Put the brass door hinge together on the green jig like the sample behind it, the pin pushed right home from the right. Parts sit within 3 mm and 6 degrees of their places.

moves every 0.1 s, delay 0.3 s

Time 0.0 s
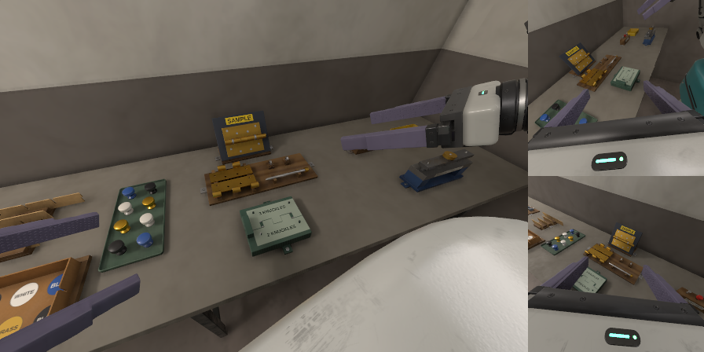C544 R549550334436552557568503573128e620579267 L451563279557548566576498435128e388579182

hold
B497500505
B488500518
B477499535
R500499498 L500499497 B468499550
B461498559
B458498564
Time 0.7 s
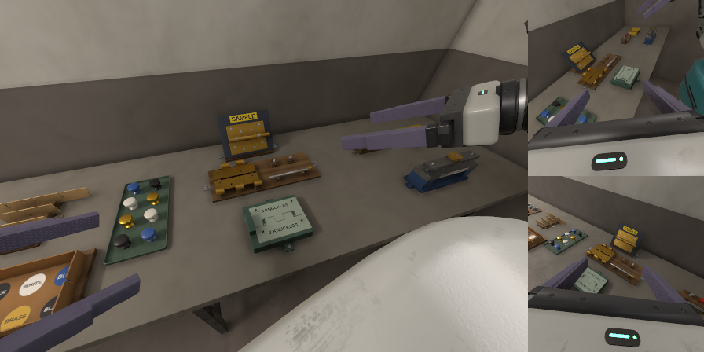C545 R549551334436552557568503573128e621579266 L451563279558548566576497435128e387579184

B459497564
R500500500 B463498558
B470498547
B479499533
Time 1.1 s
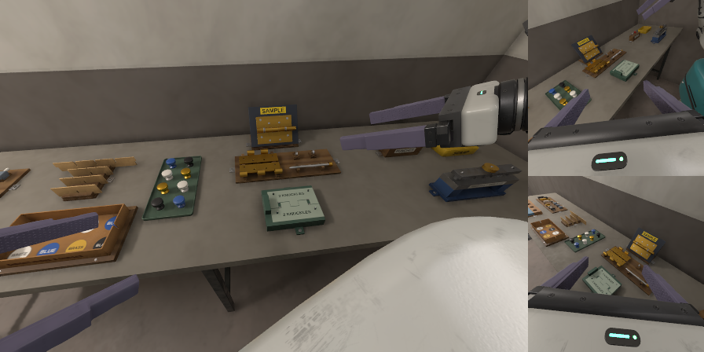C544 R548550335436552557568503573128e620579267 L450563279557548566576498435128e386579187

B490500516
R501500501 L500501502 B498500500
L500501502 B502500487
B501500476
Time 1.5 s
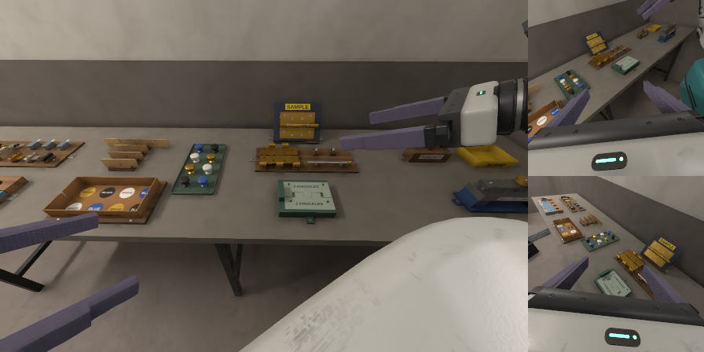C544 R548550335436552557568503573128e620579268 L450563279557548566576498436128e388579182

R501500499 B500500466
R501500499 L501500500 B499500457
R501500500 B499500449
B500500441
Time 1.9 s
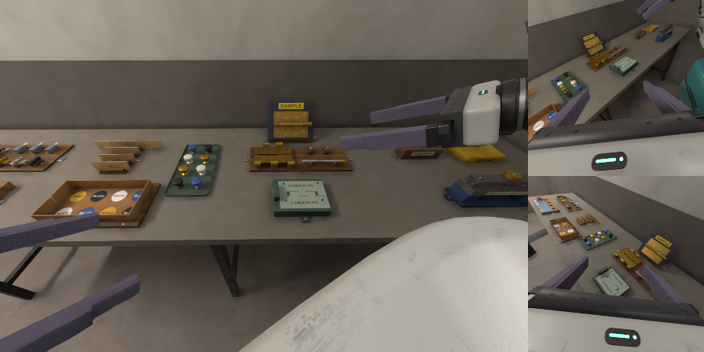C545 R549550334436552557568503573128e620579269 L451563279557548566576498436128e389579180

R501500500 B500500434
B500500429
B500500426
B500500424
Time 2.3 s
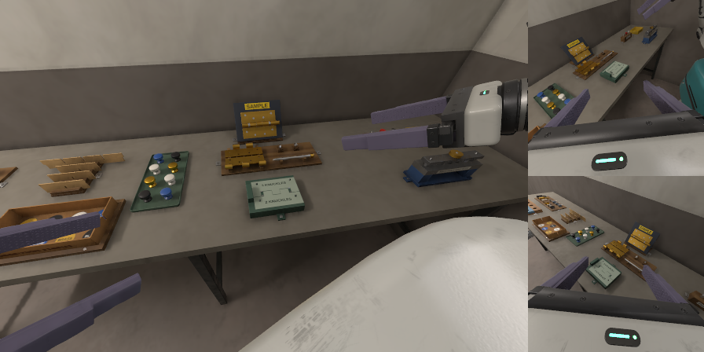C544 R549550334436552557568503573128e619579270 L451563279557548566576498435128e389579179

B500500423
B500500424
B499500427
B499500431
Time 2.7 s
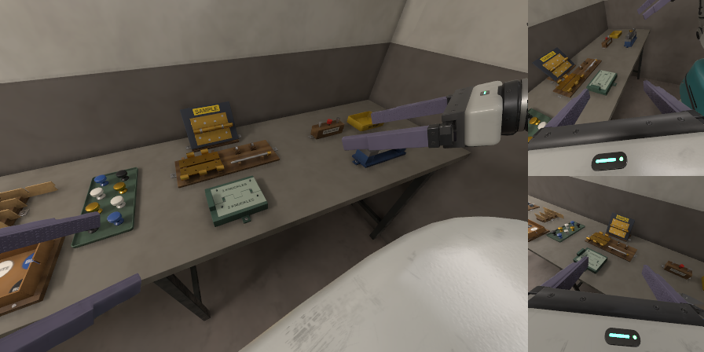C545 R549550334436552557568503573128e618579271 L451563279557548566576498435128e389579178

B500500436
B500500443
B500500451
B500500459
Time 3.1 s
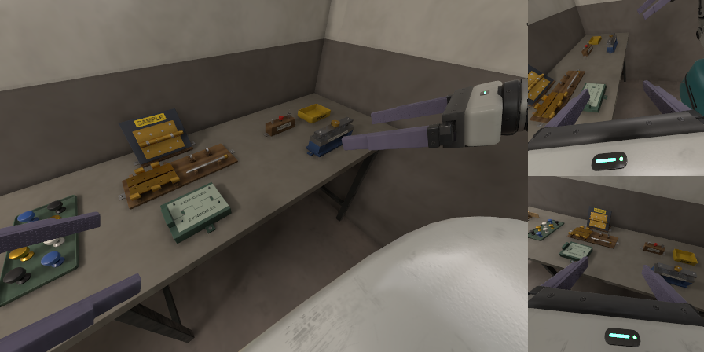C544 R549550334436552557568503573128e619579270 L451563279557548566576498435128e389579179

R499500500 B500500469
B500500480
B500500491
R499500500 L499500499 B504500504
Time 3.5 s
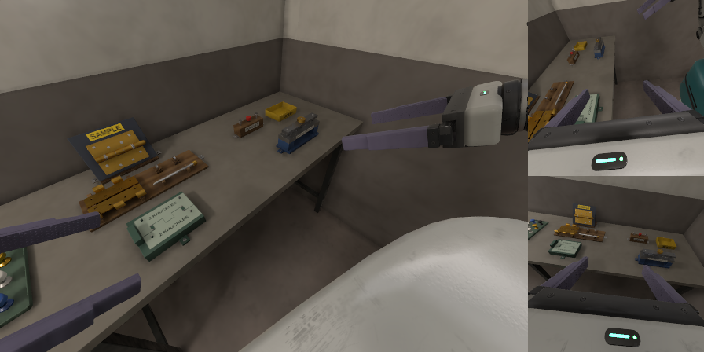C544 R549550334436552557568503573128e619579269 L451563279557548566576498435128e388579181

B511500519
L499500501 B521501535
R498501502 B530501549
L498501501 B537502559
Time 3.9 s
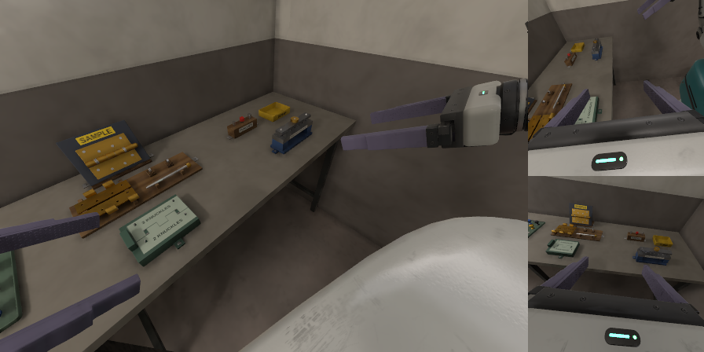C544 R549550334436551557568503573128e620579268 L451563279557548566576498436128e388579182

R498500501 B540502565
L499500500 B541503567
B538503564
B534502556
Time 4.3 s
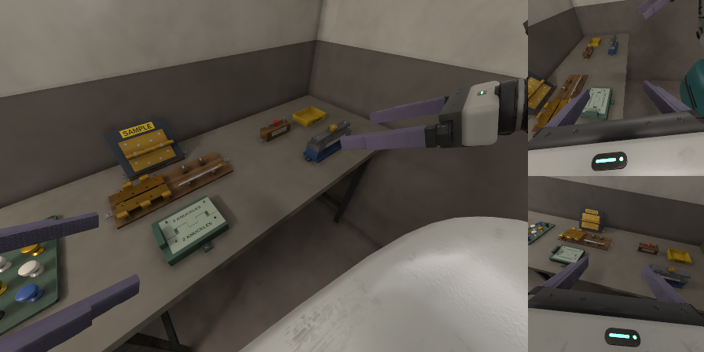C545 R548550334436552557568503573128e622579263 L450563279557548566576498436128e388579183

B527501545
R502500499 B519500531
B509500515
R503499498 L502500499
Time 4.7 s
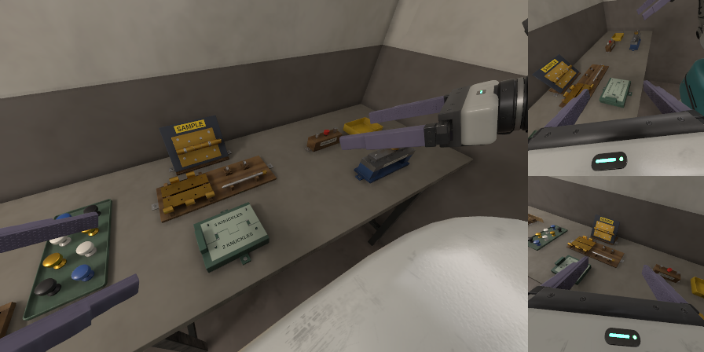C545 R548550334436552557568503573128e622579264 L450563279557548566576498436128e388579182

R502499498
hold
hold
hold
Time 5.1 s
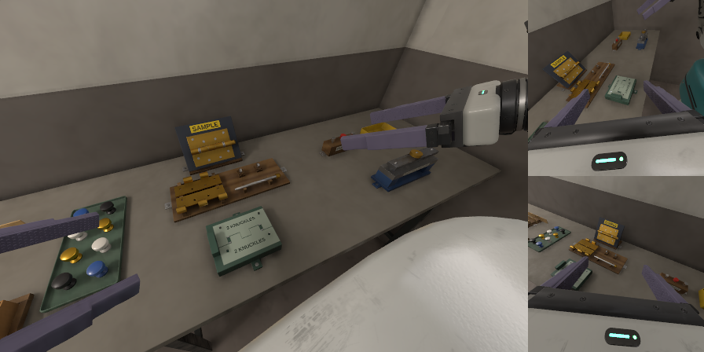C544 R549550334436552557568503573128e620579268 L451563279557548566576498435128e388579182

hold
hold
Re498503504
Re494506508
Re492507511
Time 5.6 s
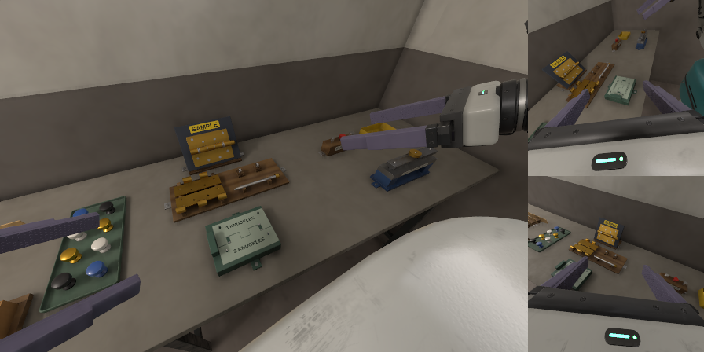C544 R549550334436552557568503573128e620579268 L451563279557548566576498435128e388579182

R500501500500500500480e492507511
R497502504499498501500e495504508
R492503508497496503500
R485506515495493507500
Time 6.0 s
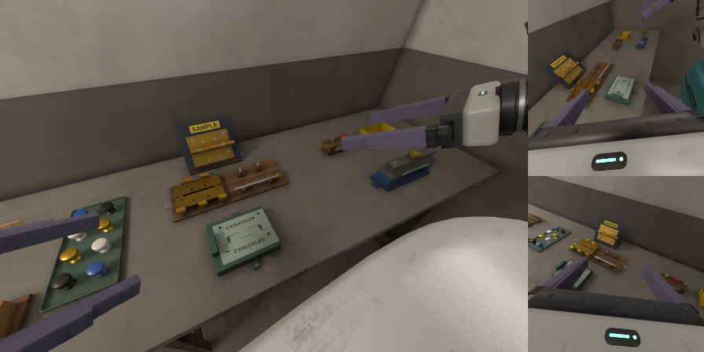C544 R549550334436552557568503573128e618581271 L451563279557548566576498436128e388579182

R479509521493490509500
R475511524491489510500
R472511525491489511500
R468512525490489511500
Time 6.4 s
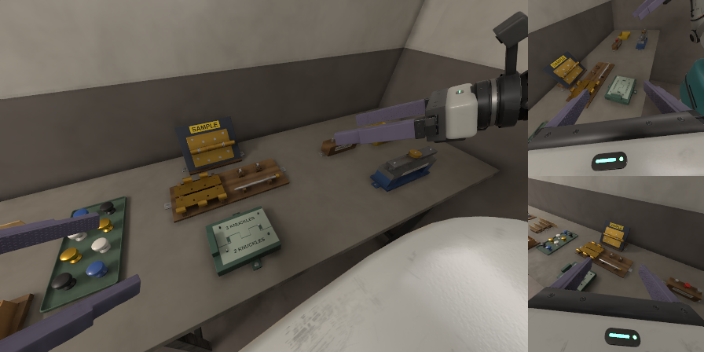C544 R544553339428550548561513578108e617582274 L451563279557548566576498436128e388579182

R464514525489490509500
R458516523489492507500
R455516520489493505500
R458515515491496502500
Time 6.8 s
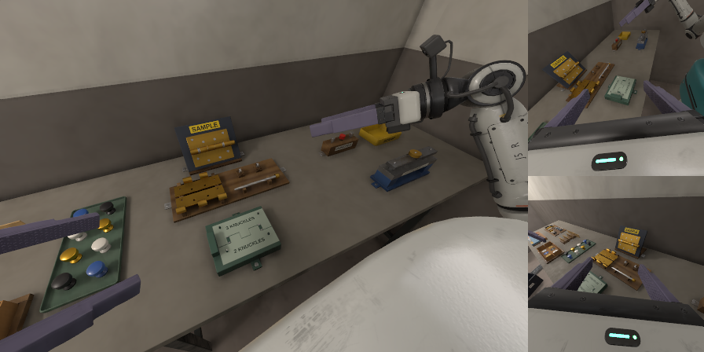C544 R532557349415544529545531584108e617578281 L451563279557548566576498436128e388579182

R464514511493498499500
R466513508493499498500
R466513507493501497500e485490526
R464513506494502495500e473510526
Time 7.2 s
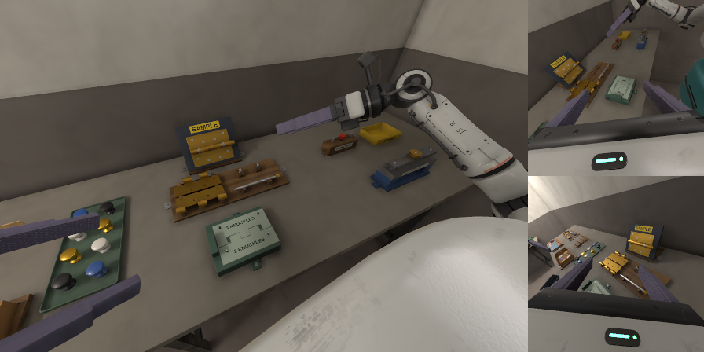C545 R512566358410542511533549581108e616567295 L451563279557548566576498436128e388579181

R460515504494503493500e465517527
R455517502494504490500e459512530
R453520502494506487500e454508531
R452520501495508486500
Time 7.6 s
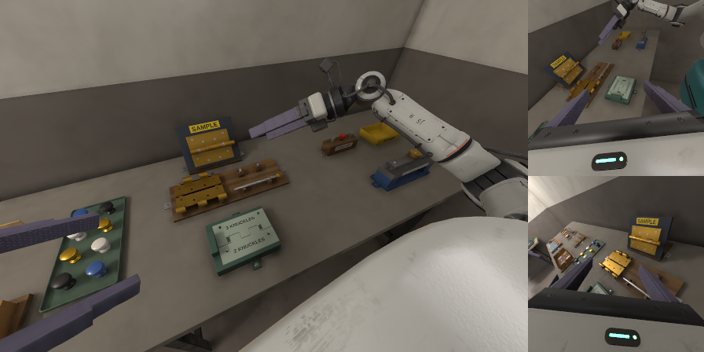C545 R496572361413549507537555575108e608564307 L451563279557548566576498436128e388579182

R454520500497509485500
R458520500499509484500e447493523
R461520500500509483500
R465520501501509483500
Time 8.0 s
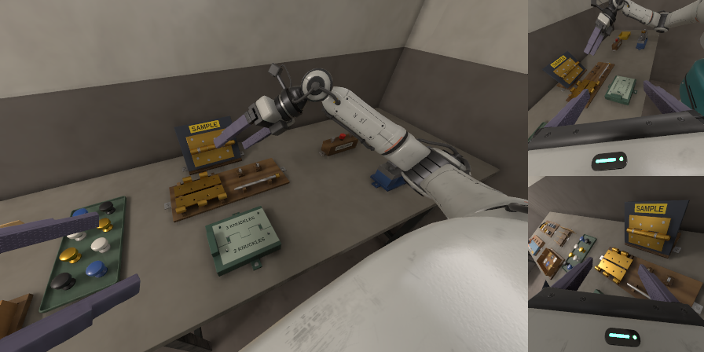C545 R475581361426566510554552566108e588567320 L451563279557548566576498436128e388579182

R467520502501510484500
R470520503502510485500
R472521504504509485500
R474523506505509485500
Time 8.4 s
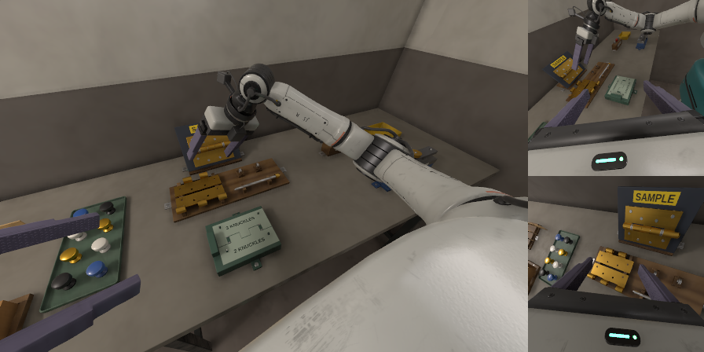C544 R458590362447583518575535557108e563564329 L451563279557548566576498436128e388579182

R477524508505508486500
R481526509505506489500
R487524510504504492500
R492518508503503496500
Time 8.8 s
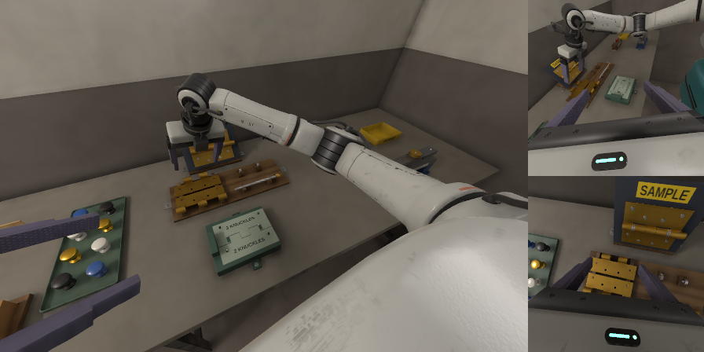C544 R446600364472591529588512546108e538559329 L451563279557548566576498436128e388579182

R496510505502501499500
R499505501
R500502500500500500500
hold
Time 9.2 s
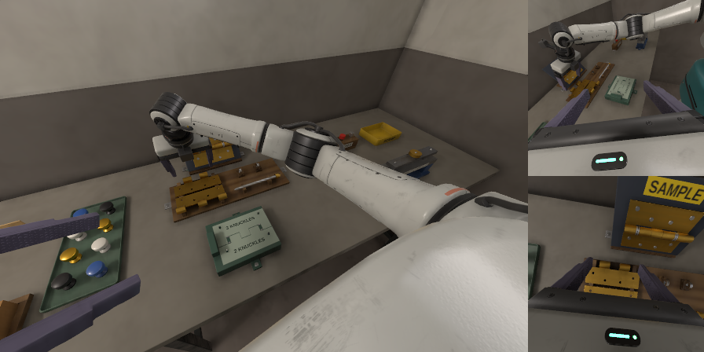C545 R441609368484592536591500541108e524557324 L451563279557548566576498436128e388579182

hold
R500505500500500500496
R500512499
R500516499
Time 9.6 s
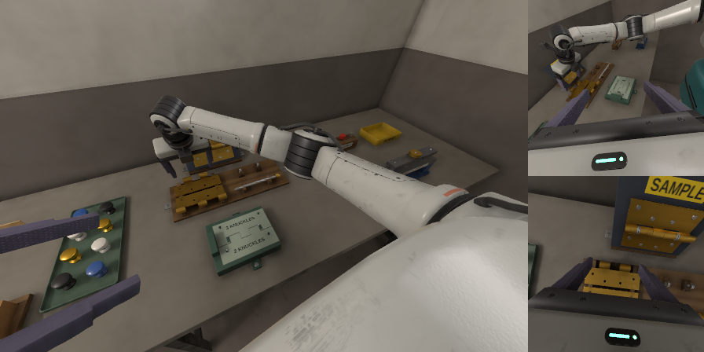C544 R441610368484592536591500541108e523558324 L451563279557548566576498436128e388579182

R500517499
R500514500
R500509500
R500504499
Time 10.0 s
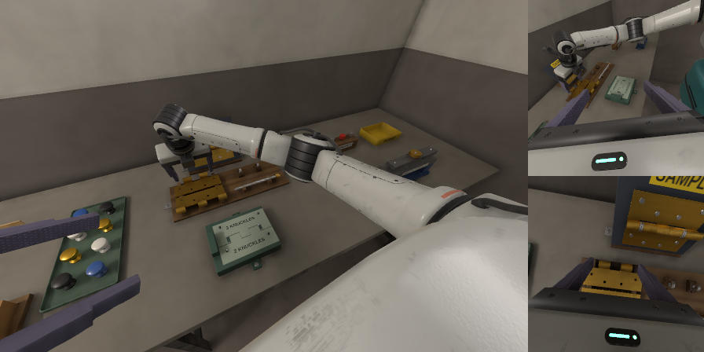C544 R441615368484592536591500541104e523560323 L451563279557548566576498436128e388579182

hold
R500500500
R500500500499500500460
R500500500499500500460
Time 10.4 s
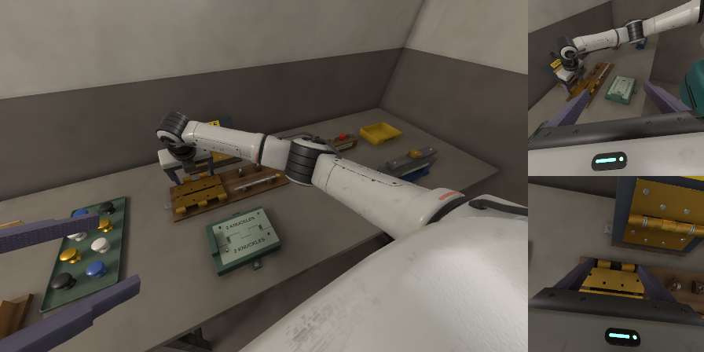C544 R441618368484592536591500541104e523562323 L451563279557548566576498436128e388579182

R500500500500500500460
R500500500
R500500500500500500460
R500500500500500500490
R500499500500500500490
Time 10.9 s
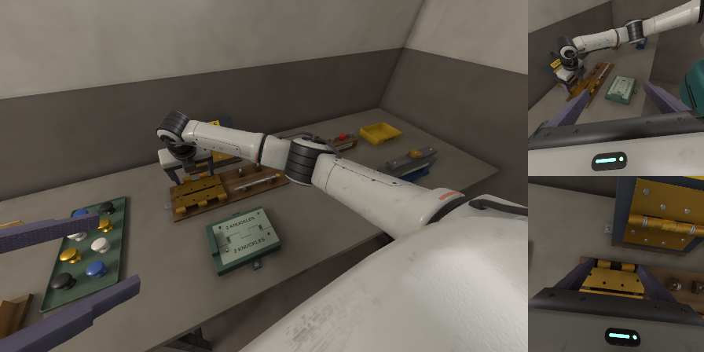C544 R441618368484592535591500541094e523561322 L451563279557548566576498436128e388579182

R500495500500500500490
R500491500
R500489500
R500491500
R500493500
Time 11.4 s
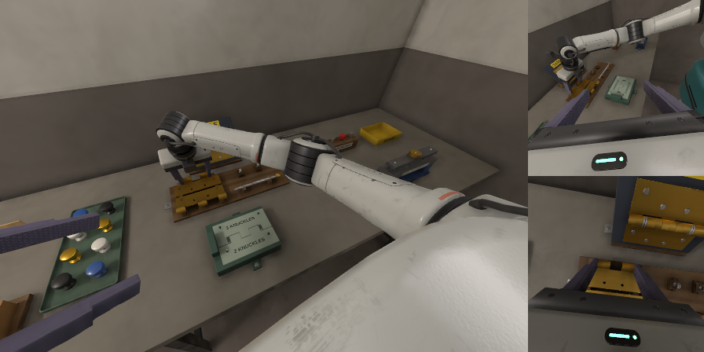C545 R441618368484592535591500541084e523561322 L451563279557548566576498436128e388579182

hold
hold
hold
R501492499
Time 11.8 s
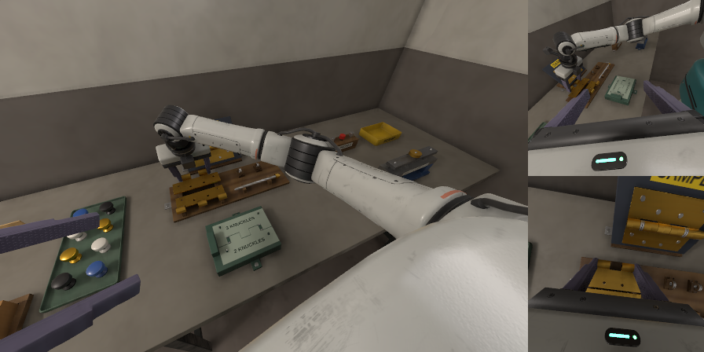C545 R441615368484592535591500541084e523560323 L451563279557548566576498436128e388579182

R504485495
R513482485
R523484474
R530490467
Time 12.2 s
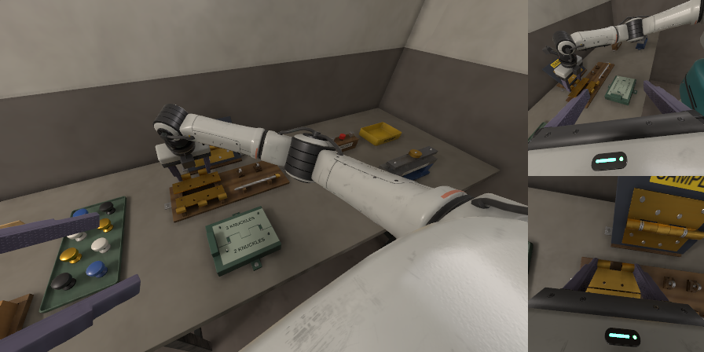C545 R441613367484592535591500541084e524559323 L451563279557548566576498436128e388579182

R533496463
R534500462
R534500462
R534500462
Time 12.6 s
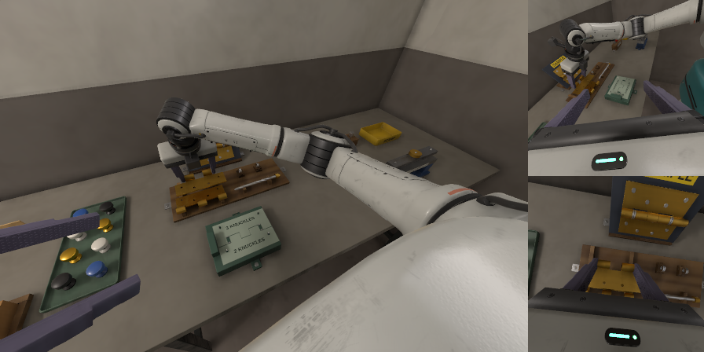C545 R450607358484592536591500541084e534561327 L451563279557548566576498435128e388579182

R534500462e527499504
R534500462e525489506
R534500463e524485506
R532500465e521483506
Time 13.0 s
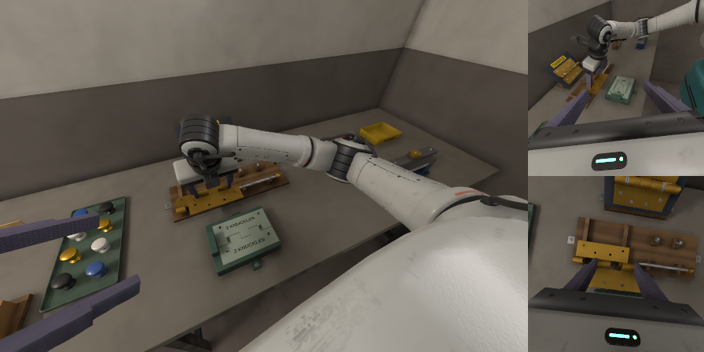C545 R463607343484592536591500541084e547566328 L451563279558548566576498435128e388579182

R529501468e516483505
R523503473e511491503
R518504479e507500500
R512504487e504503499
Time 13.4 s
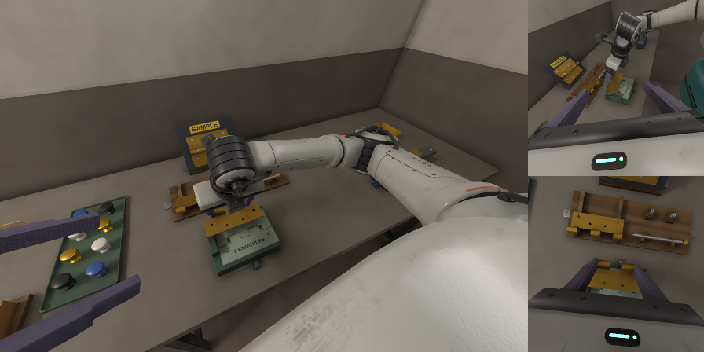C544 R479607325483592536591500541084e558560330 L451563279557548566576498435128e388579182

R507504492e504502500
R503503496
R501502498
hold
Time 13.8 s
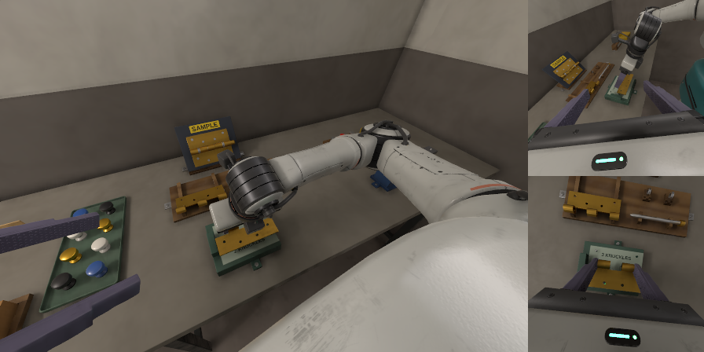C545 R488608316484592536591500541084e562558331 L451563279557548566576498435128e388579182

hold
hold
R499500499
R498502498
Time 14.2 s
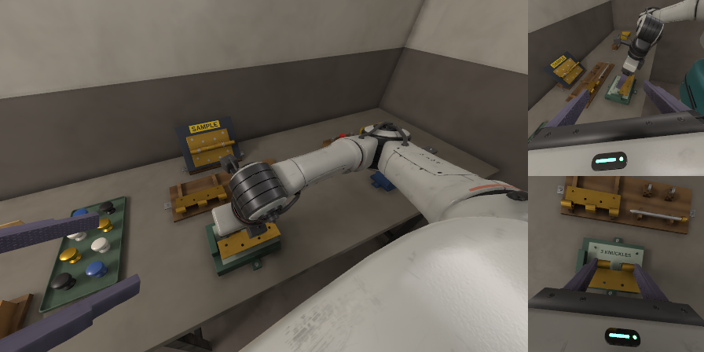C545 R489610315484592535591500541084e562559331 L451563279557548566576498435128e388579182

R499505498
R500508500
R500509500
R500509499
R500507500
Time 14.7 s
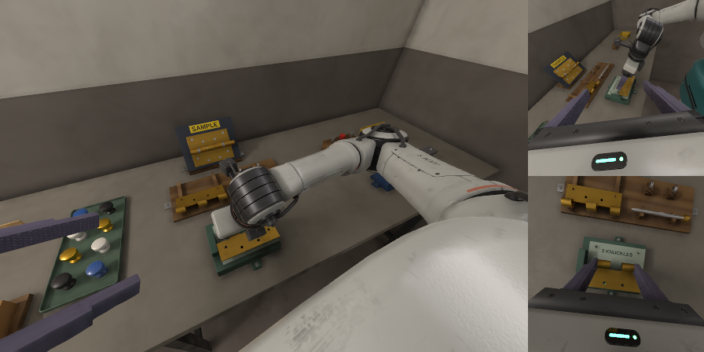C545 R488611314484592536591500541084e561560330 L451563279557548566576498436128e388579182

R500505500
hold
hold
hold
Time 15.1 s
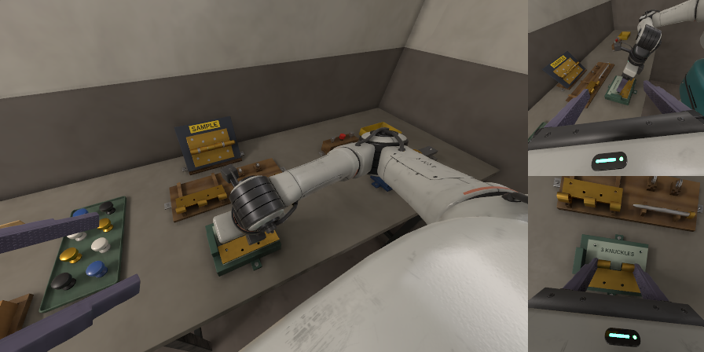C545 R488616315484592536591500541084e562562330 L451563279557548566576498436128e388579182

R500500500500500500512
R500499500
R500492500
R500485500500499500500
R498483501500497500500
R495484504500494500460
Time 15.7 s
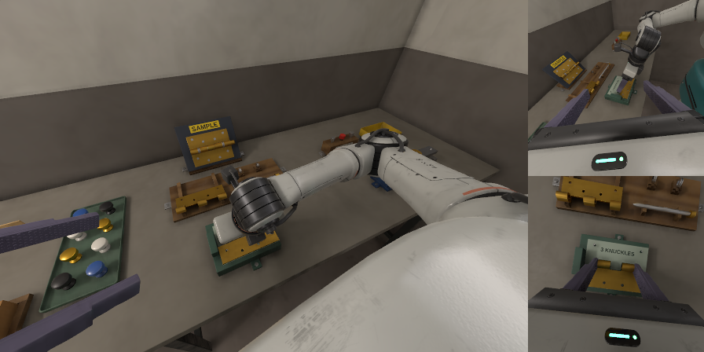C545 R488616315484592536591500541092e562562330 L451563279557548566576498436128e388579182

R490489507500489500460
R486494509500484501460
R485498510500482501460
R485500511500482500473
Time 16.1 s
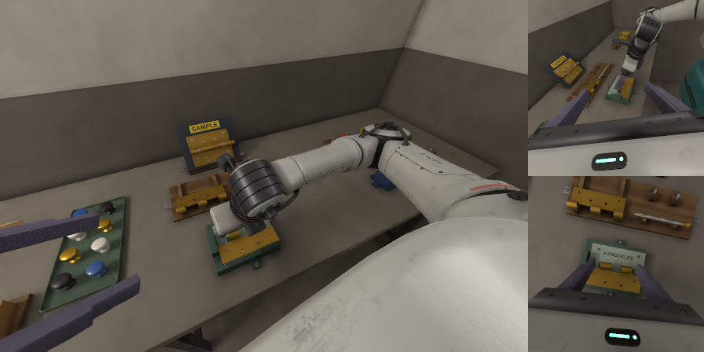C544 R486608316481592534588500548096e562558331 L451563279557548566576498436128e388579182

R485500511500482500500
R485500510501482501500
R485500509500482501500
R485500510500481501500
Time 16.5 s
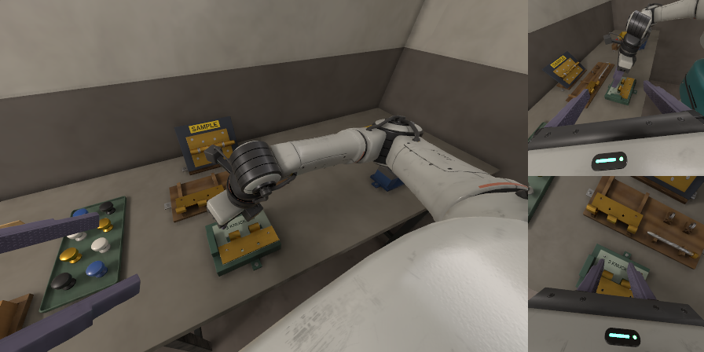C544 R479608320473592528572500570044e566556331 L451563279557548566576498436128e388579182

R485500510500481501500e504493501
R485500509500482501500
R485499509501482501500
R485499509501482501500
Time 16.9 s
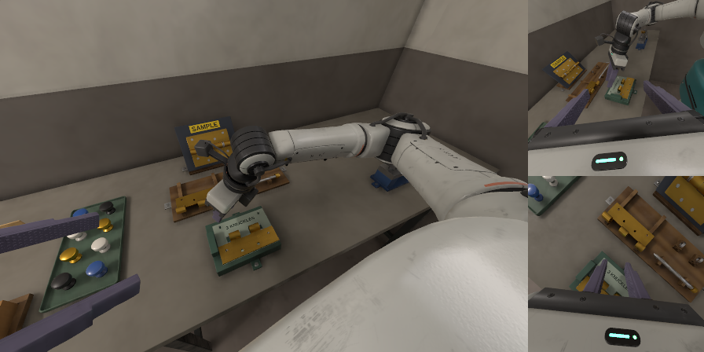C544 R473608325465592519549501587041e568554331 L451563279557548566576498436128e388579182

R486500510500482500500
R486500510500481500500
R486500509500481501500
R486500509501482501500
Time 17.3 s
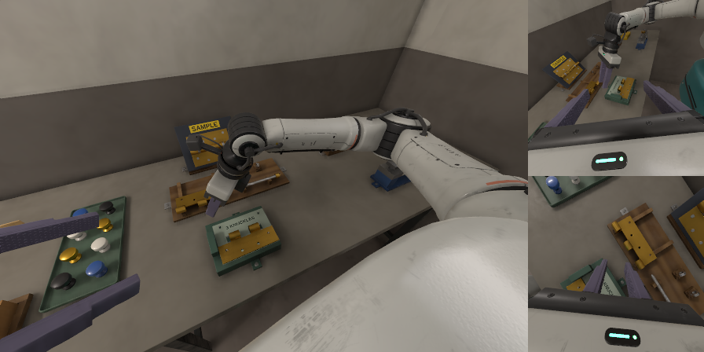C544 R466607329460591509523501597041e568552332 L451563279557548566576498436128e388579182

R487500510501482501500
R486500509500482501500
R487500509500482500500
R488501509501483500500
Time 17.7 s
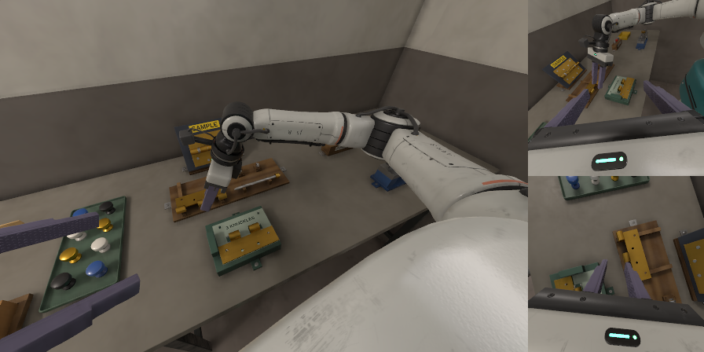C544 R460608333459591497495501600041e563552332 L451563279557548566576498436128e388579182

R489503508501485501500
R492505506501488501500
R495508504501492500500
R497508502500496500500
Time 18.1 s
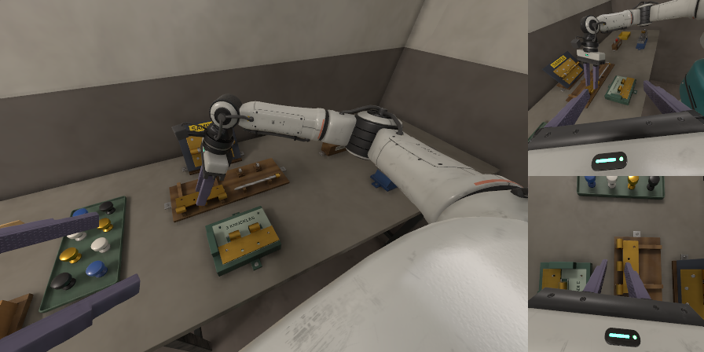C544 R454608337461591486469501595041e555553332 L451563279557548566576498436128e388579182

R499505501
hold
hold
hold
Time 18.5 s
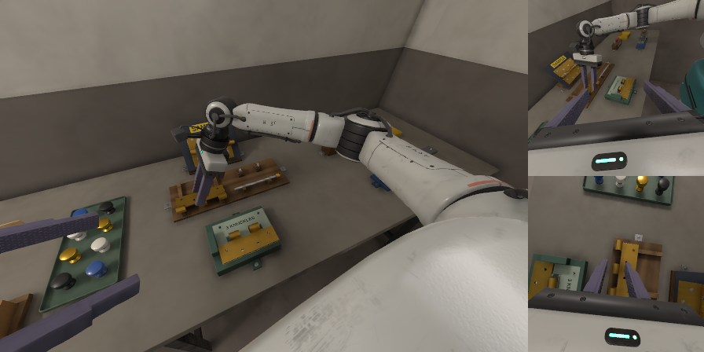C544 R452611339462591482458500591041e551554332 L451563279557548566576498436128e388579182

R500505501
R501509501
R501512500
R500513500
R500511500
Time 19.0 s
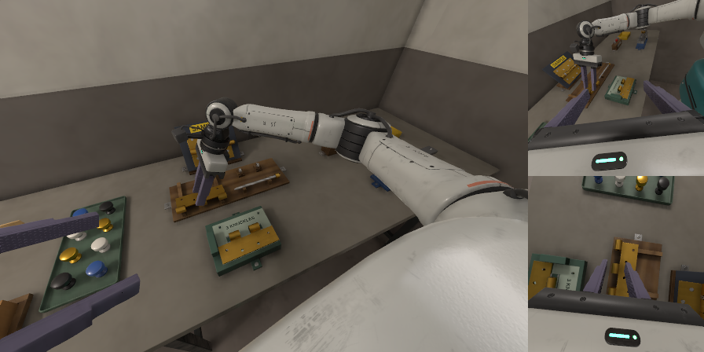C544 R452612339462591483459500591041e551554332 L451563279557548566576498436128e388579182

R500507500
hold
R500501500
R500500500500500500460
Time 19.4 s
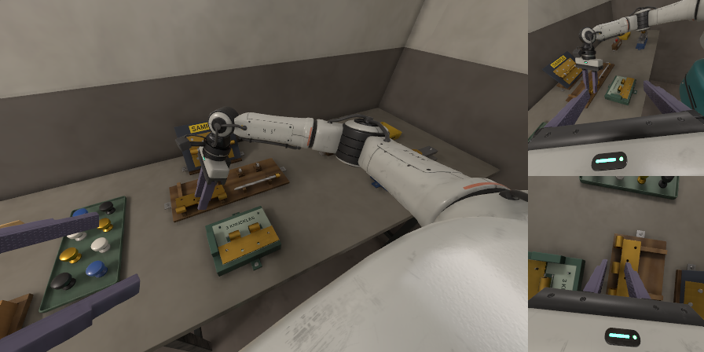C545 R452617339462591482459500591041e551557331 L451563279557548566576498436128e388579182

hold
R500500500
hold
hold
hold
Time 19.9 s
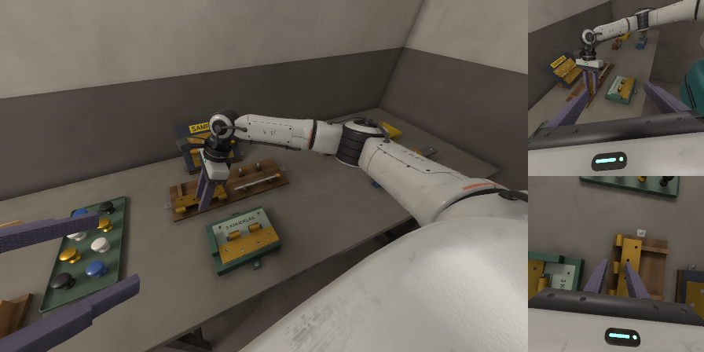C544 R452618339462591483459500591041e551557331 L451563279557548566576498436128e388579182

R500499500
R500495500
R500491500
R499489500
R499490500
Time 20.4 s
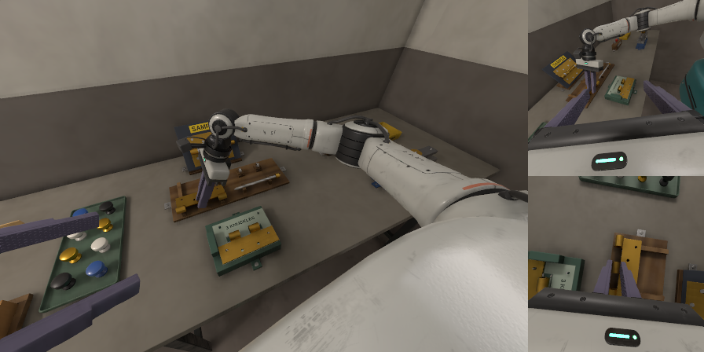C544 R452618339462591483459500591020e551557331 L451563279557548566576498436128e388579182

R500492500
R500496500
hold
R500499500501500500500
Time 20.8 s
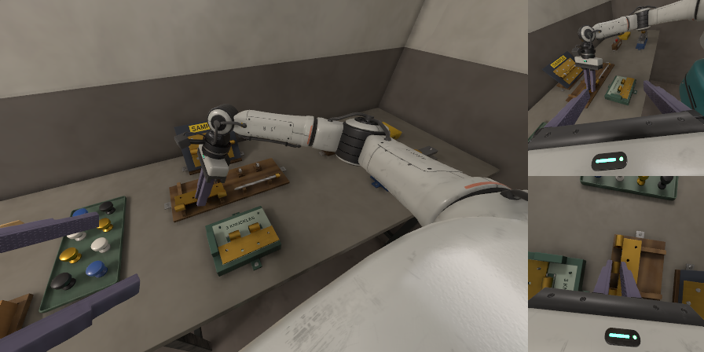C545 R452615339462591482459501591020e551556331 L451563279557548566576498435128e388579182

hold
hold
R502491499
R507484495
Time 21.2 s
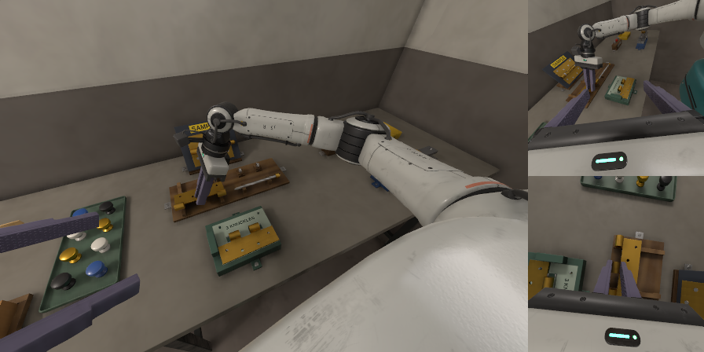C545 R452614339462591483459500591020e551555332 L451563279557548566576498436128e388579182

R520481486
R532484477
R539490472
R542496469
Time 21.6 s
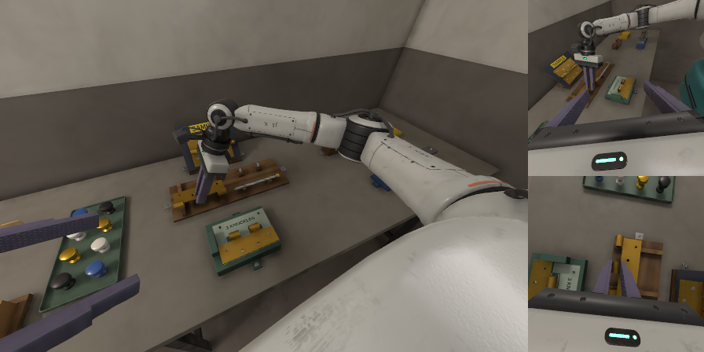C545 R454611338462591483459500591020e552554332 L451563279557548566576498435128e388579182

R542499469
R540501470
R533502475499499500500
R525503481
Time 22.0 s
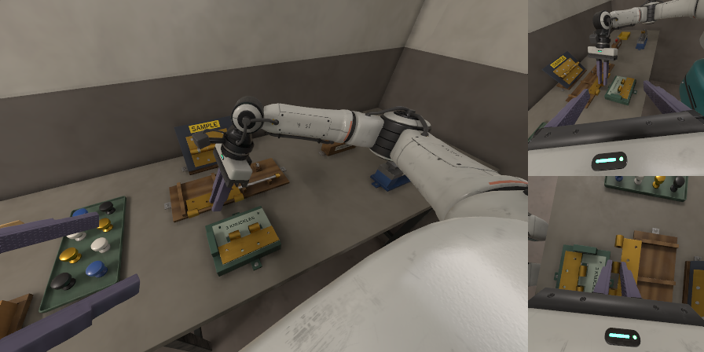C545 R470606327462591484459499591020e570552331 L451563279557548566576498435128e388579182

R516504488
R510504493
R505503497
R501502499
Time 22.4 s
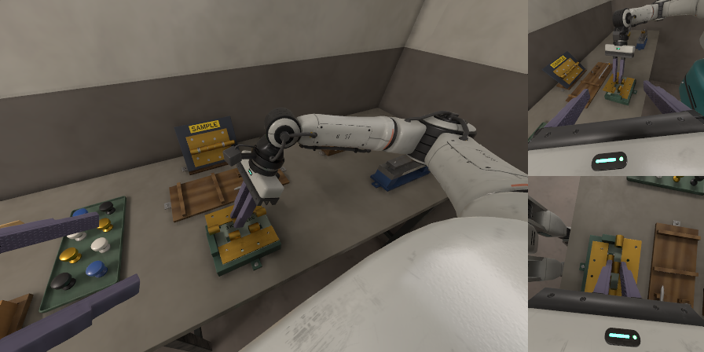C545 R484607316462591483458500591020e585552327 L451563279557548566576498435128e388579182

R500501500
hold
hold
R500500500
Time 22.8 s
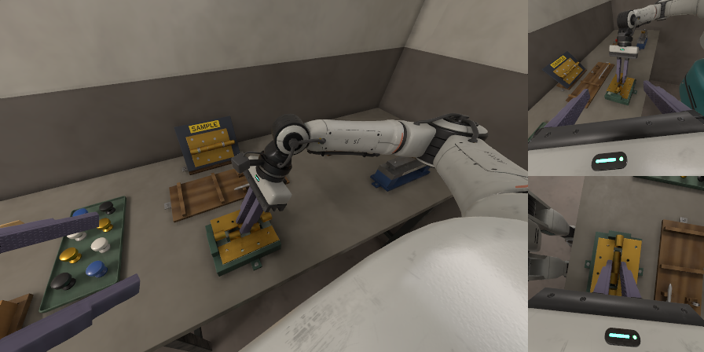C545 R487609314462591483458500591020e588552325 L451563279557548566576498435128e388579182

R500501500
R500503500e501498500
R500505500e501498500
R500503500
hold
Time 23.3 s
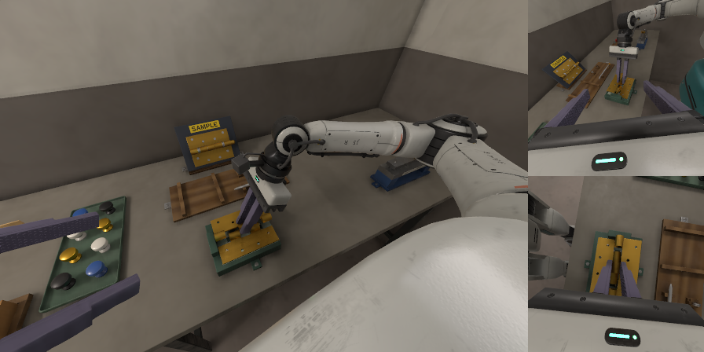C545 R487610314462591483458500591020e588553325 L451563279557548566576498436128e388579182

hold
R500503500
R500507500
R500509500
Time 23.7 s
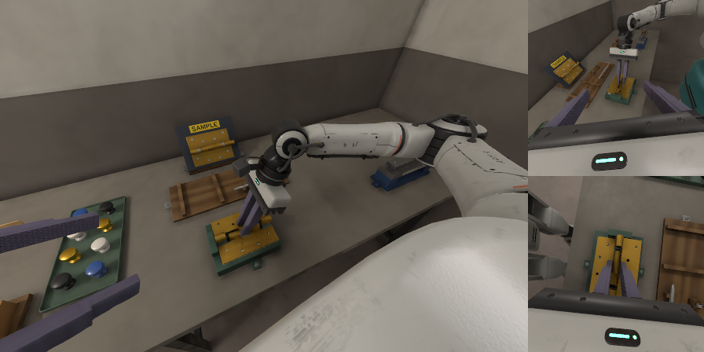C545 R487612314462591482458500591020e588552325 L451563279557548566576498436128e388579182

R500508500500500500511
R500504500
hold
hold
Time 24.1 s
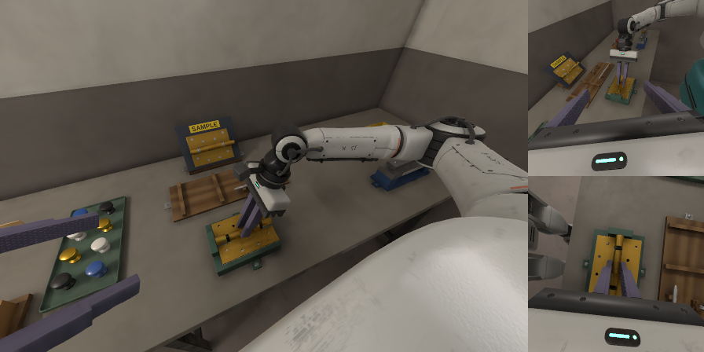C545 R487615314462591482458500591020e588554325 L451563279557548566576498436128e388579182

hold
hold
hold
R500493500
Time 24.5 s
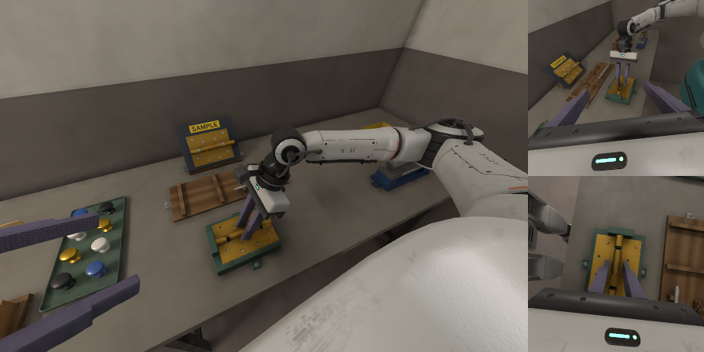C544 R487616314462591482458500591031e588554325 L451563279557548566576498436128e388579182

R500485503
R498481515
R496483529500500500509
R494490541
R493497549500500501500
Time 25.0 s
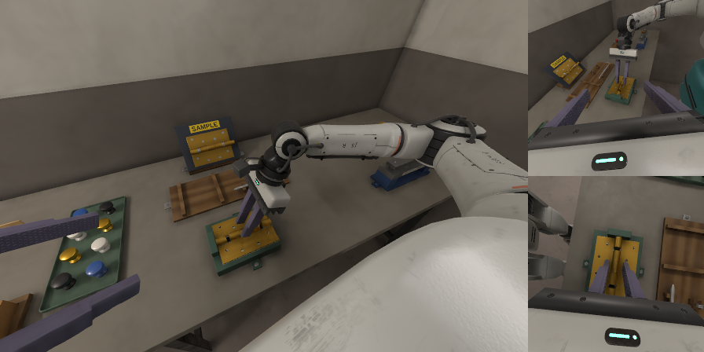C544 R487611315462591483458500591031e588553325 L451563279557548566576498435128e388579182

R492500552
R492500553
R492500553500501500500
R493501553
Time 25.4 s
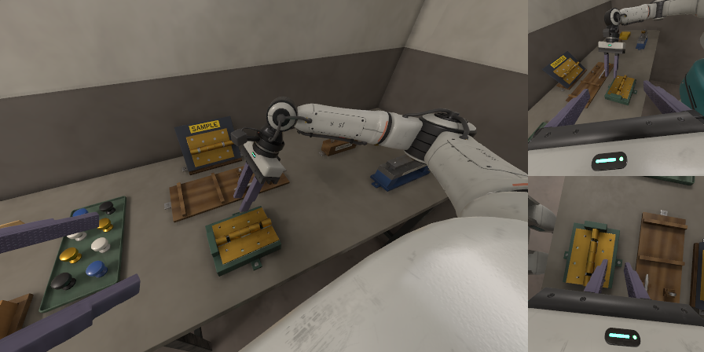C544 R484608334461590482458500591040e584551327 L451563279557548566576498436128e388579182

R493502552501501501500
R493503551
R494505543
R495506534
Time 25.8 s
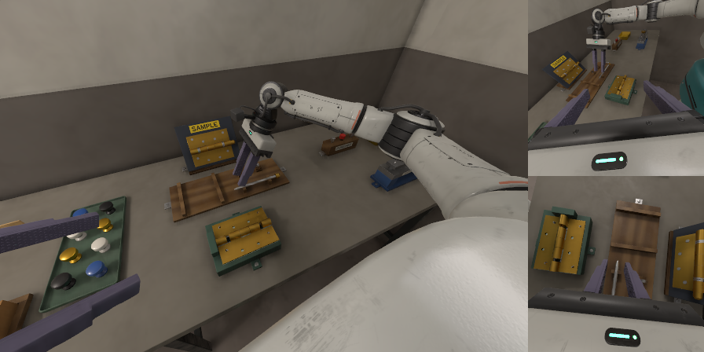C544 R481608355461590481459501591040e573552331 L451563279557548566576498436128e388579182

R497507522
R498508511
hold
R500502501
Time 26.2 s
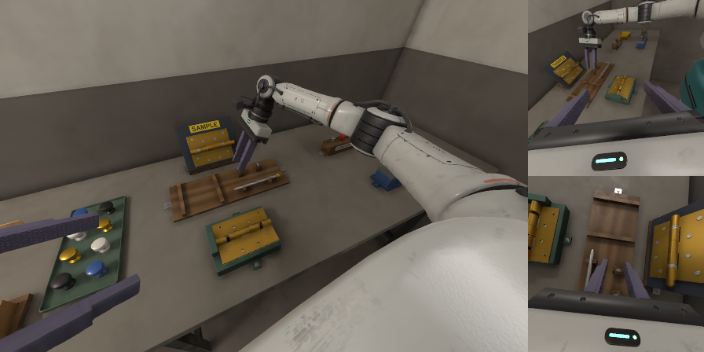C545 R478610375460590481459501591040e558551333 L451563279557548566576498436128e388579182

hold
hold
R500505500
R499509500
R499512499
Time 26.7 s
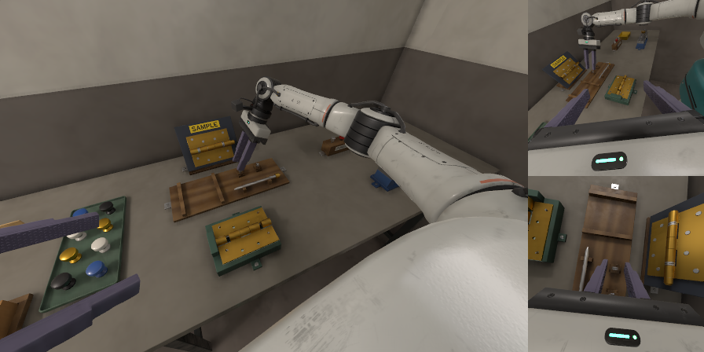C544 R478612376460590482459500591040e555551333 L451563279557548566576498436128e388579182

R499513499
R500511500
R500507500
hold
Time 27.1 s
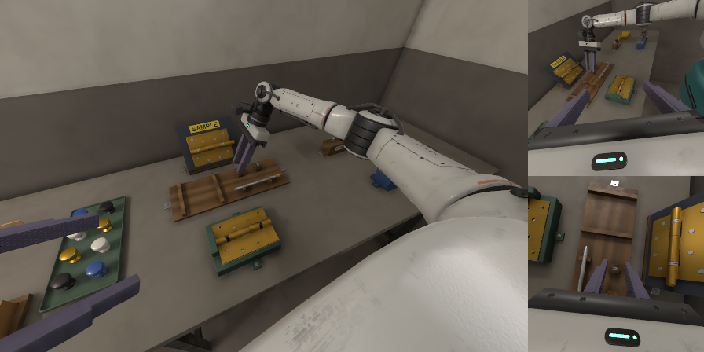C544 R478615376460590482459500591040e555553332 L451563279557548566576498436128e388579182

R500501500
R500500500500500500460
hold
R500500500
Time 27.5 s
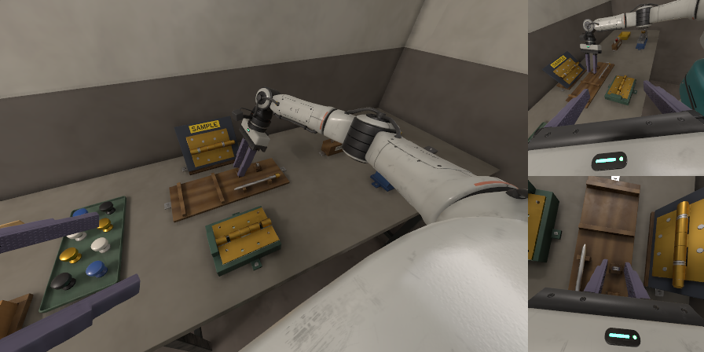C545 R478618376460590482459500591040e555554332 L451563279557548566576498436128e388579182

hold
hold
hold
hold
hold
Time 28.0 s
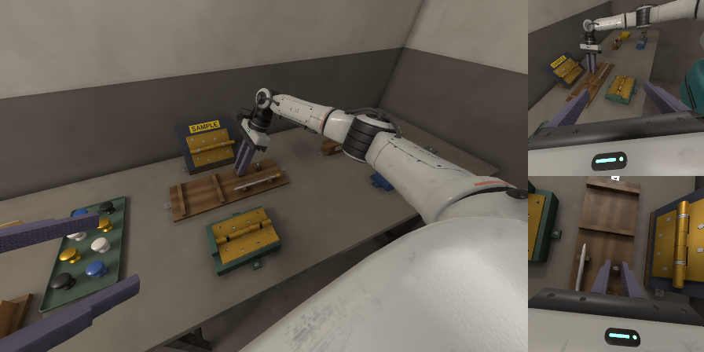C544 R478618376460590483459500591019e555554332 L451563279557548566576498436128e388579182

R500499500
R500496500
R500492500
R500490500
R500492500
R500495500
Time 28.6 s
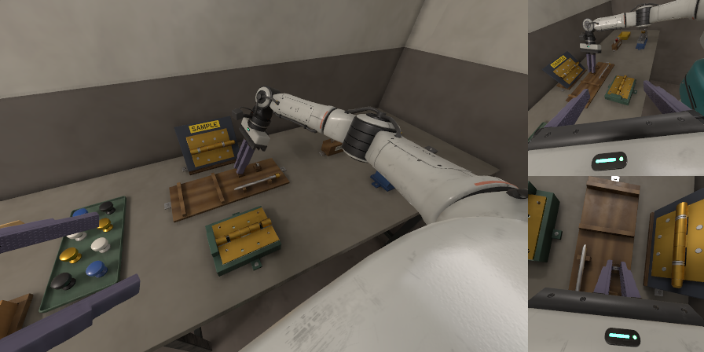C545 R478617376460590482459500591019e555554332 L451563279557548566576498436128e388579182

hold
hold
hold
R500492498
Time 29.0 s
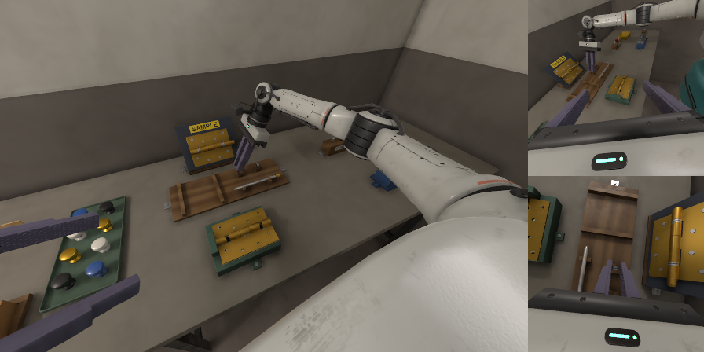C544 R478614376460590482459500591019e555553332 L451563279557548566576498436128e388579182

R500484493
R500482477
R499484461
R499491451e531498497
R499497446
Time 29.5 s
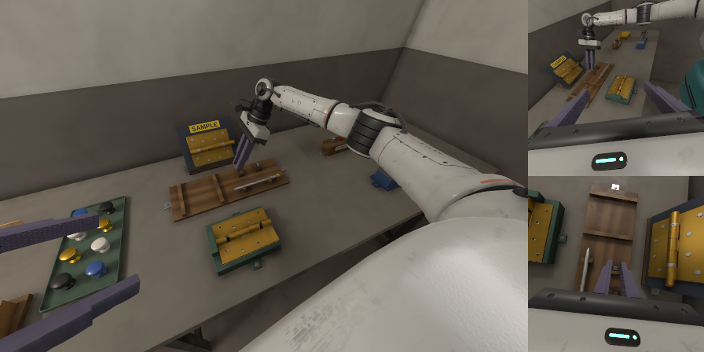C545 R477612375460590483459500591019e557551333 L451563279557548566576498436128e388579182

R499500445
R499500445
R499500445
R499501445
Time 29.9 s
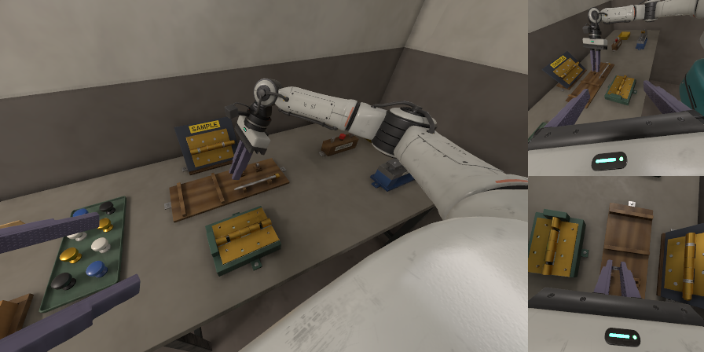C544 R477606355460590484460499591019e571551331 L451563279557548566576498435128e388579182

R498501448499499500500
R499501452
R499502459
R499503469
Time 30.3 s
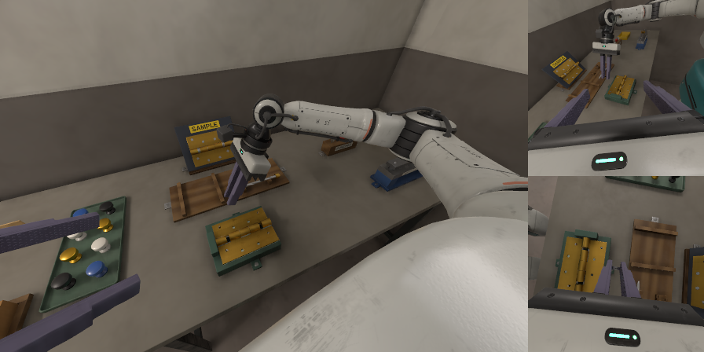C544 R477606333460590483459499591019e578552329 L451563279557548566576498435128e388579182

R499504479
R500505488
R500504495
R500503499
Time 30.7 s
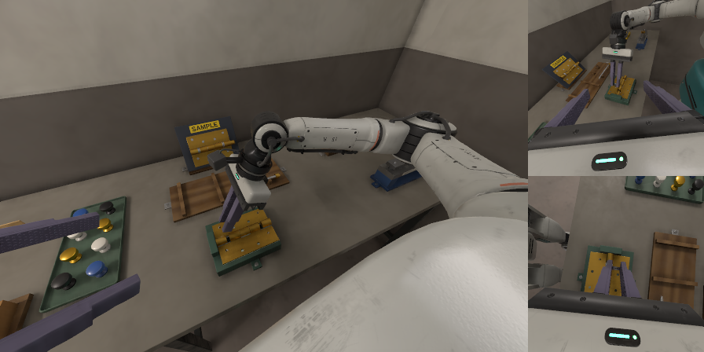C544 R476607312460590483459499591019e578553329 L451563279557548566576498435128e388579182

hold
hold
hold
R500501500
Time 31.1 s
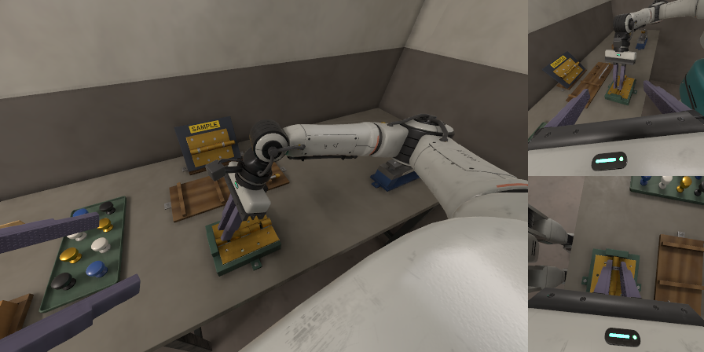C544 R476609309460590482459500591019e578554329 L451563279557548566576498435128e388579182

R500502500
R500505500
R500506500
hold
R500501500
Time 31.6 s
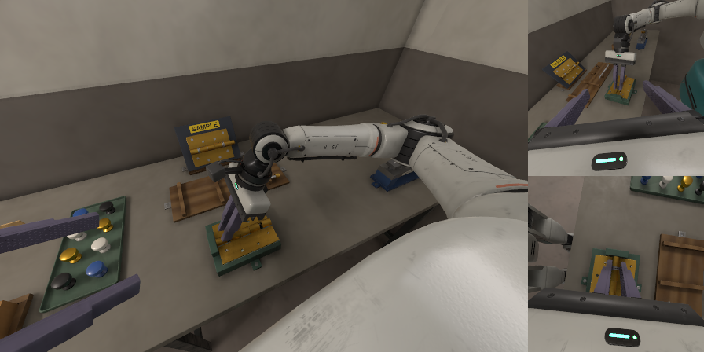C544 R476610309460590482459500591019e578555329 L451563279557548566576498436128e388579182

hold
hold
R500504500
R500508500
R500509500
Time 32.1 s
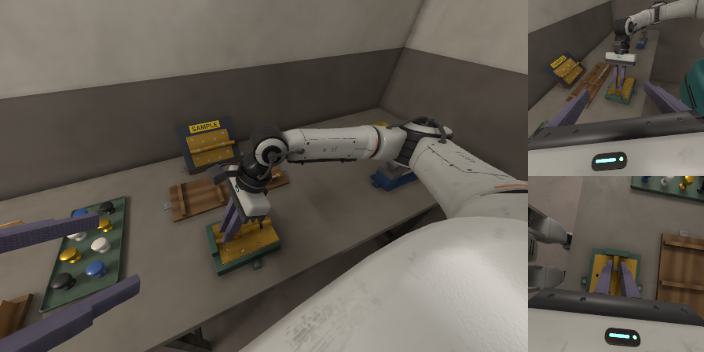C544 R476611309460590482459500591019e578555329 L451563279557548566576498436128e388579182

R500507500500500500511
R500504500
hold
hold
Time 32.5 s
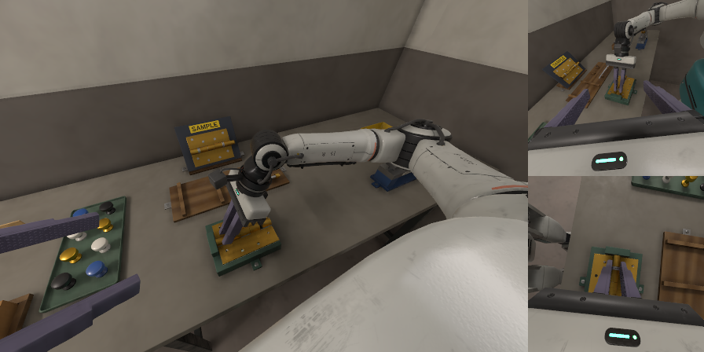C545 R476614309460590482459500591019e578556328 L451563279557548566576498436128e388579182

hold
R500500500
hold
hold
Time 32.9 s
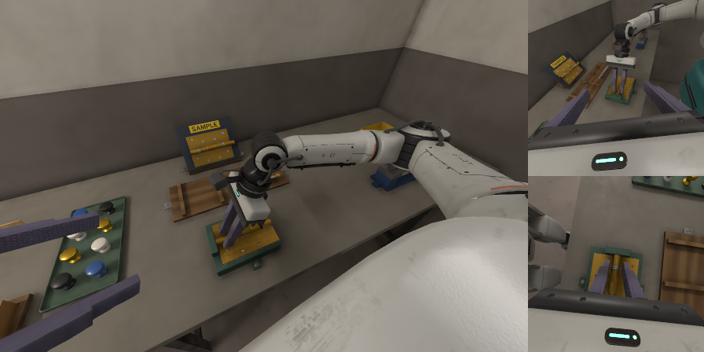C545 R476615309460590482459500591030e578557328 L451563279557548566576498436128e388579182

R500492500e500493502
R501484503
R504482516
R507484530500500500510
R509490542
R511496550
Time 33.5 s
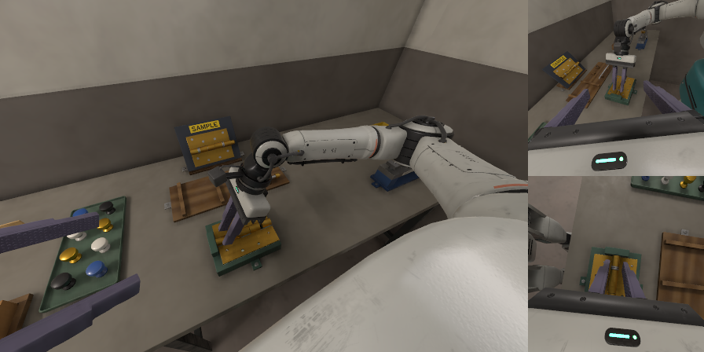C544 R476612309460590482459500591030e578554329 L451563279557548566576498435128e388579182

R512500553
R512501553
R512502553
R512502553
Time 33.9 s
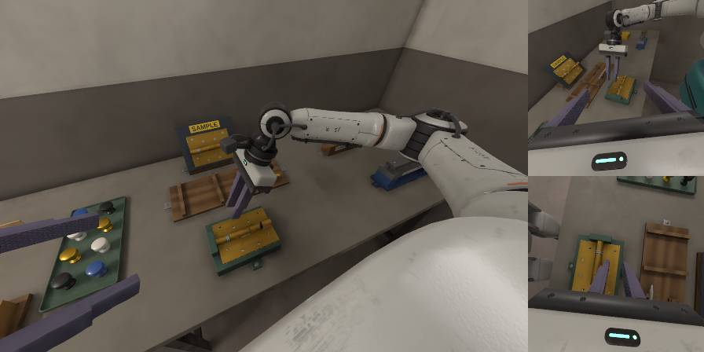C544 R480607327460590482459500591040e581551328 L451563279557548566576498436128e388579182

R512502553
R512501553
R512501553
R511503551
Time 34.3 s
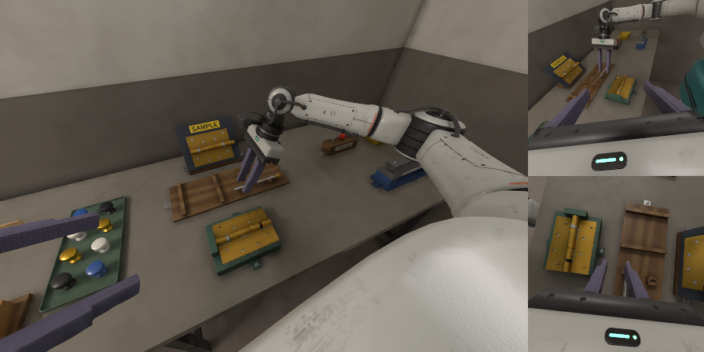C544 R486608351460590482458500591040e579551329 L451563279557548566576498436128e388579182

R509505543
R507506534
R505508522
R503508512
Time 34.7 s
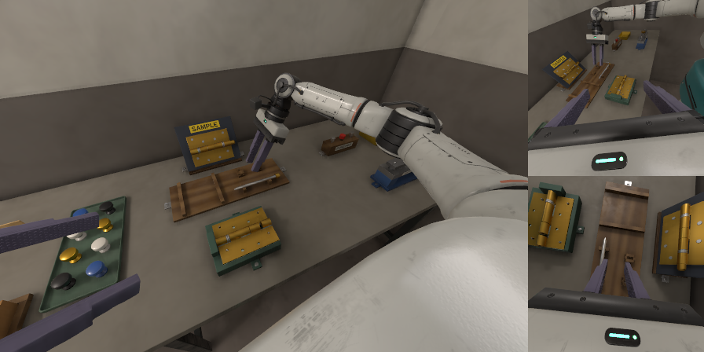C544 R491608374460590481458501591040e569550332 L451563279557548566576498436128e388579182

R502505505
hold
hold
R499508499
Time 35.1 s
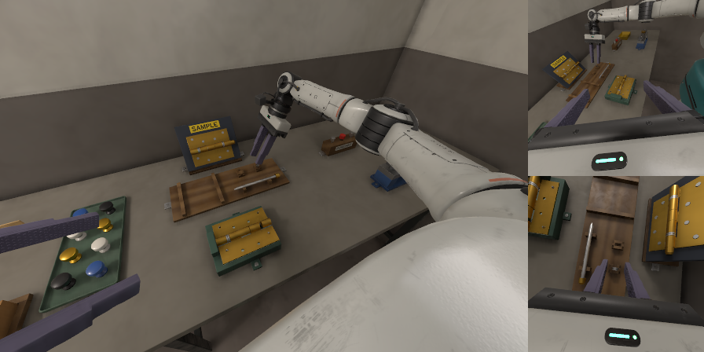C545 R493611384460590482458500591040e560550333 L451563279557548566576498436128e388579182

R498515498
R498516499
R499513500
R500507500
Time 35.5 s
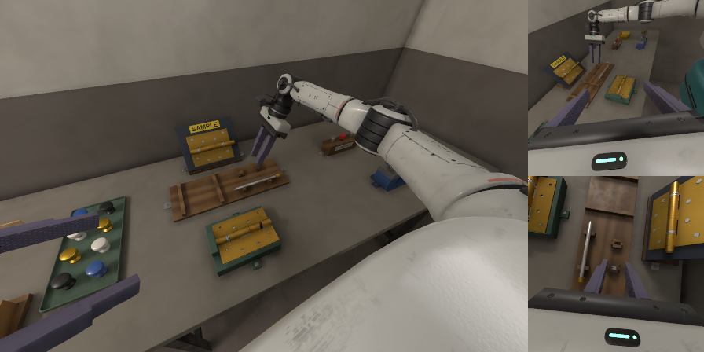C544 R494612384460590482459500591040e560551333 L451563279557548566576498436128e388579182

R500502500
hold
R500500500500500499460
hold
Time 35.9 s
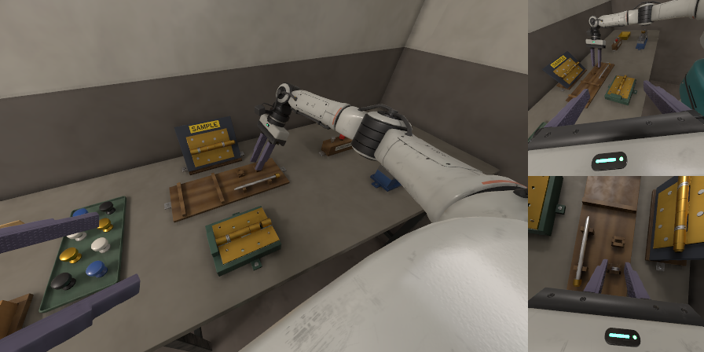C545 R493618384460590482459500591040e559553332 L451563279557548566576498436128e388579182

hold
hold
hold
R500500500
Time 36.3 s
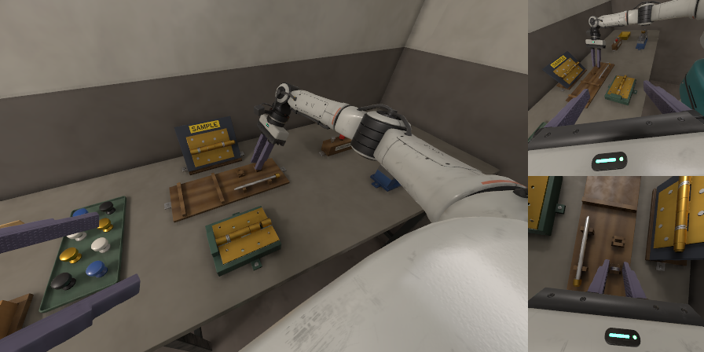C544 R493619384461590482459500591022e559553332 L451563279557548566576498436128e388579182

R500498500
R500493500
R500490500
R500491500
R500494500
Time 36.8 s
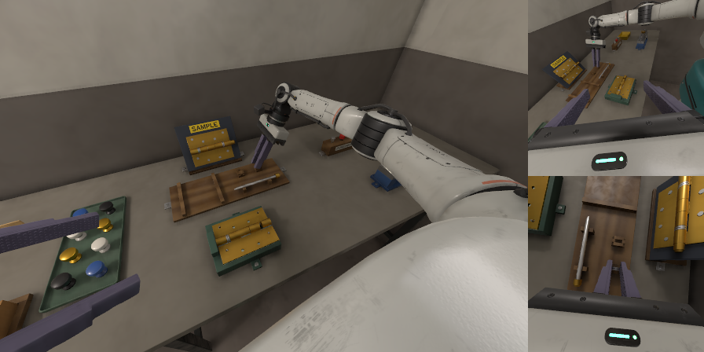C545 R493618384461590482459500591019e559553332 L451563279557548566576498436128e388579182

hold
hold
hold
hold
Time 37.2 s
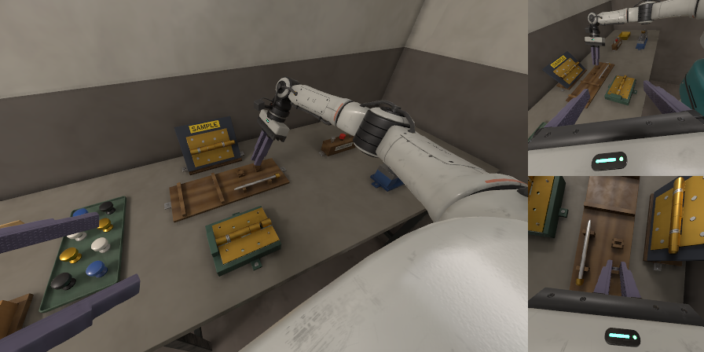C544 R493614384461590482459500591019e560551333 L451563279557548566576498436128e388579182

R500493498
R500485493
R501481479
R502483463
R504490452
R503497447e540498489
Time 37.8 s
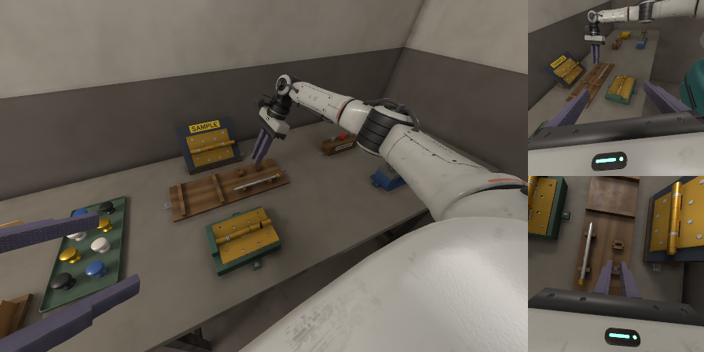C545 R493611383461590482459500591019e562550333 L451563279557548566576498435128e388579182

R503500445
R503500445
R503500445
R503500446
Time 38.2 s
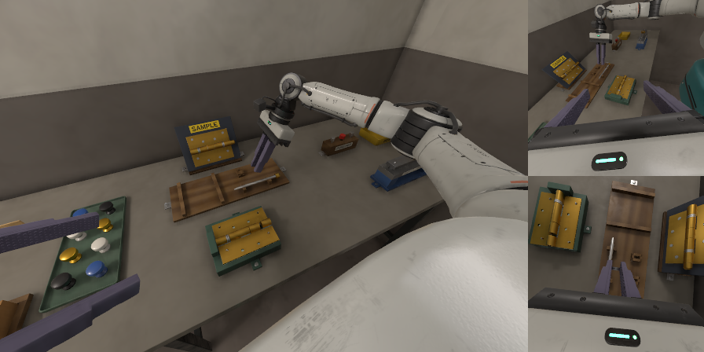C544 R494606363461591484459499591019e580549329 L451563279557548566576498435128e388579182

R503501448
R502501452498500501500
R502502460
R502503470
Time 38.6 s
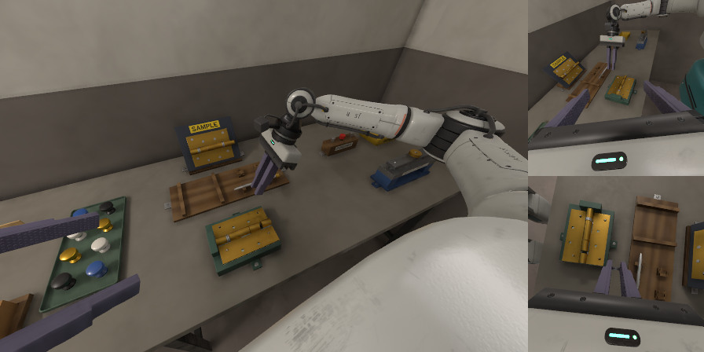C544 R496606339461591483459499591019e592549324 L451563279557548566576498435128e388579182

R501505480
R501506488
R500504495
R499502499
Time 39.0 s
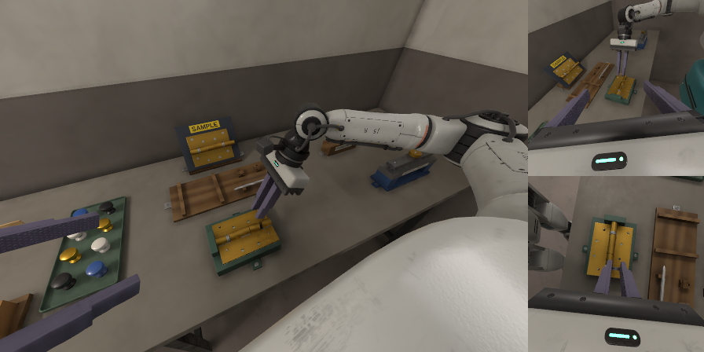C544 R497607323460590482459500591019e598549321 L451563279557548566576498435128e388579182

hold
R500501500
hold
hold
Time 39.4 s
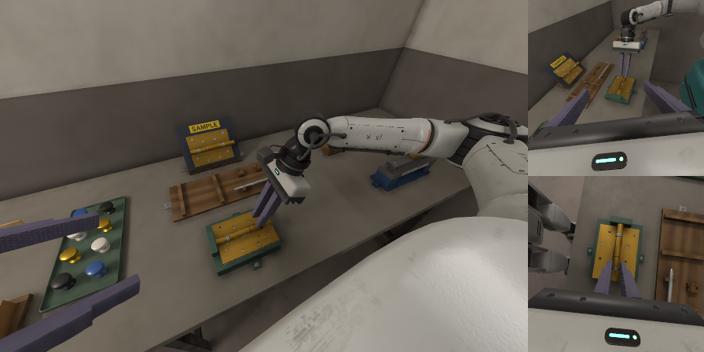C544 R497609318460590482459500591019e598549320 L451563279557548566576498435128e388579182

hold
R500501500
R500504500
R500506500
R501505500
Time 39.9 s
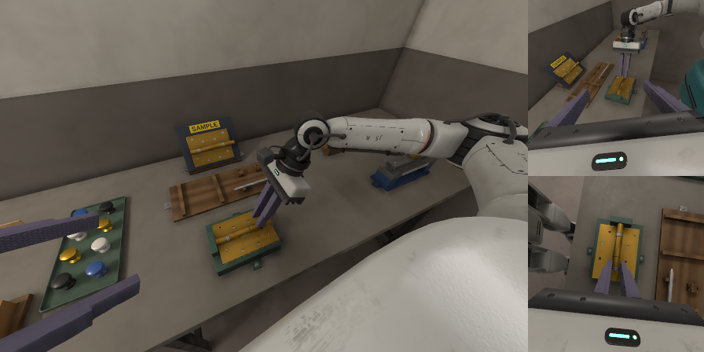C544 R497609318460590482459500591019e598549320 L451563279557548566576498436128e388579182

hold
R501502499
hold
hold
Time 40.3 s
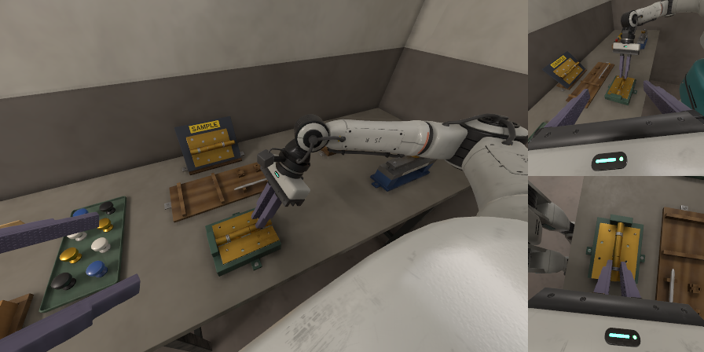C544 R497611318460590482459500591019e598550320 L451563279557548566576498436128e388579182

R501504500
R500506500
R500509500500500500500
R501512499
R501514499
R500514498499499499511
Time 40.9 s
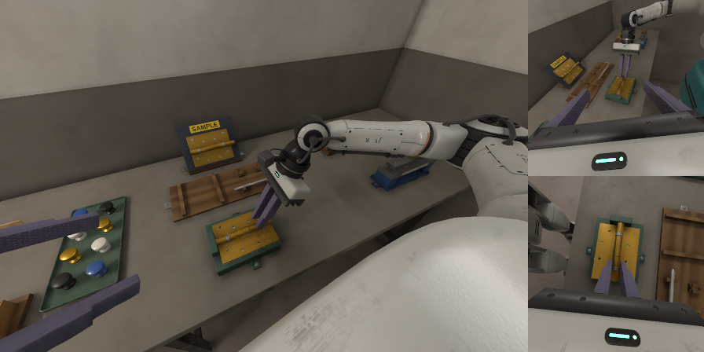C544 R497611319460590482459500591019e598550320 L451563279557548566576498435128e388579182

R499512497499499499500
hold
hold
R499502500
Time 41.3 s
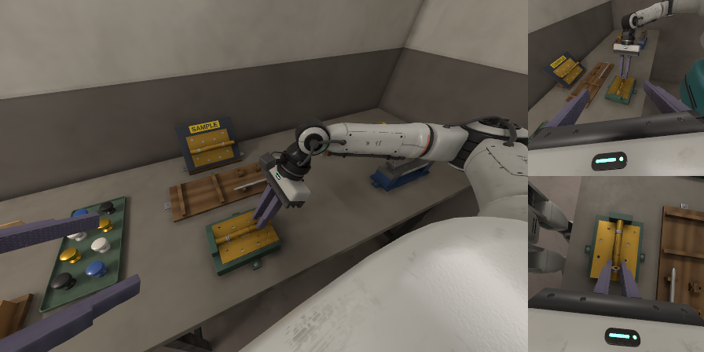C544 R497613319459589482459499591020e599551320 L451563279557548566576498436128e388579182

hold
hold
hold
hold
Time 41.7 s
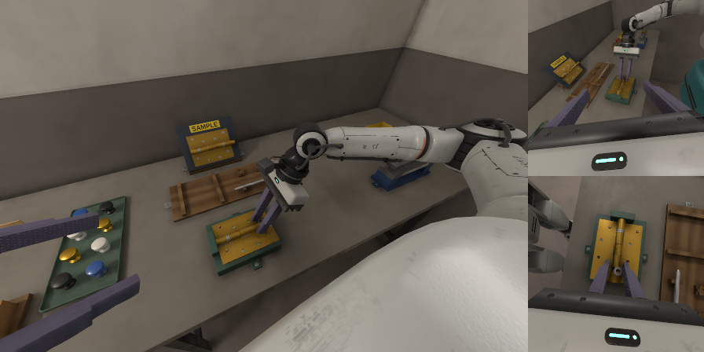C545 R497615318460590481458500591030e598551320 L451563279557548566576498435128e388579182

R500500500500500500494
hold
R500500500499500502500
R500499500497500505500
R500498500495500510500
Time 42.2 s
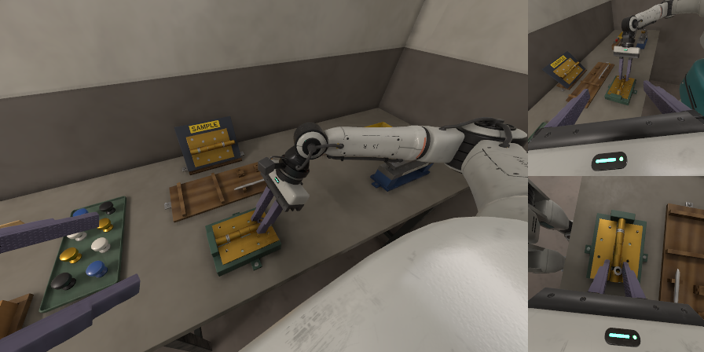C544 R497615318460590482458500591030e598551320 L451563279557548566576498436128e388579182

R500498500494500514500
R501497500493500515500
R501496500493500516500
R501497500493500516500
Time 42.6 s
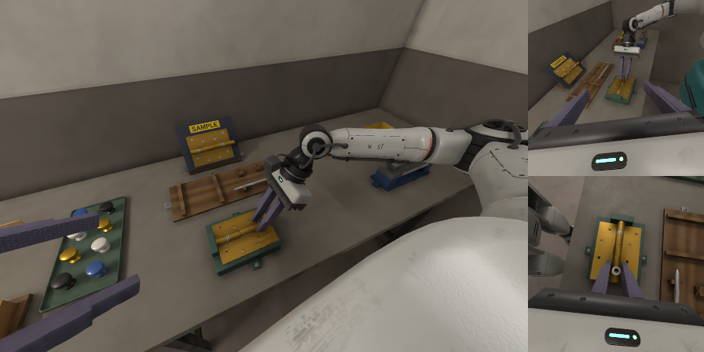C544 R497615318452585478458500591024e602551317 L451563279557548566576498435128e388579182

R501498501493500516500
R501498501493500516500
R502498501493500515500
R501497501494500513500
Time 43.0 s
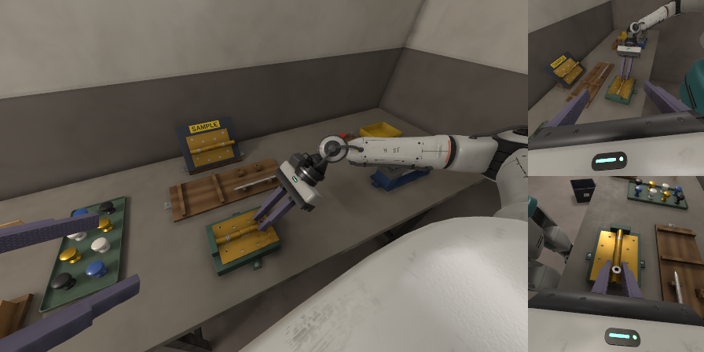C544 R497613318434569469458500591024e610550311 L451563279557548566576498435128e388579182

R501498500496500511500
R500499500497500508500
R500499500498500504500
R500499500499500502500
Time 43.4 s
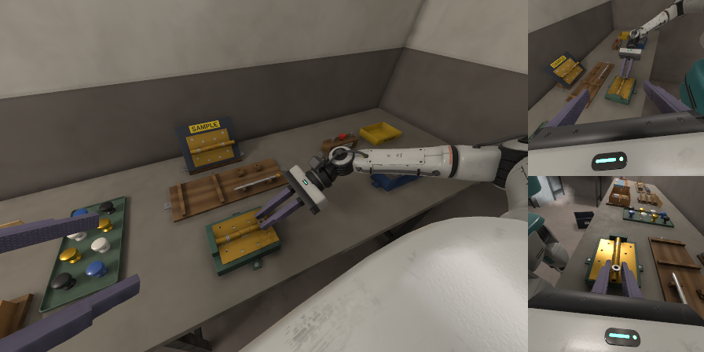C544 R498612319421549464459500591024e612552308 L451563279557548566576498435128e388579182

hold
hold
hold
hold
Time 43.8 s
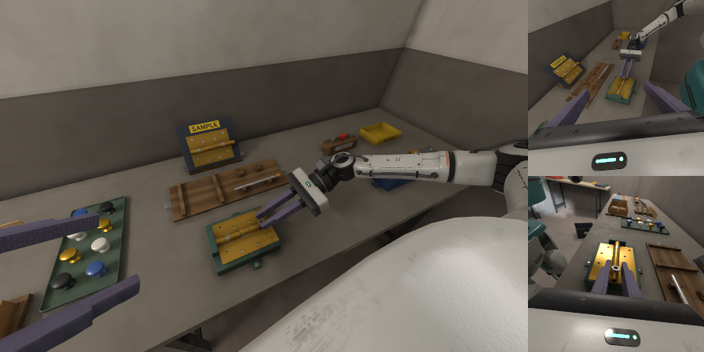C545 R498612319417541462459500591024e612553307 L451563279557548566576498436128e388579182

R500500500500500500476
hold
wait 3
R500496500
R500492500
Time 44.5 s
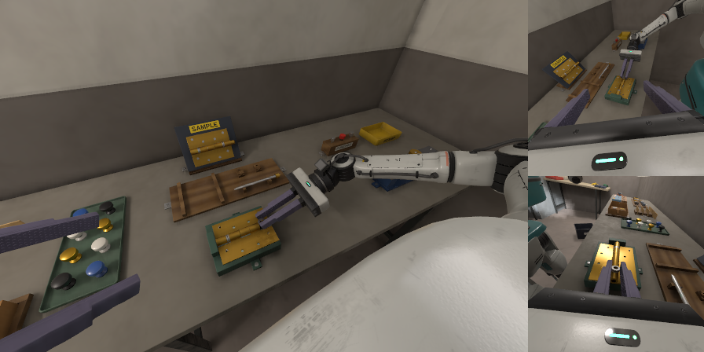C544 R498612319417540462459500591019e612553307 L451563279557548566576498436128e388579182

R500491500
R500493499
R500496500
hold
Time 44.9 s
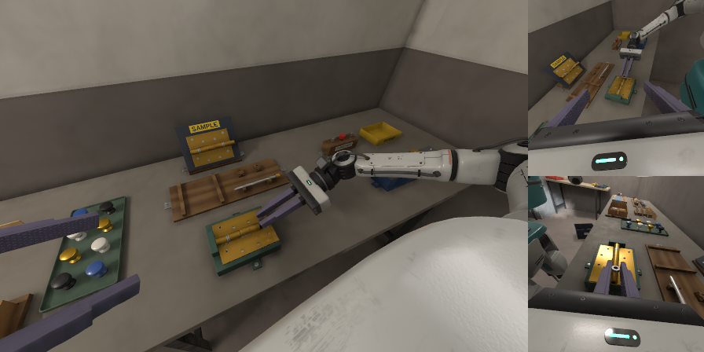C544 R498610319417541462459500591019e612553307 L451563279557548566576498436128e388579182

hold
hold
R500500500501500497500
R499500499503500493500
R499501499505499489500
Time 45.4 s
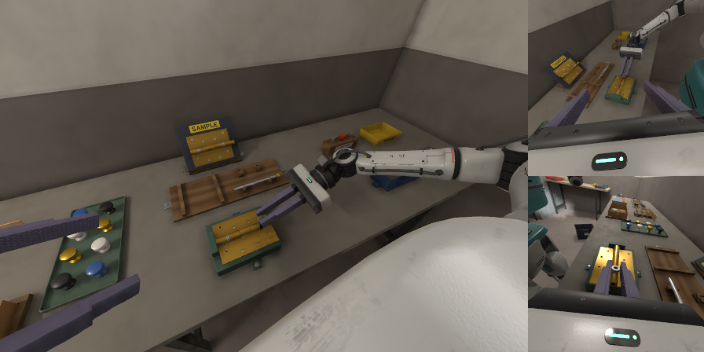C544 R498608319417541462459500591019e613552307 L451563279557548566576498436128e388579182

R499501499507499486500
R499501499508500484500
R499501500508500483500
R500501500507500482500e488496513
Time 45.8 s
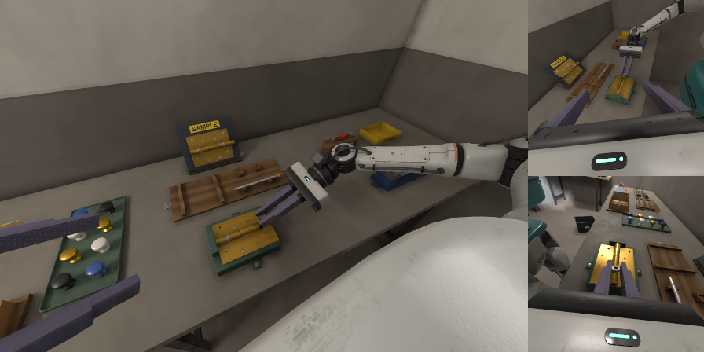C544 R498608319421550464458500591019e613550308 L451563279557548566576498436128e388579182

R500502500507500482500
R499502500508499483500
R499502500508499483500
R500502500508500482500
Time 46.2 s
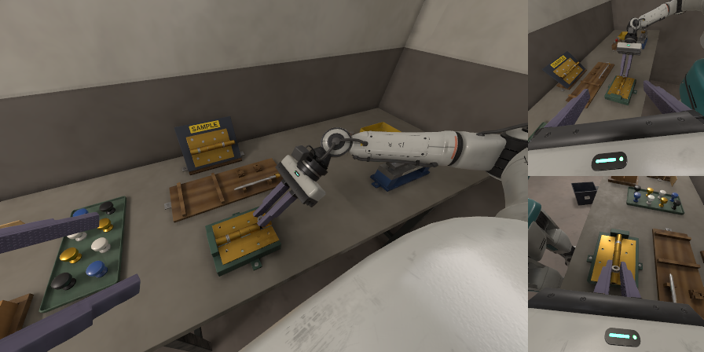C544 R497609318437572471458500591019e609548312 L451563279557548566576498436128e388579182

R500502500508500482500
R500502500508500483500
R500502500508500483500
R500501500509500483500
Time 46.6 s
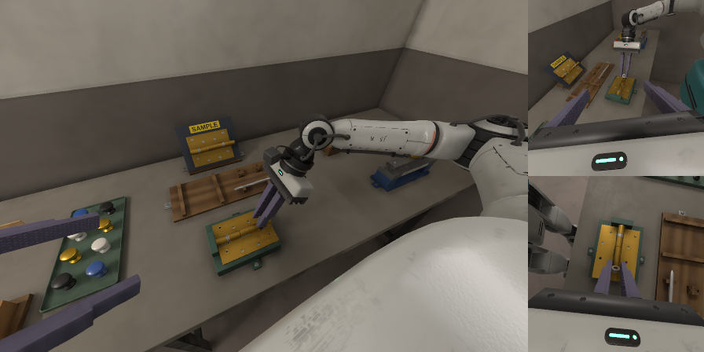C544 R497610318460589480457500590019e599549320 L451563279557548566576498436128e388579182

R500501500509500483500
R500502500508499483500
R500502500507499483500
R500502500507500485500
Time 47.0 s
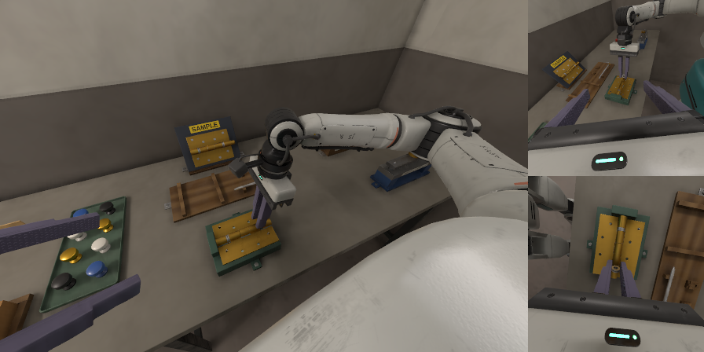C545 R497610318485599493457500590019e582550328 L451563279557548566576498436128e388579182

R500501500506500489500
R500501500504500493500e479492502
R500501500502500495500
hold
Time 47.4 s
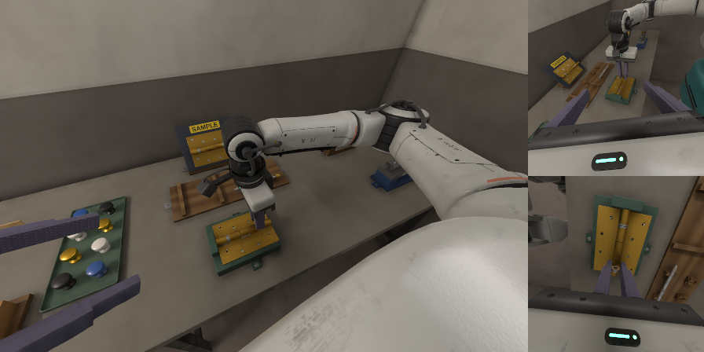C545 R497611318510599505456500590019e564549333 L451563279557548566576498436128e388579182

hold
R501500500
hold
hold
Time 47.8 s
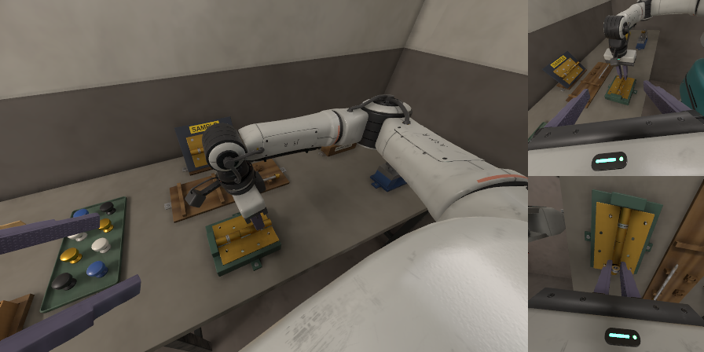C544 R497612318518598509456500590019e557547333 L451563279557548566576498436128e388579181

hold
R500501500
R500503500
R500505500
R500506499
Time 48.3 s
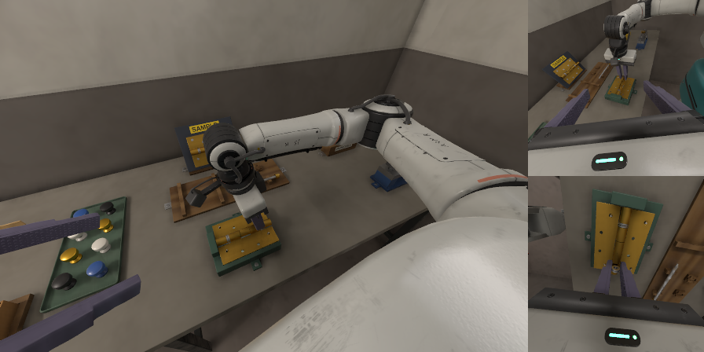C544 R497612318518598509456500590019e557547333 L451563279557548566576498436128e388579181

R500504499
hold
hold
R500503501
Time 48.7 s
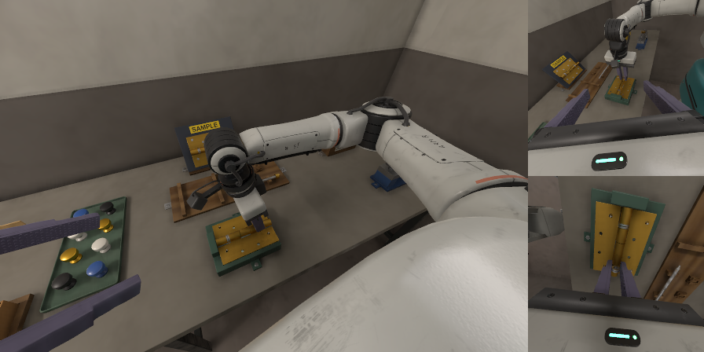C544 R497614318518598509456500590019e557548333 L451563279557548566576498436128e388579181

R500507501500500501500
R500507500499500502500
R500505500499500502500
R500507500499500502500
R500508500499501502511
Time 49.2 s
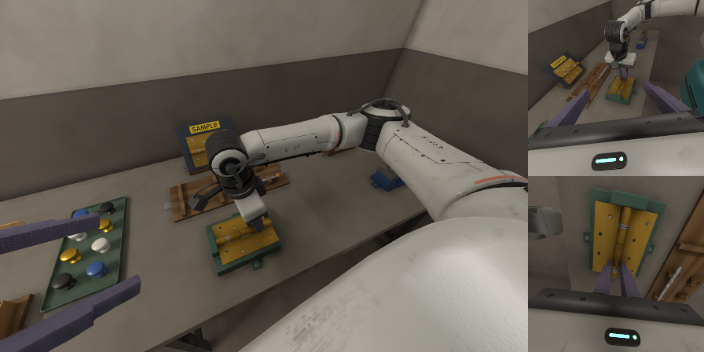C544 R497615318517598509456500590019e558548333 L451563279557548566576498436128e388579182

hold
hold
hold
hold
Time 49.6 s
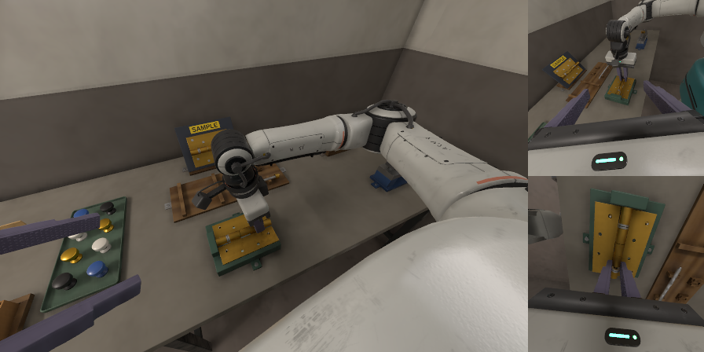C544 R497616319514599507457499590019e560549333 L451563279557548566576498436128e388579182

hold
hold
R500493500
R500485501
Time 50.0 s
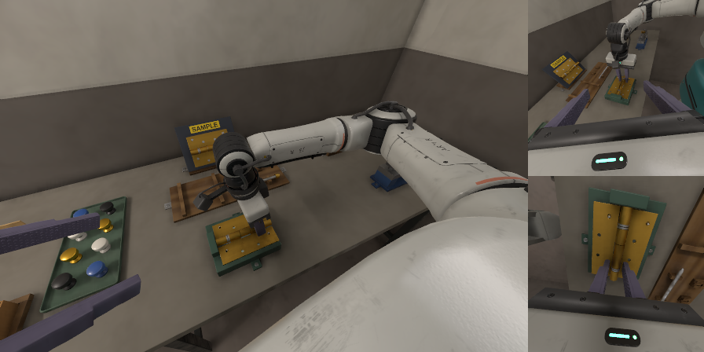C544 R497617318514599507457500590030e561550333 L451563279557548566576498435128e388579182

R500482508499500503500
R500485518497500506500
R501491532495500510500
R502496544493500514500
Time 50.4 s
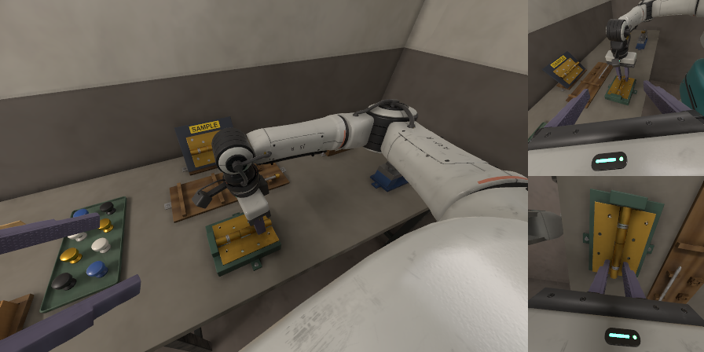C545 R497614319514599507457500590030e561548333 L451563279557548566576498435128e388579182

R502499549492501516500
R502501551493501517500
R502502550493501517500
R502502547493500515500
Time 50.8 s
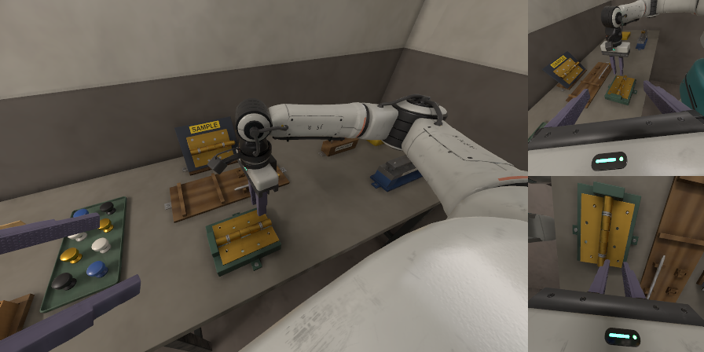C544 R498610332499600499457500590030e573546331 L451563279557548566576498436128e388579181

R502504540495500513500
R501506531496500511500
R501507520498500507500
R500507510
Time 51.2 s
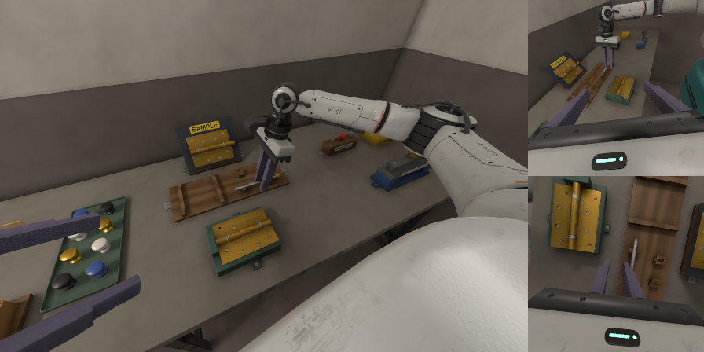C544 R499610354474596487458501591030e583549328 L451563279557548566576498436128e388579181

R500505503
R500502500500501500500
hold
R500500500500500500500
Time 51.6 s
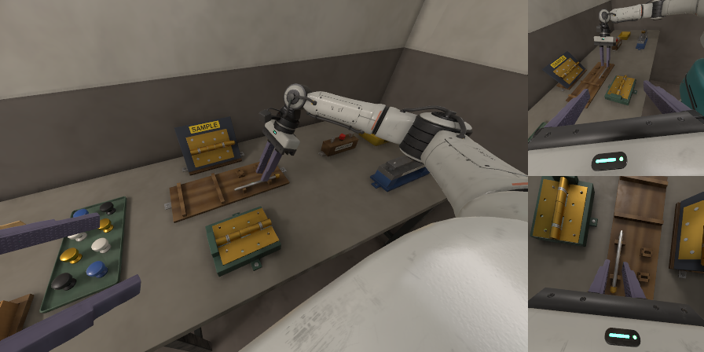C545 R499613364464592483458500591030e582551328 L451563279557548566576498436128e388579181

hold
R500501500
R499507501
R498514501e497502501
R499515500
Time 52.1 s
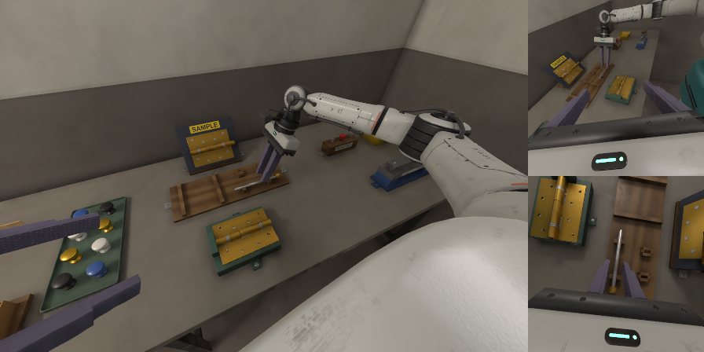C544 R499613364464592483459500591030e582552328 L451563279557548566576498436128e388579181

R500512501
R500508500
hold
hold
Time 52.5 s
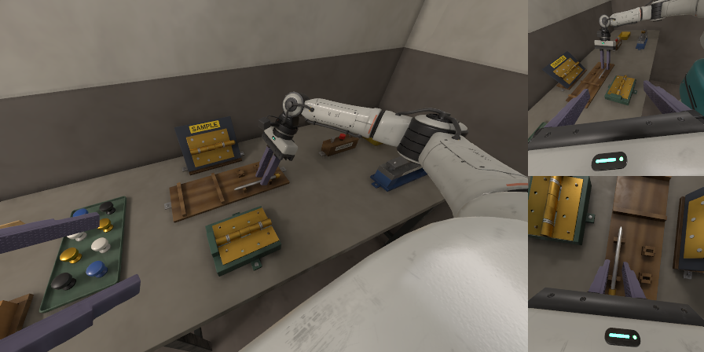C545 R499618364464592483459500591030e581552328 L451563279557548566576498435128e388579182

R500499500500500500470
hold
hold
hold
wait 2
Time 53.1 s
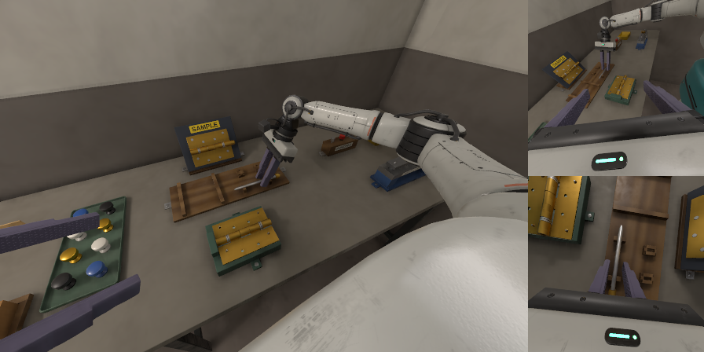C544 R499620364464592483459500591030e581553328 L451563279557548566576498436128e388579182

hold
R500496500
R500491500
R500490500
R500492500
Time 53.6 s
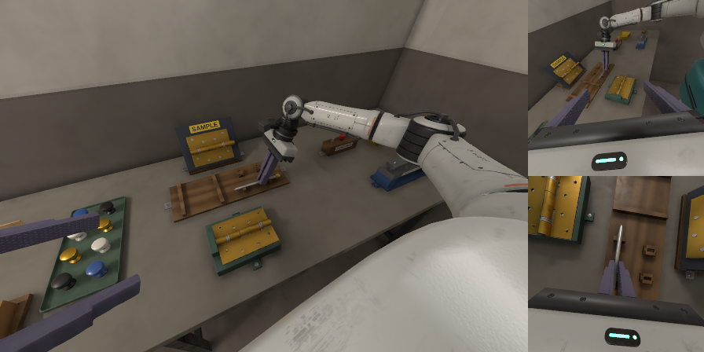C544 R499620364464592483459500591009e581553328 L451563279557548566576498436128e388579182

R500495500
hold
hold
R505496496
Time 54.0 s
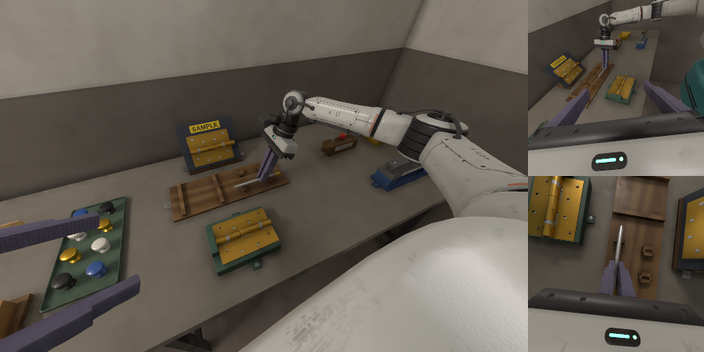C544 R499616364464592483459500591009e582552328 L451563279557548566576498436128e388579182

R512493490
R523495480
R533499471
R538500466
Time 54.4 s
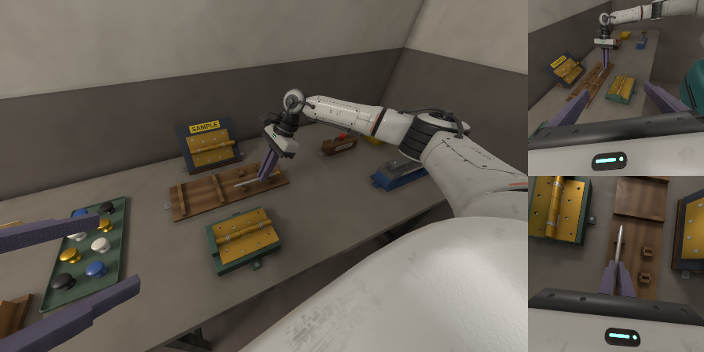C545 R499615363464592483459500591009e583551328 L451563279557548566576498436128e388579182

R539501465
R538502466
R535503468
R528503473
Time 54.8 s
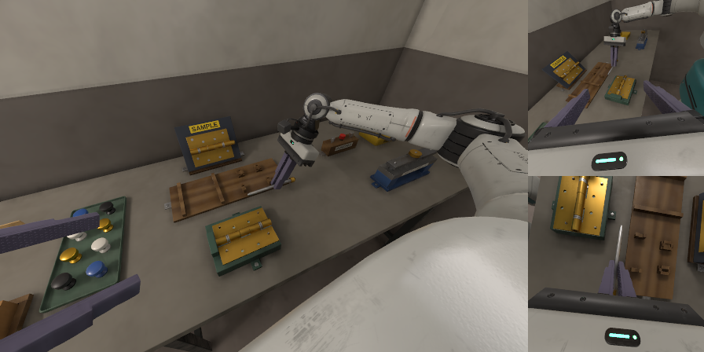C545 R510614354464592484459499591009e599549320 L451563279557548566576498435128e388579182

R520503478
R509504485
R501504491
R498503495
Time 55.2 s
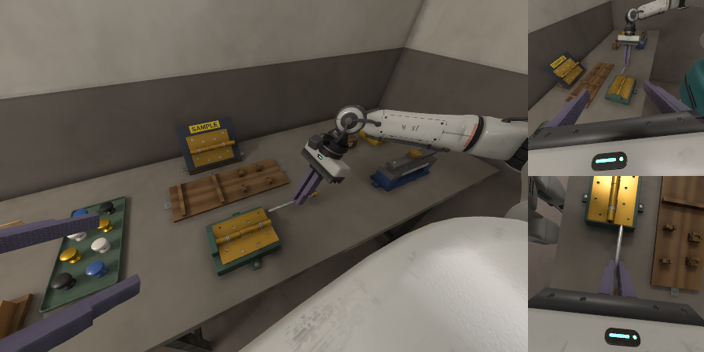C544 R526615339463592484459500591009e614543307 L451563279557548566576498435128e388579182

R498501498
hold
hold
hold
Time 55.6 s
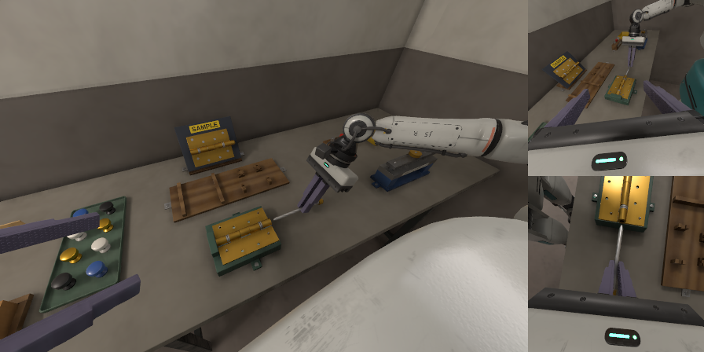C545 R530617333464592483459500591009e617541305 L451563279557548566576498435128e388579182

R496499499
R493499497
R491499496
R489499495
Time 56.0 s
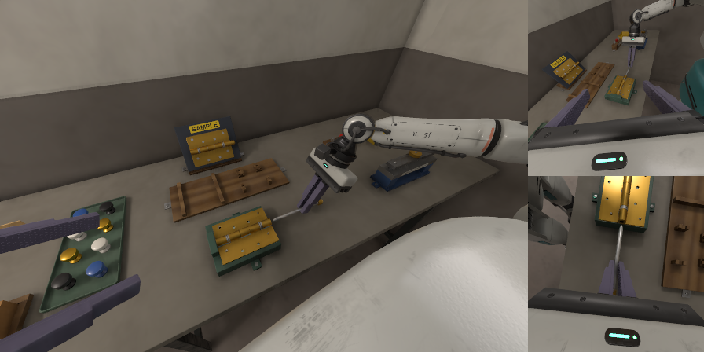C545 R529617333464592483459500591009e616541305 L451563279557548566576498436128e388579182

R485500493500500501500
R478500490
R473500488500500501500
R473499488
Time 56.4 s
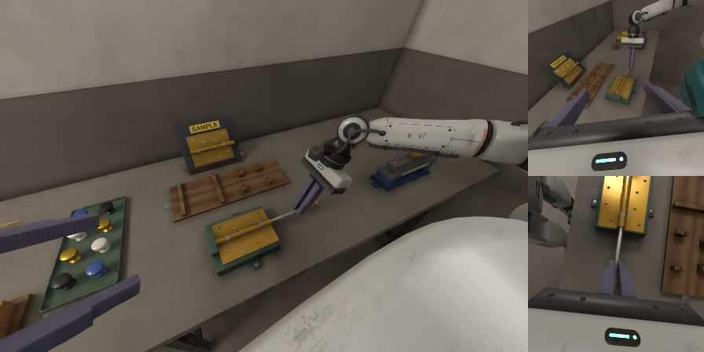C545 R526617331464592484459500591009e615543306 L451563279557548566576498436128e388579182

R478500490
R484500493
R490500495
hold
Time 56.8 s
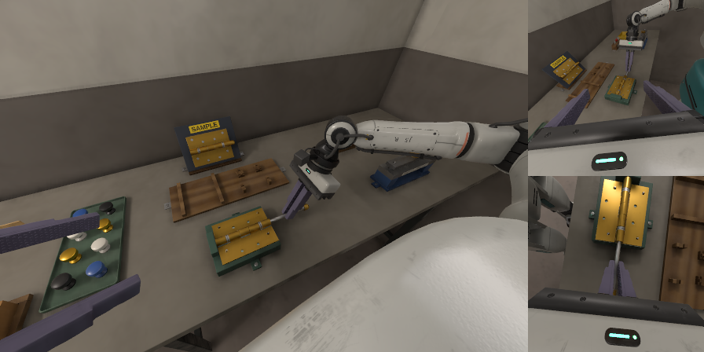C545 R517617327465592484459500591009e611545310 L451563279557548566576498436128e388579182

hold
hold
R500500500500500500500
hold
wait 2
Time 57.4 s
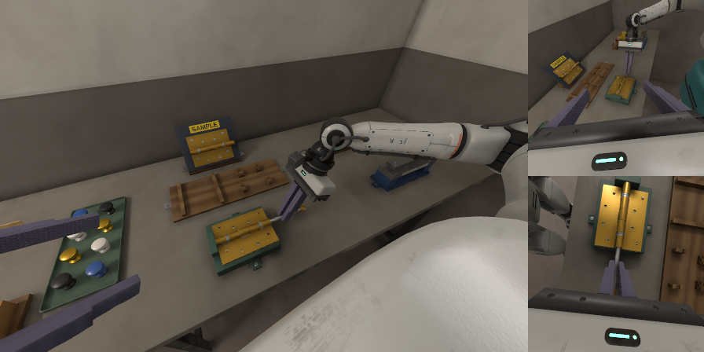C545 R515617326464592484459500591009e609546312 L451563279557548566576498436128e388579182

R499500500500500500518
hold
hold
hold
hold
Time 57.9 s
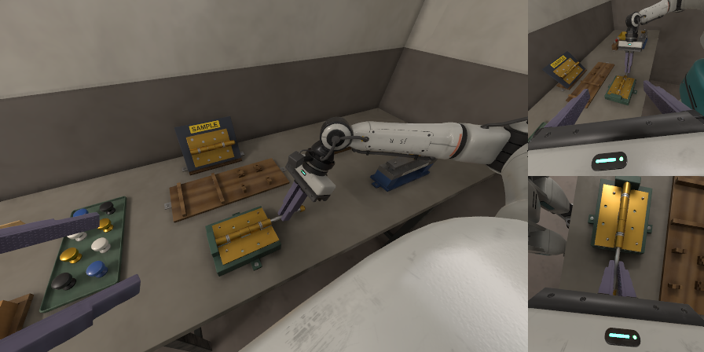C544 R515617326464592484459500591009e609546312 L451563279557548566576498436128e388579182

hold
R503500501
R508501503499500501500
R516502506
R527502512
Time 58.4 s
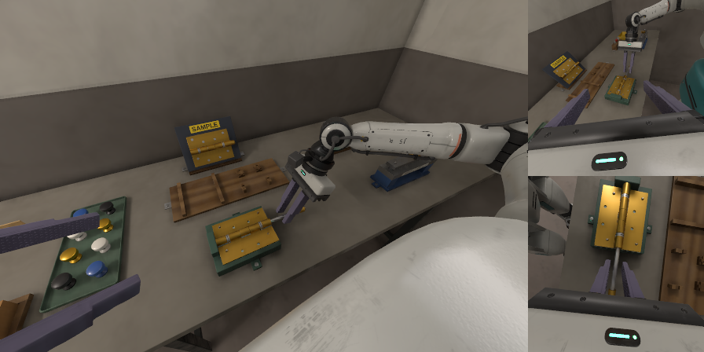C544 R515617326464592484459500591027e609547312 L451563279557548566576498436128e388579182

R535502516
R535503516
R528502513
R519501508
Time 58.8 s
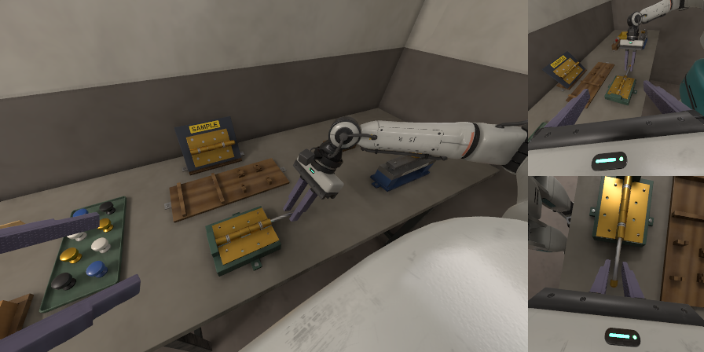C545 R522617330463592483459500591027e613544308 L451563279557548566576498435128e388579182

R511501504
R505501502
hold
hold
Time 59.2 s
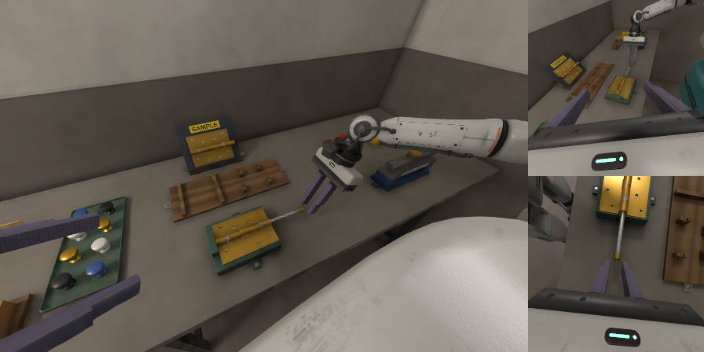C545 R534618335463591483459500591027e618540303 L451563279557548566576498435128e388579182

R499500500500500500473
hold
hold
hold
hold
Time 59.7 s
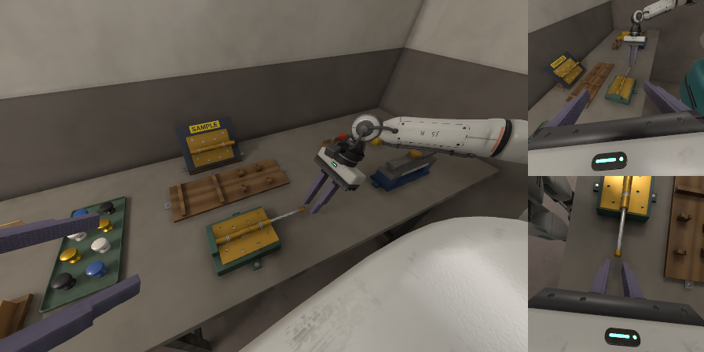C544 R536618336463592483459500591027e618540302 L451563279557548566576498435128e388579182

hold
R499500499
R494500497
R487499494
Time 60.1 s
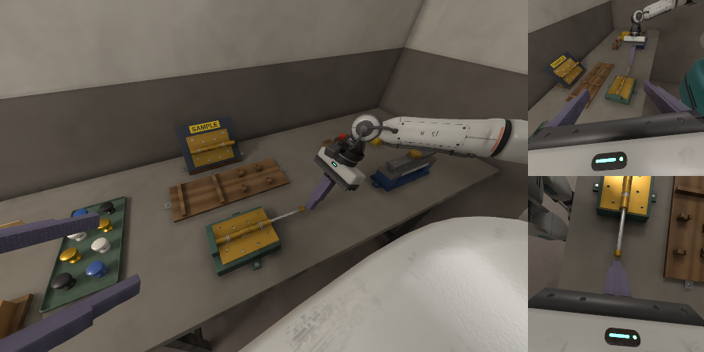C544 R536618336463592483459500591000e618540302 L451563279557548566576498436128e388579182

R480499491
R471498487
R465497484
R463497482
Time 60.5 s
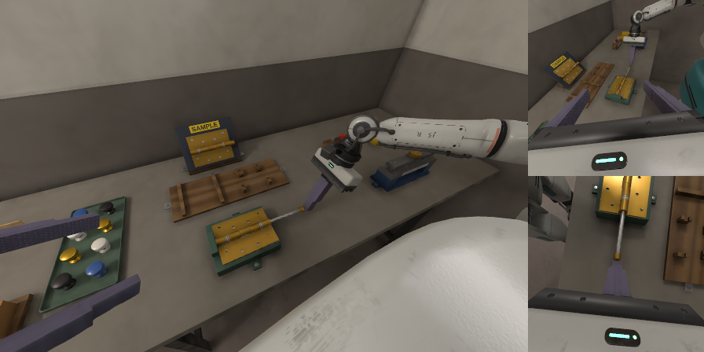C544 R534619335464592484459500591000e618541303 L451563279557548566576498436128e388579182

R464498482
R467498484
R472498487
R478499490
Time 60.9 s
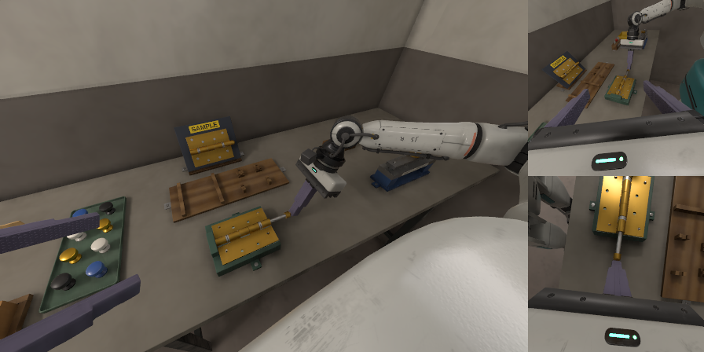C545 R521618329465592484459500591000e613545308 L451563279557548566576498436128e388579182

R482499491
R486499492
hold
hold
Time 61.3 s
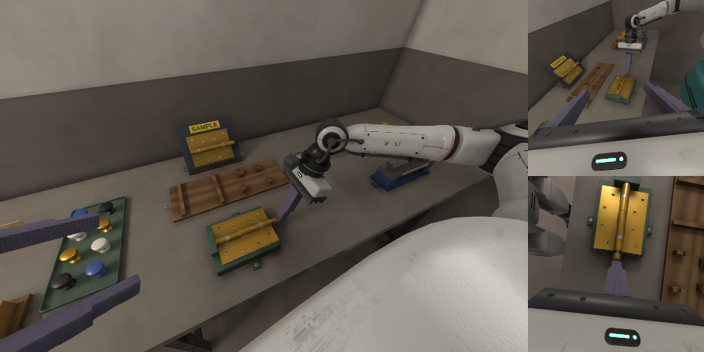C545 R512618325465592484459500591000e607548313 L451563279557548566576498436128e388579182

hold
R499499499
R505498502
R513490506
R519478509500500501540
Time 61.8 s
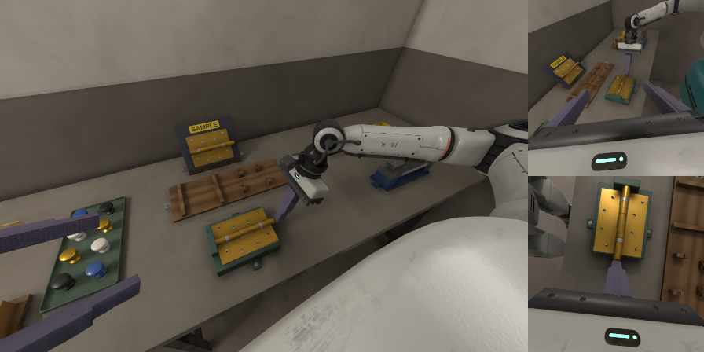C545 R511618325465592484459500591000e606549314 L451563279557548566576498436128e388579182

R518465508500500500540
R515457506500500500540
R512459505500500500540
R509466503500500500540
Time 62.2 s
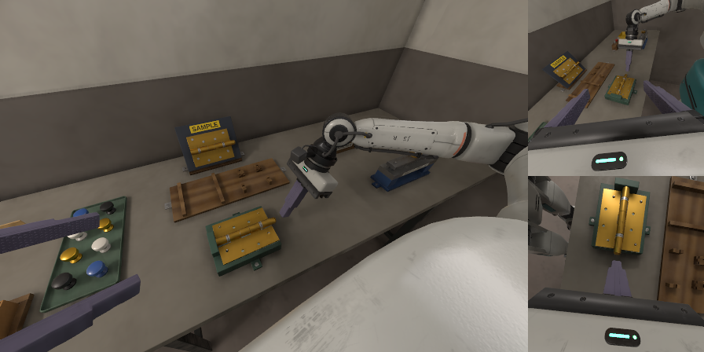C545 R517613327463592484459500591000e611546310 L451563279557548566576498435128e388579182

R505477503500500500540
R503487502499500500540
R501494501499500500540
R500498500500500500521
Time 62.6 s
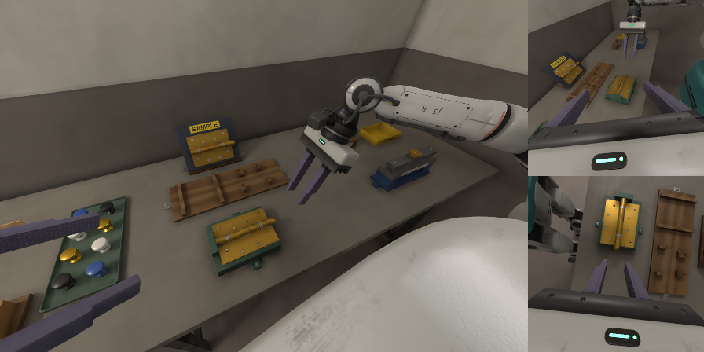C544 R522597329463592484459499591041e614541307 L451563279557548566576498435128e388579182

R500500500
hold
hold
hold
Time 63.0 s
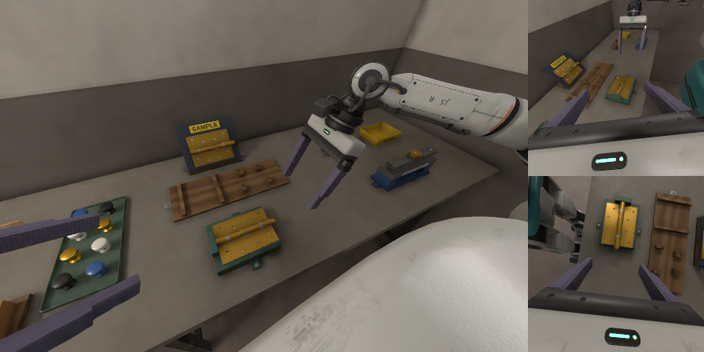C545 R523591330463591484459500591110e614540307 L451563279557548566576498435128e388579182

hold
hold
hold
hold
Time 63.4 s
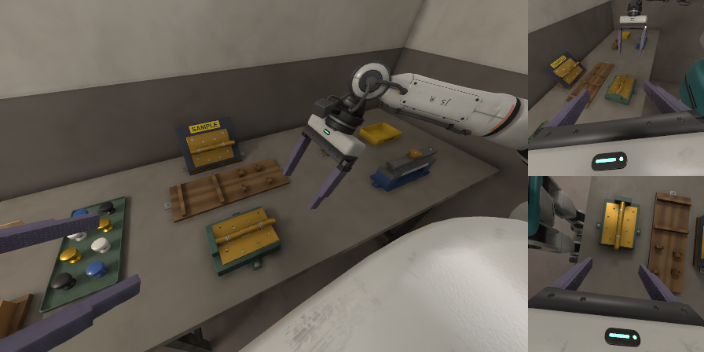C544 R523591330463591484459499591110e614540307 L451563279557548566576498435128e388579182

hold
hold
hold
hold
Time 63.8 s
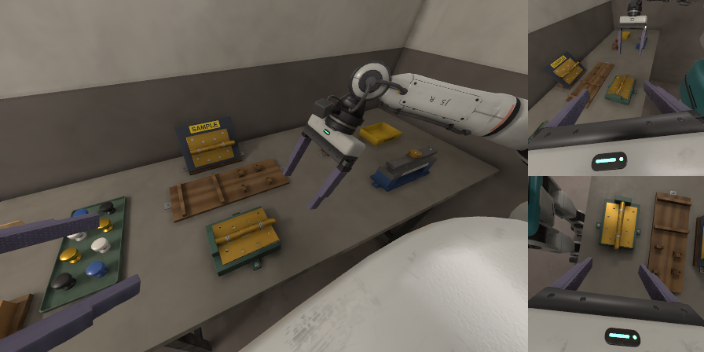C544 R523592330463591484459499591110e614540307 L451563279557548566576498436128e388579182

done
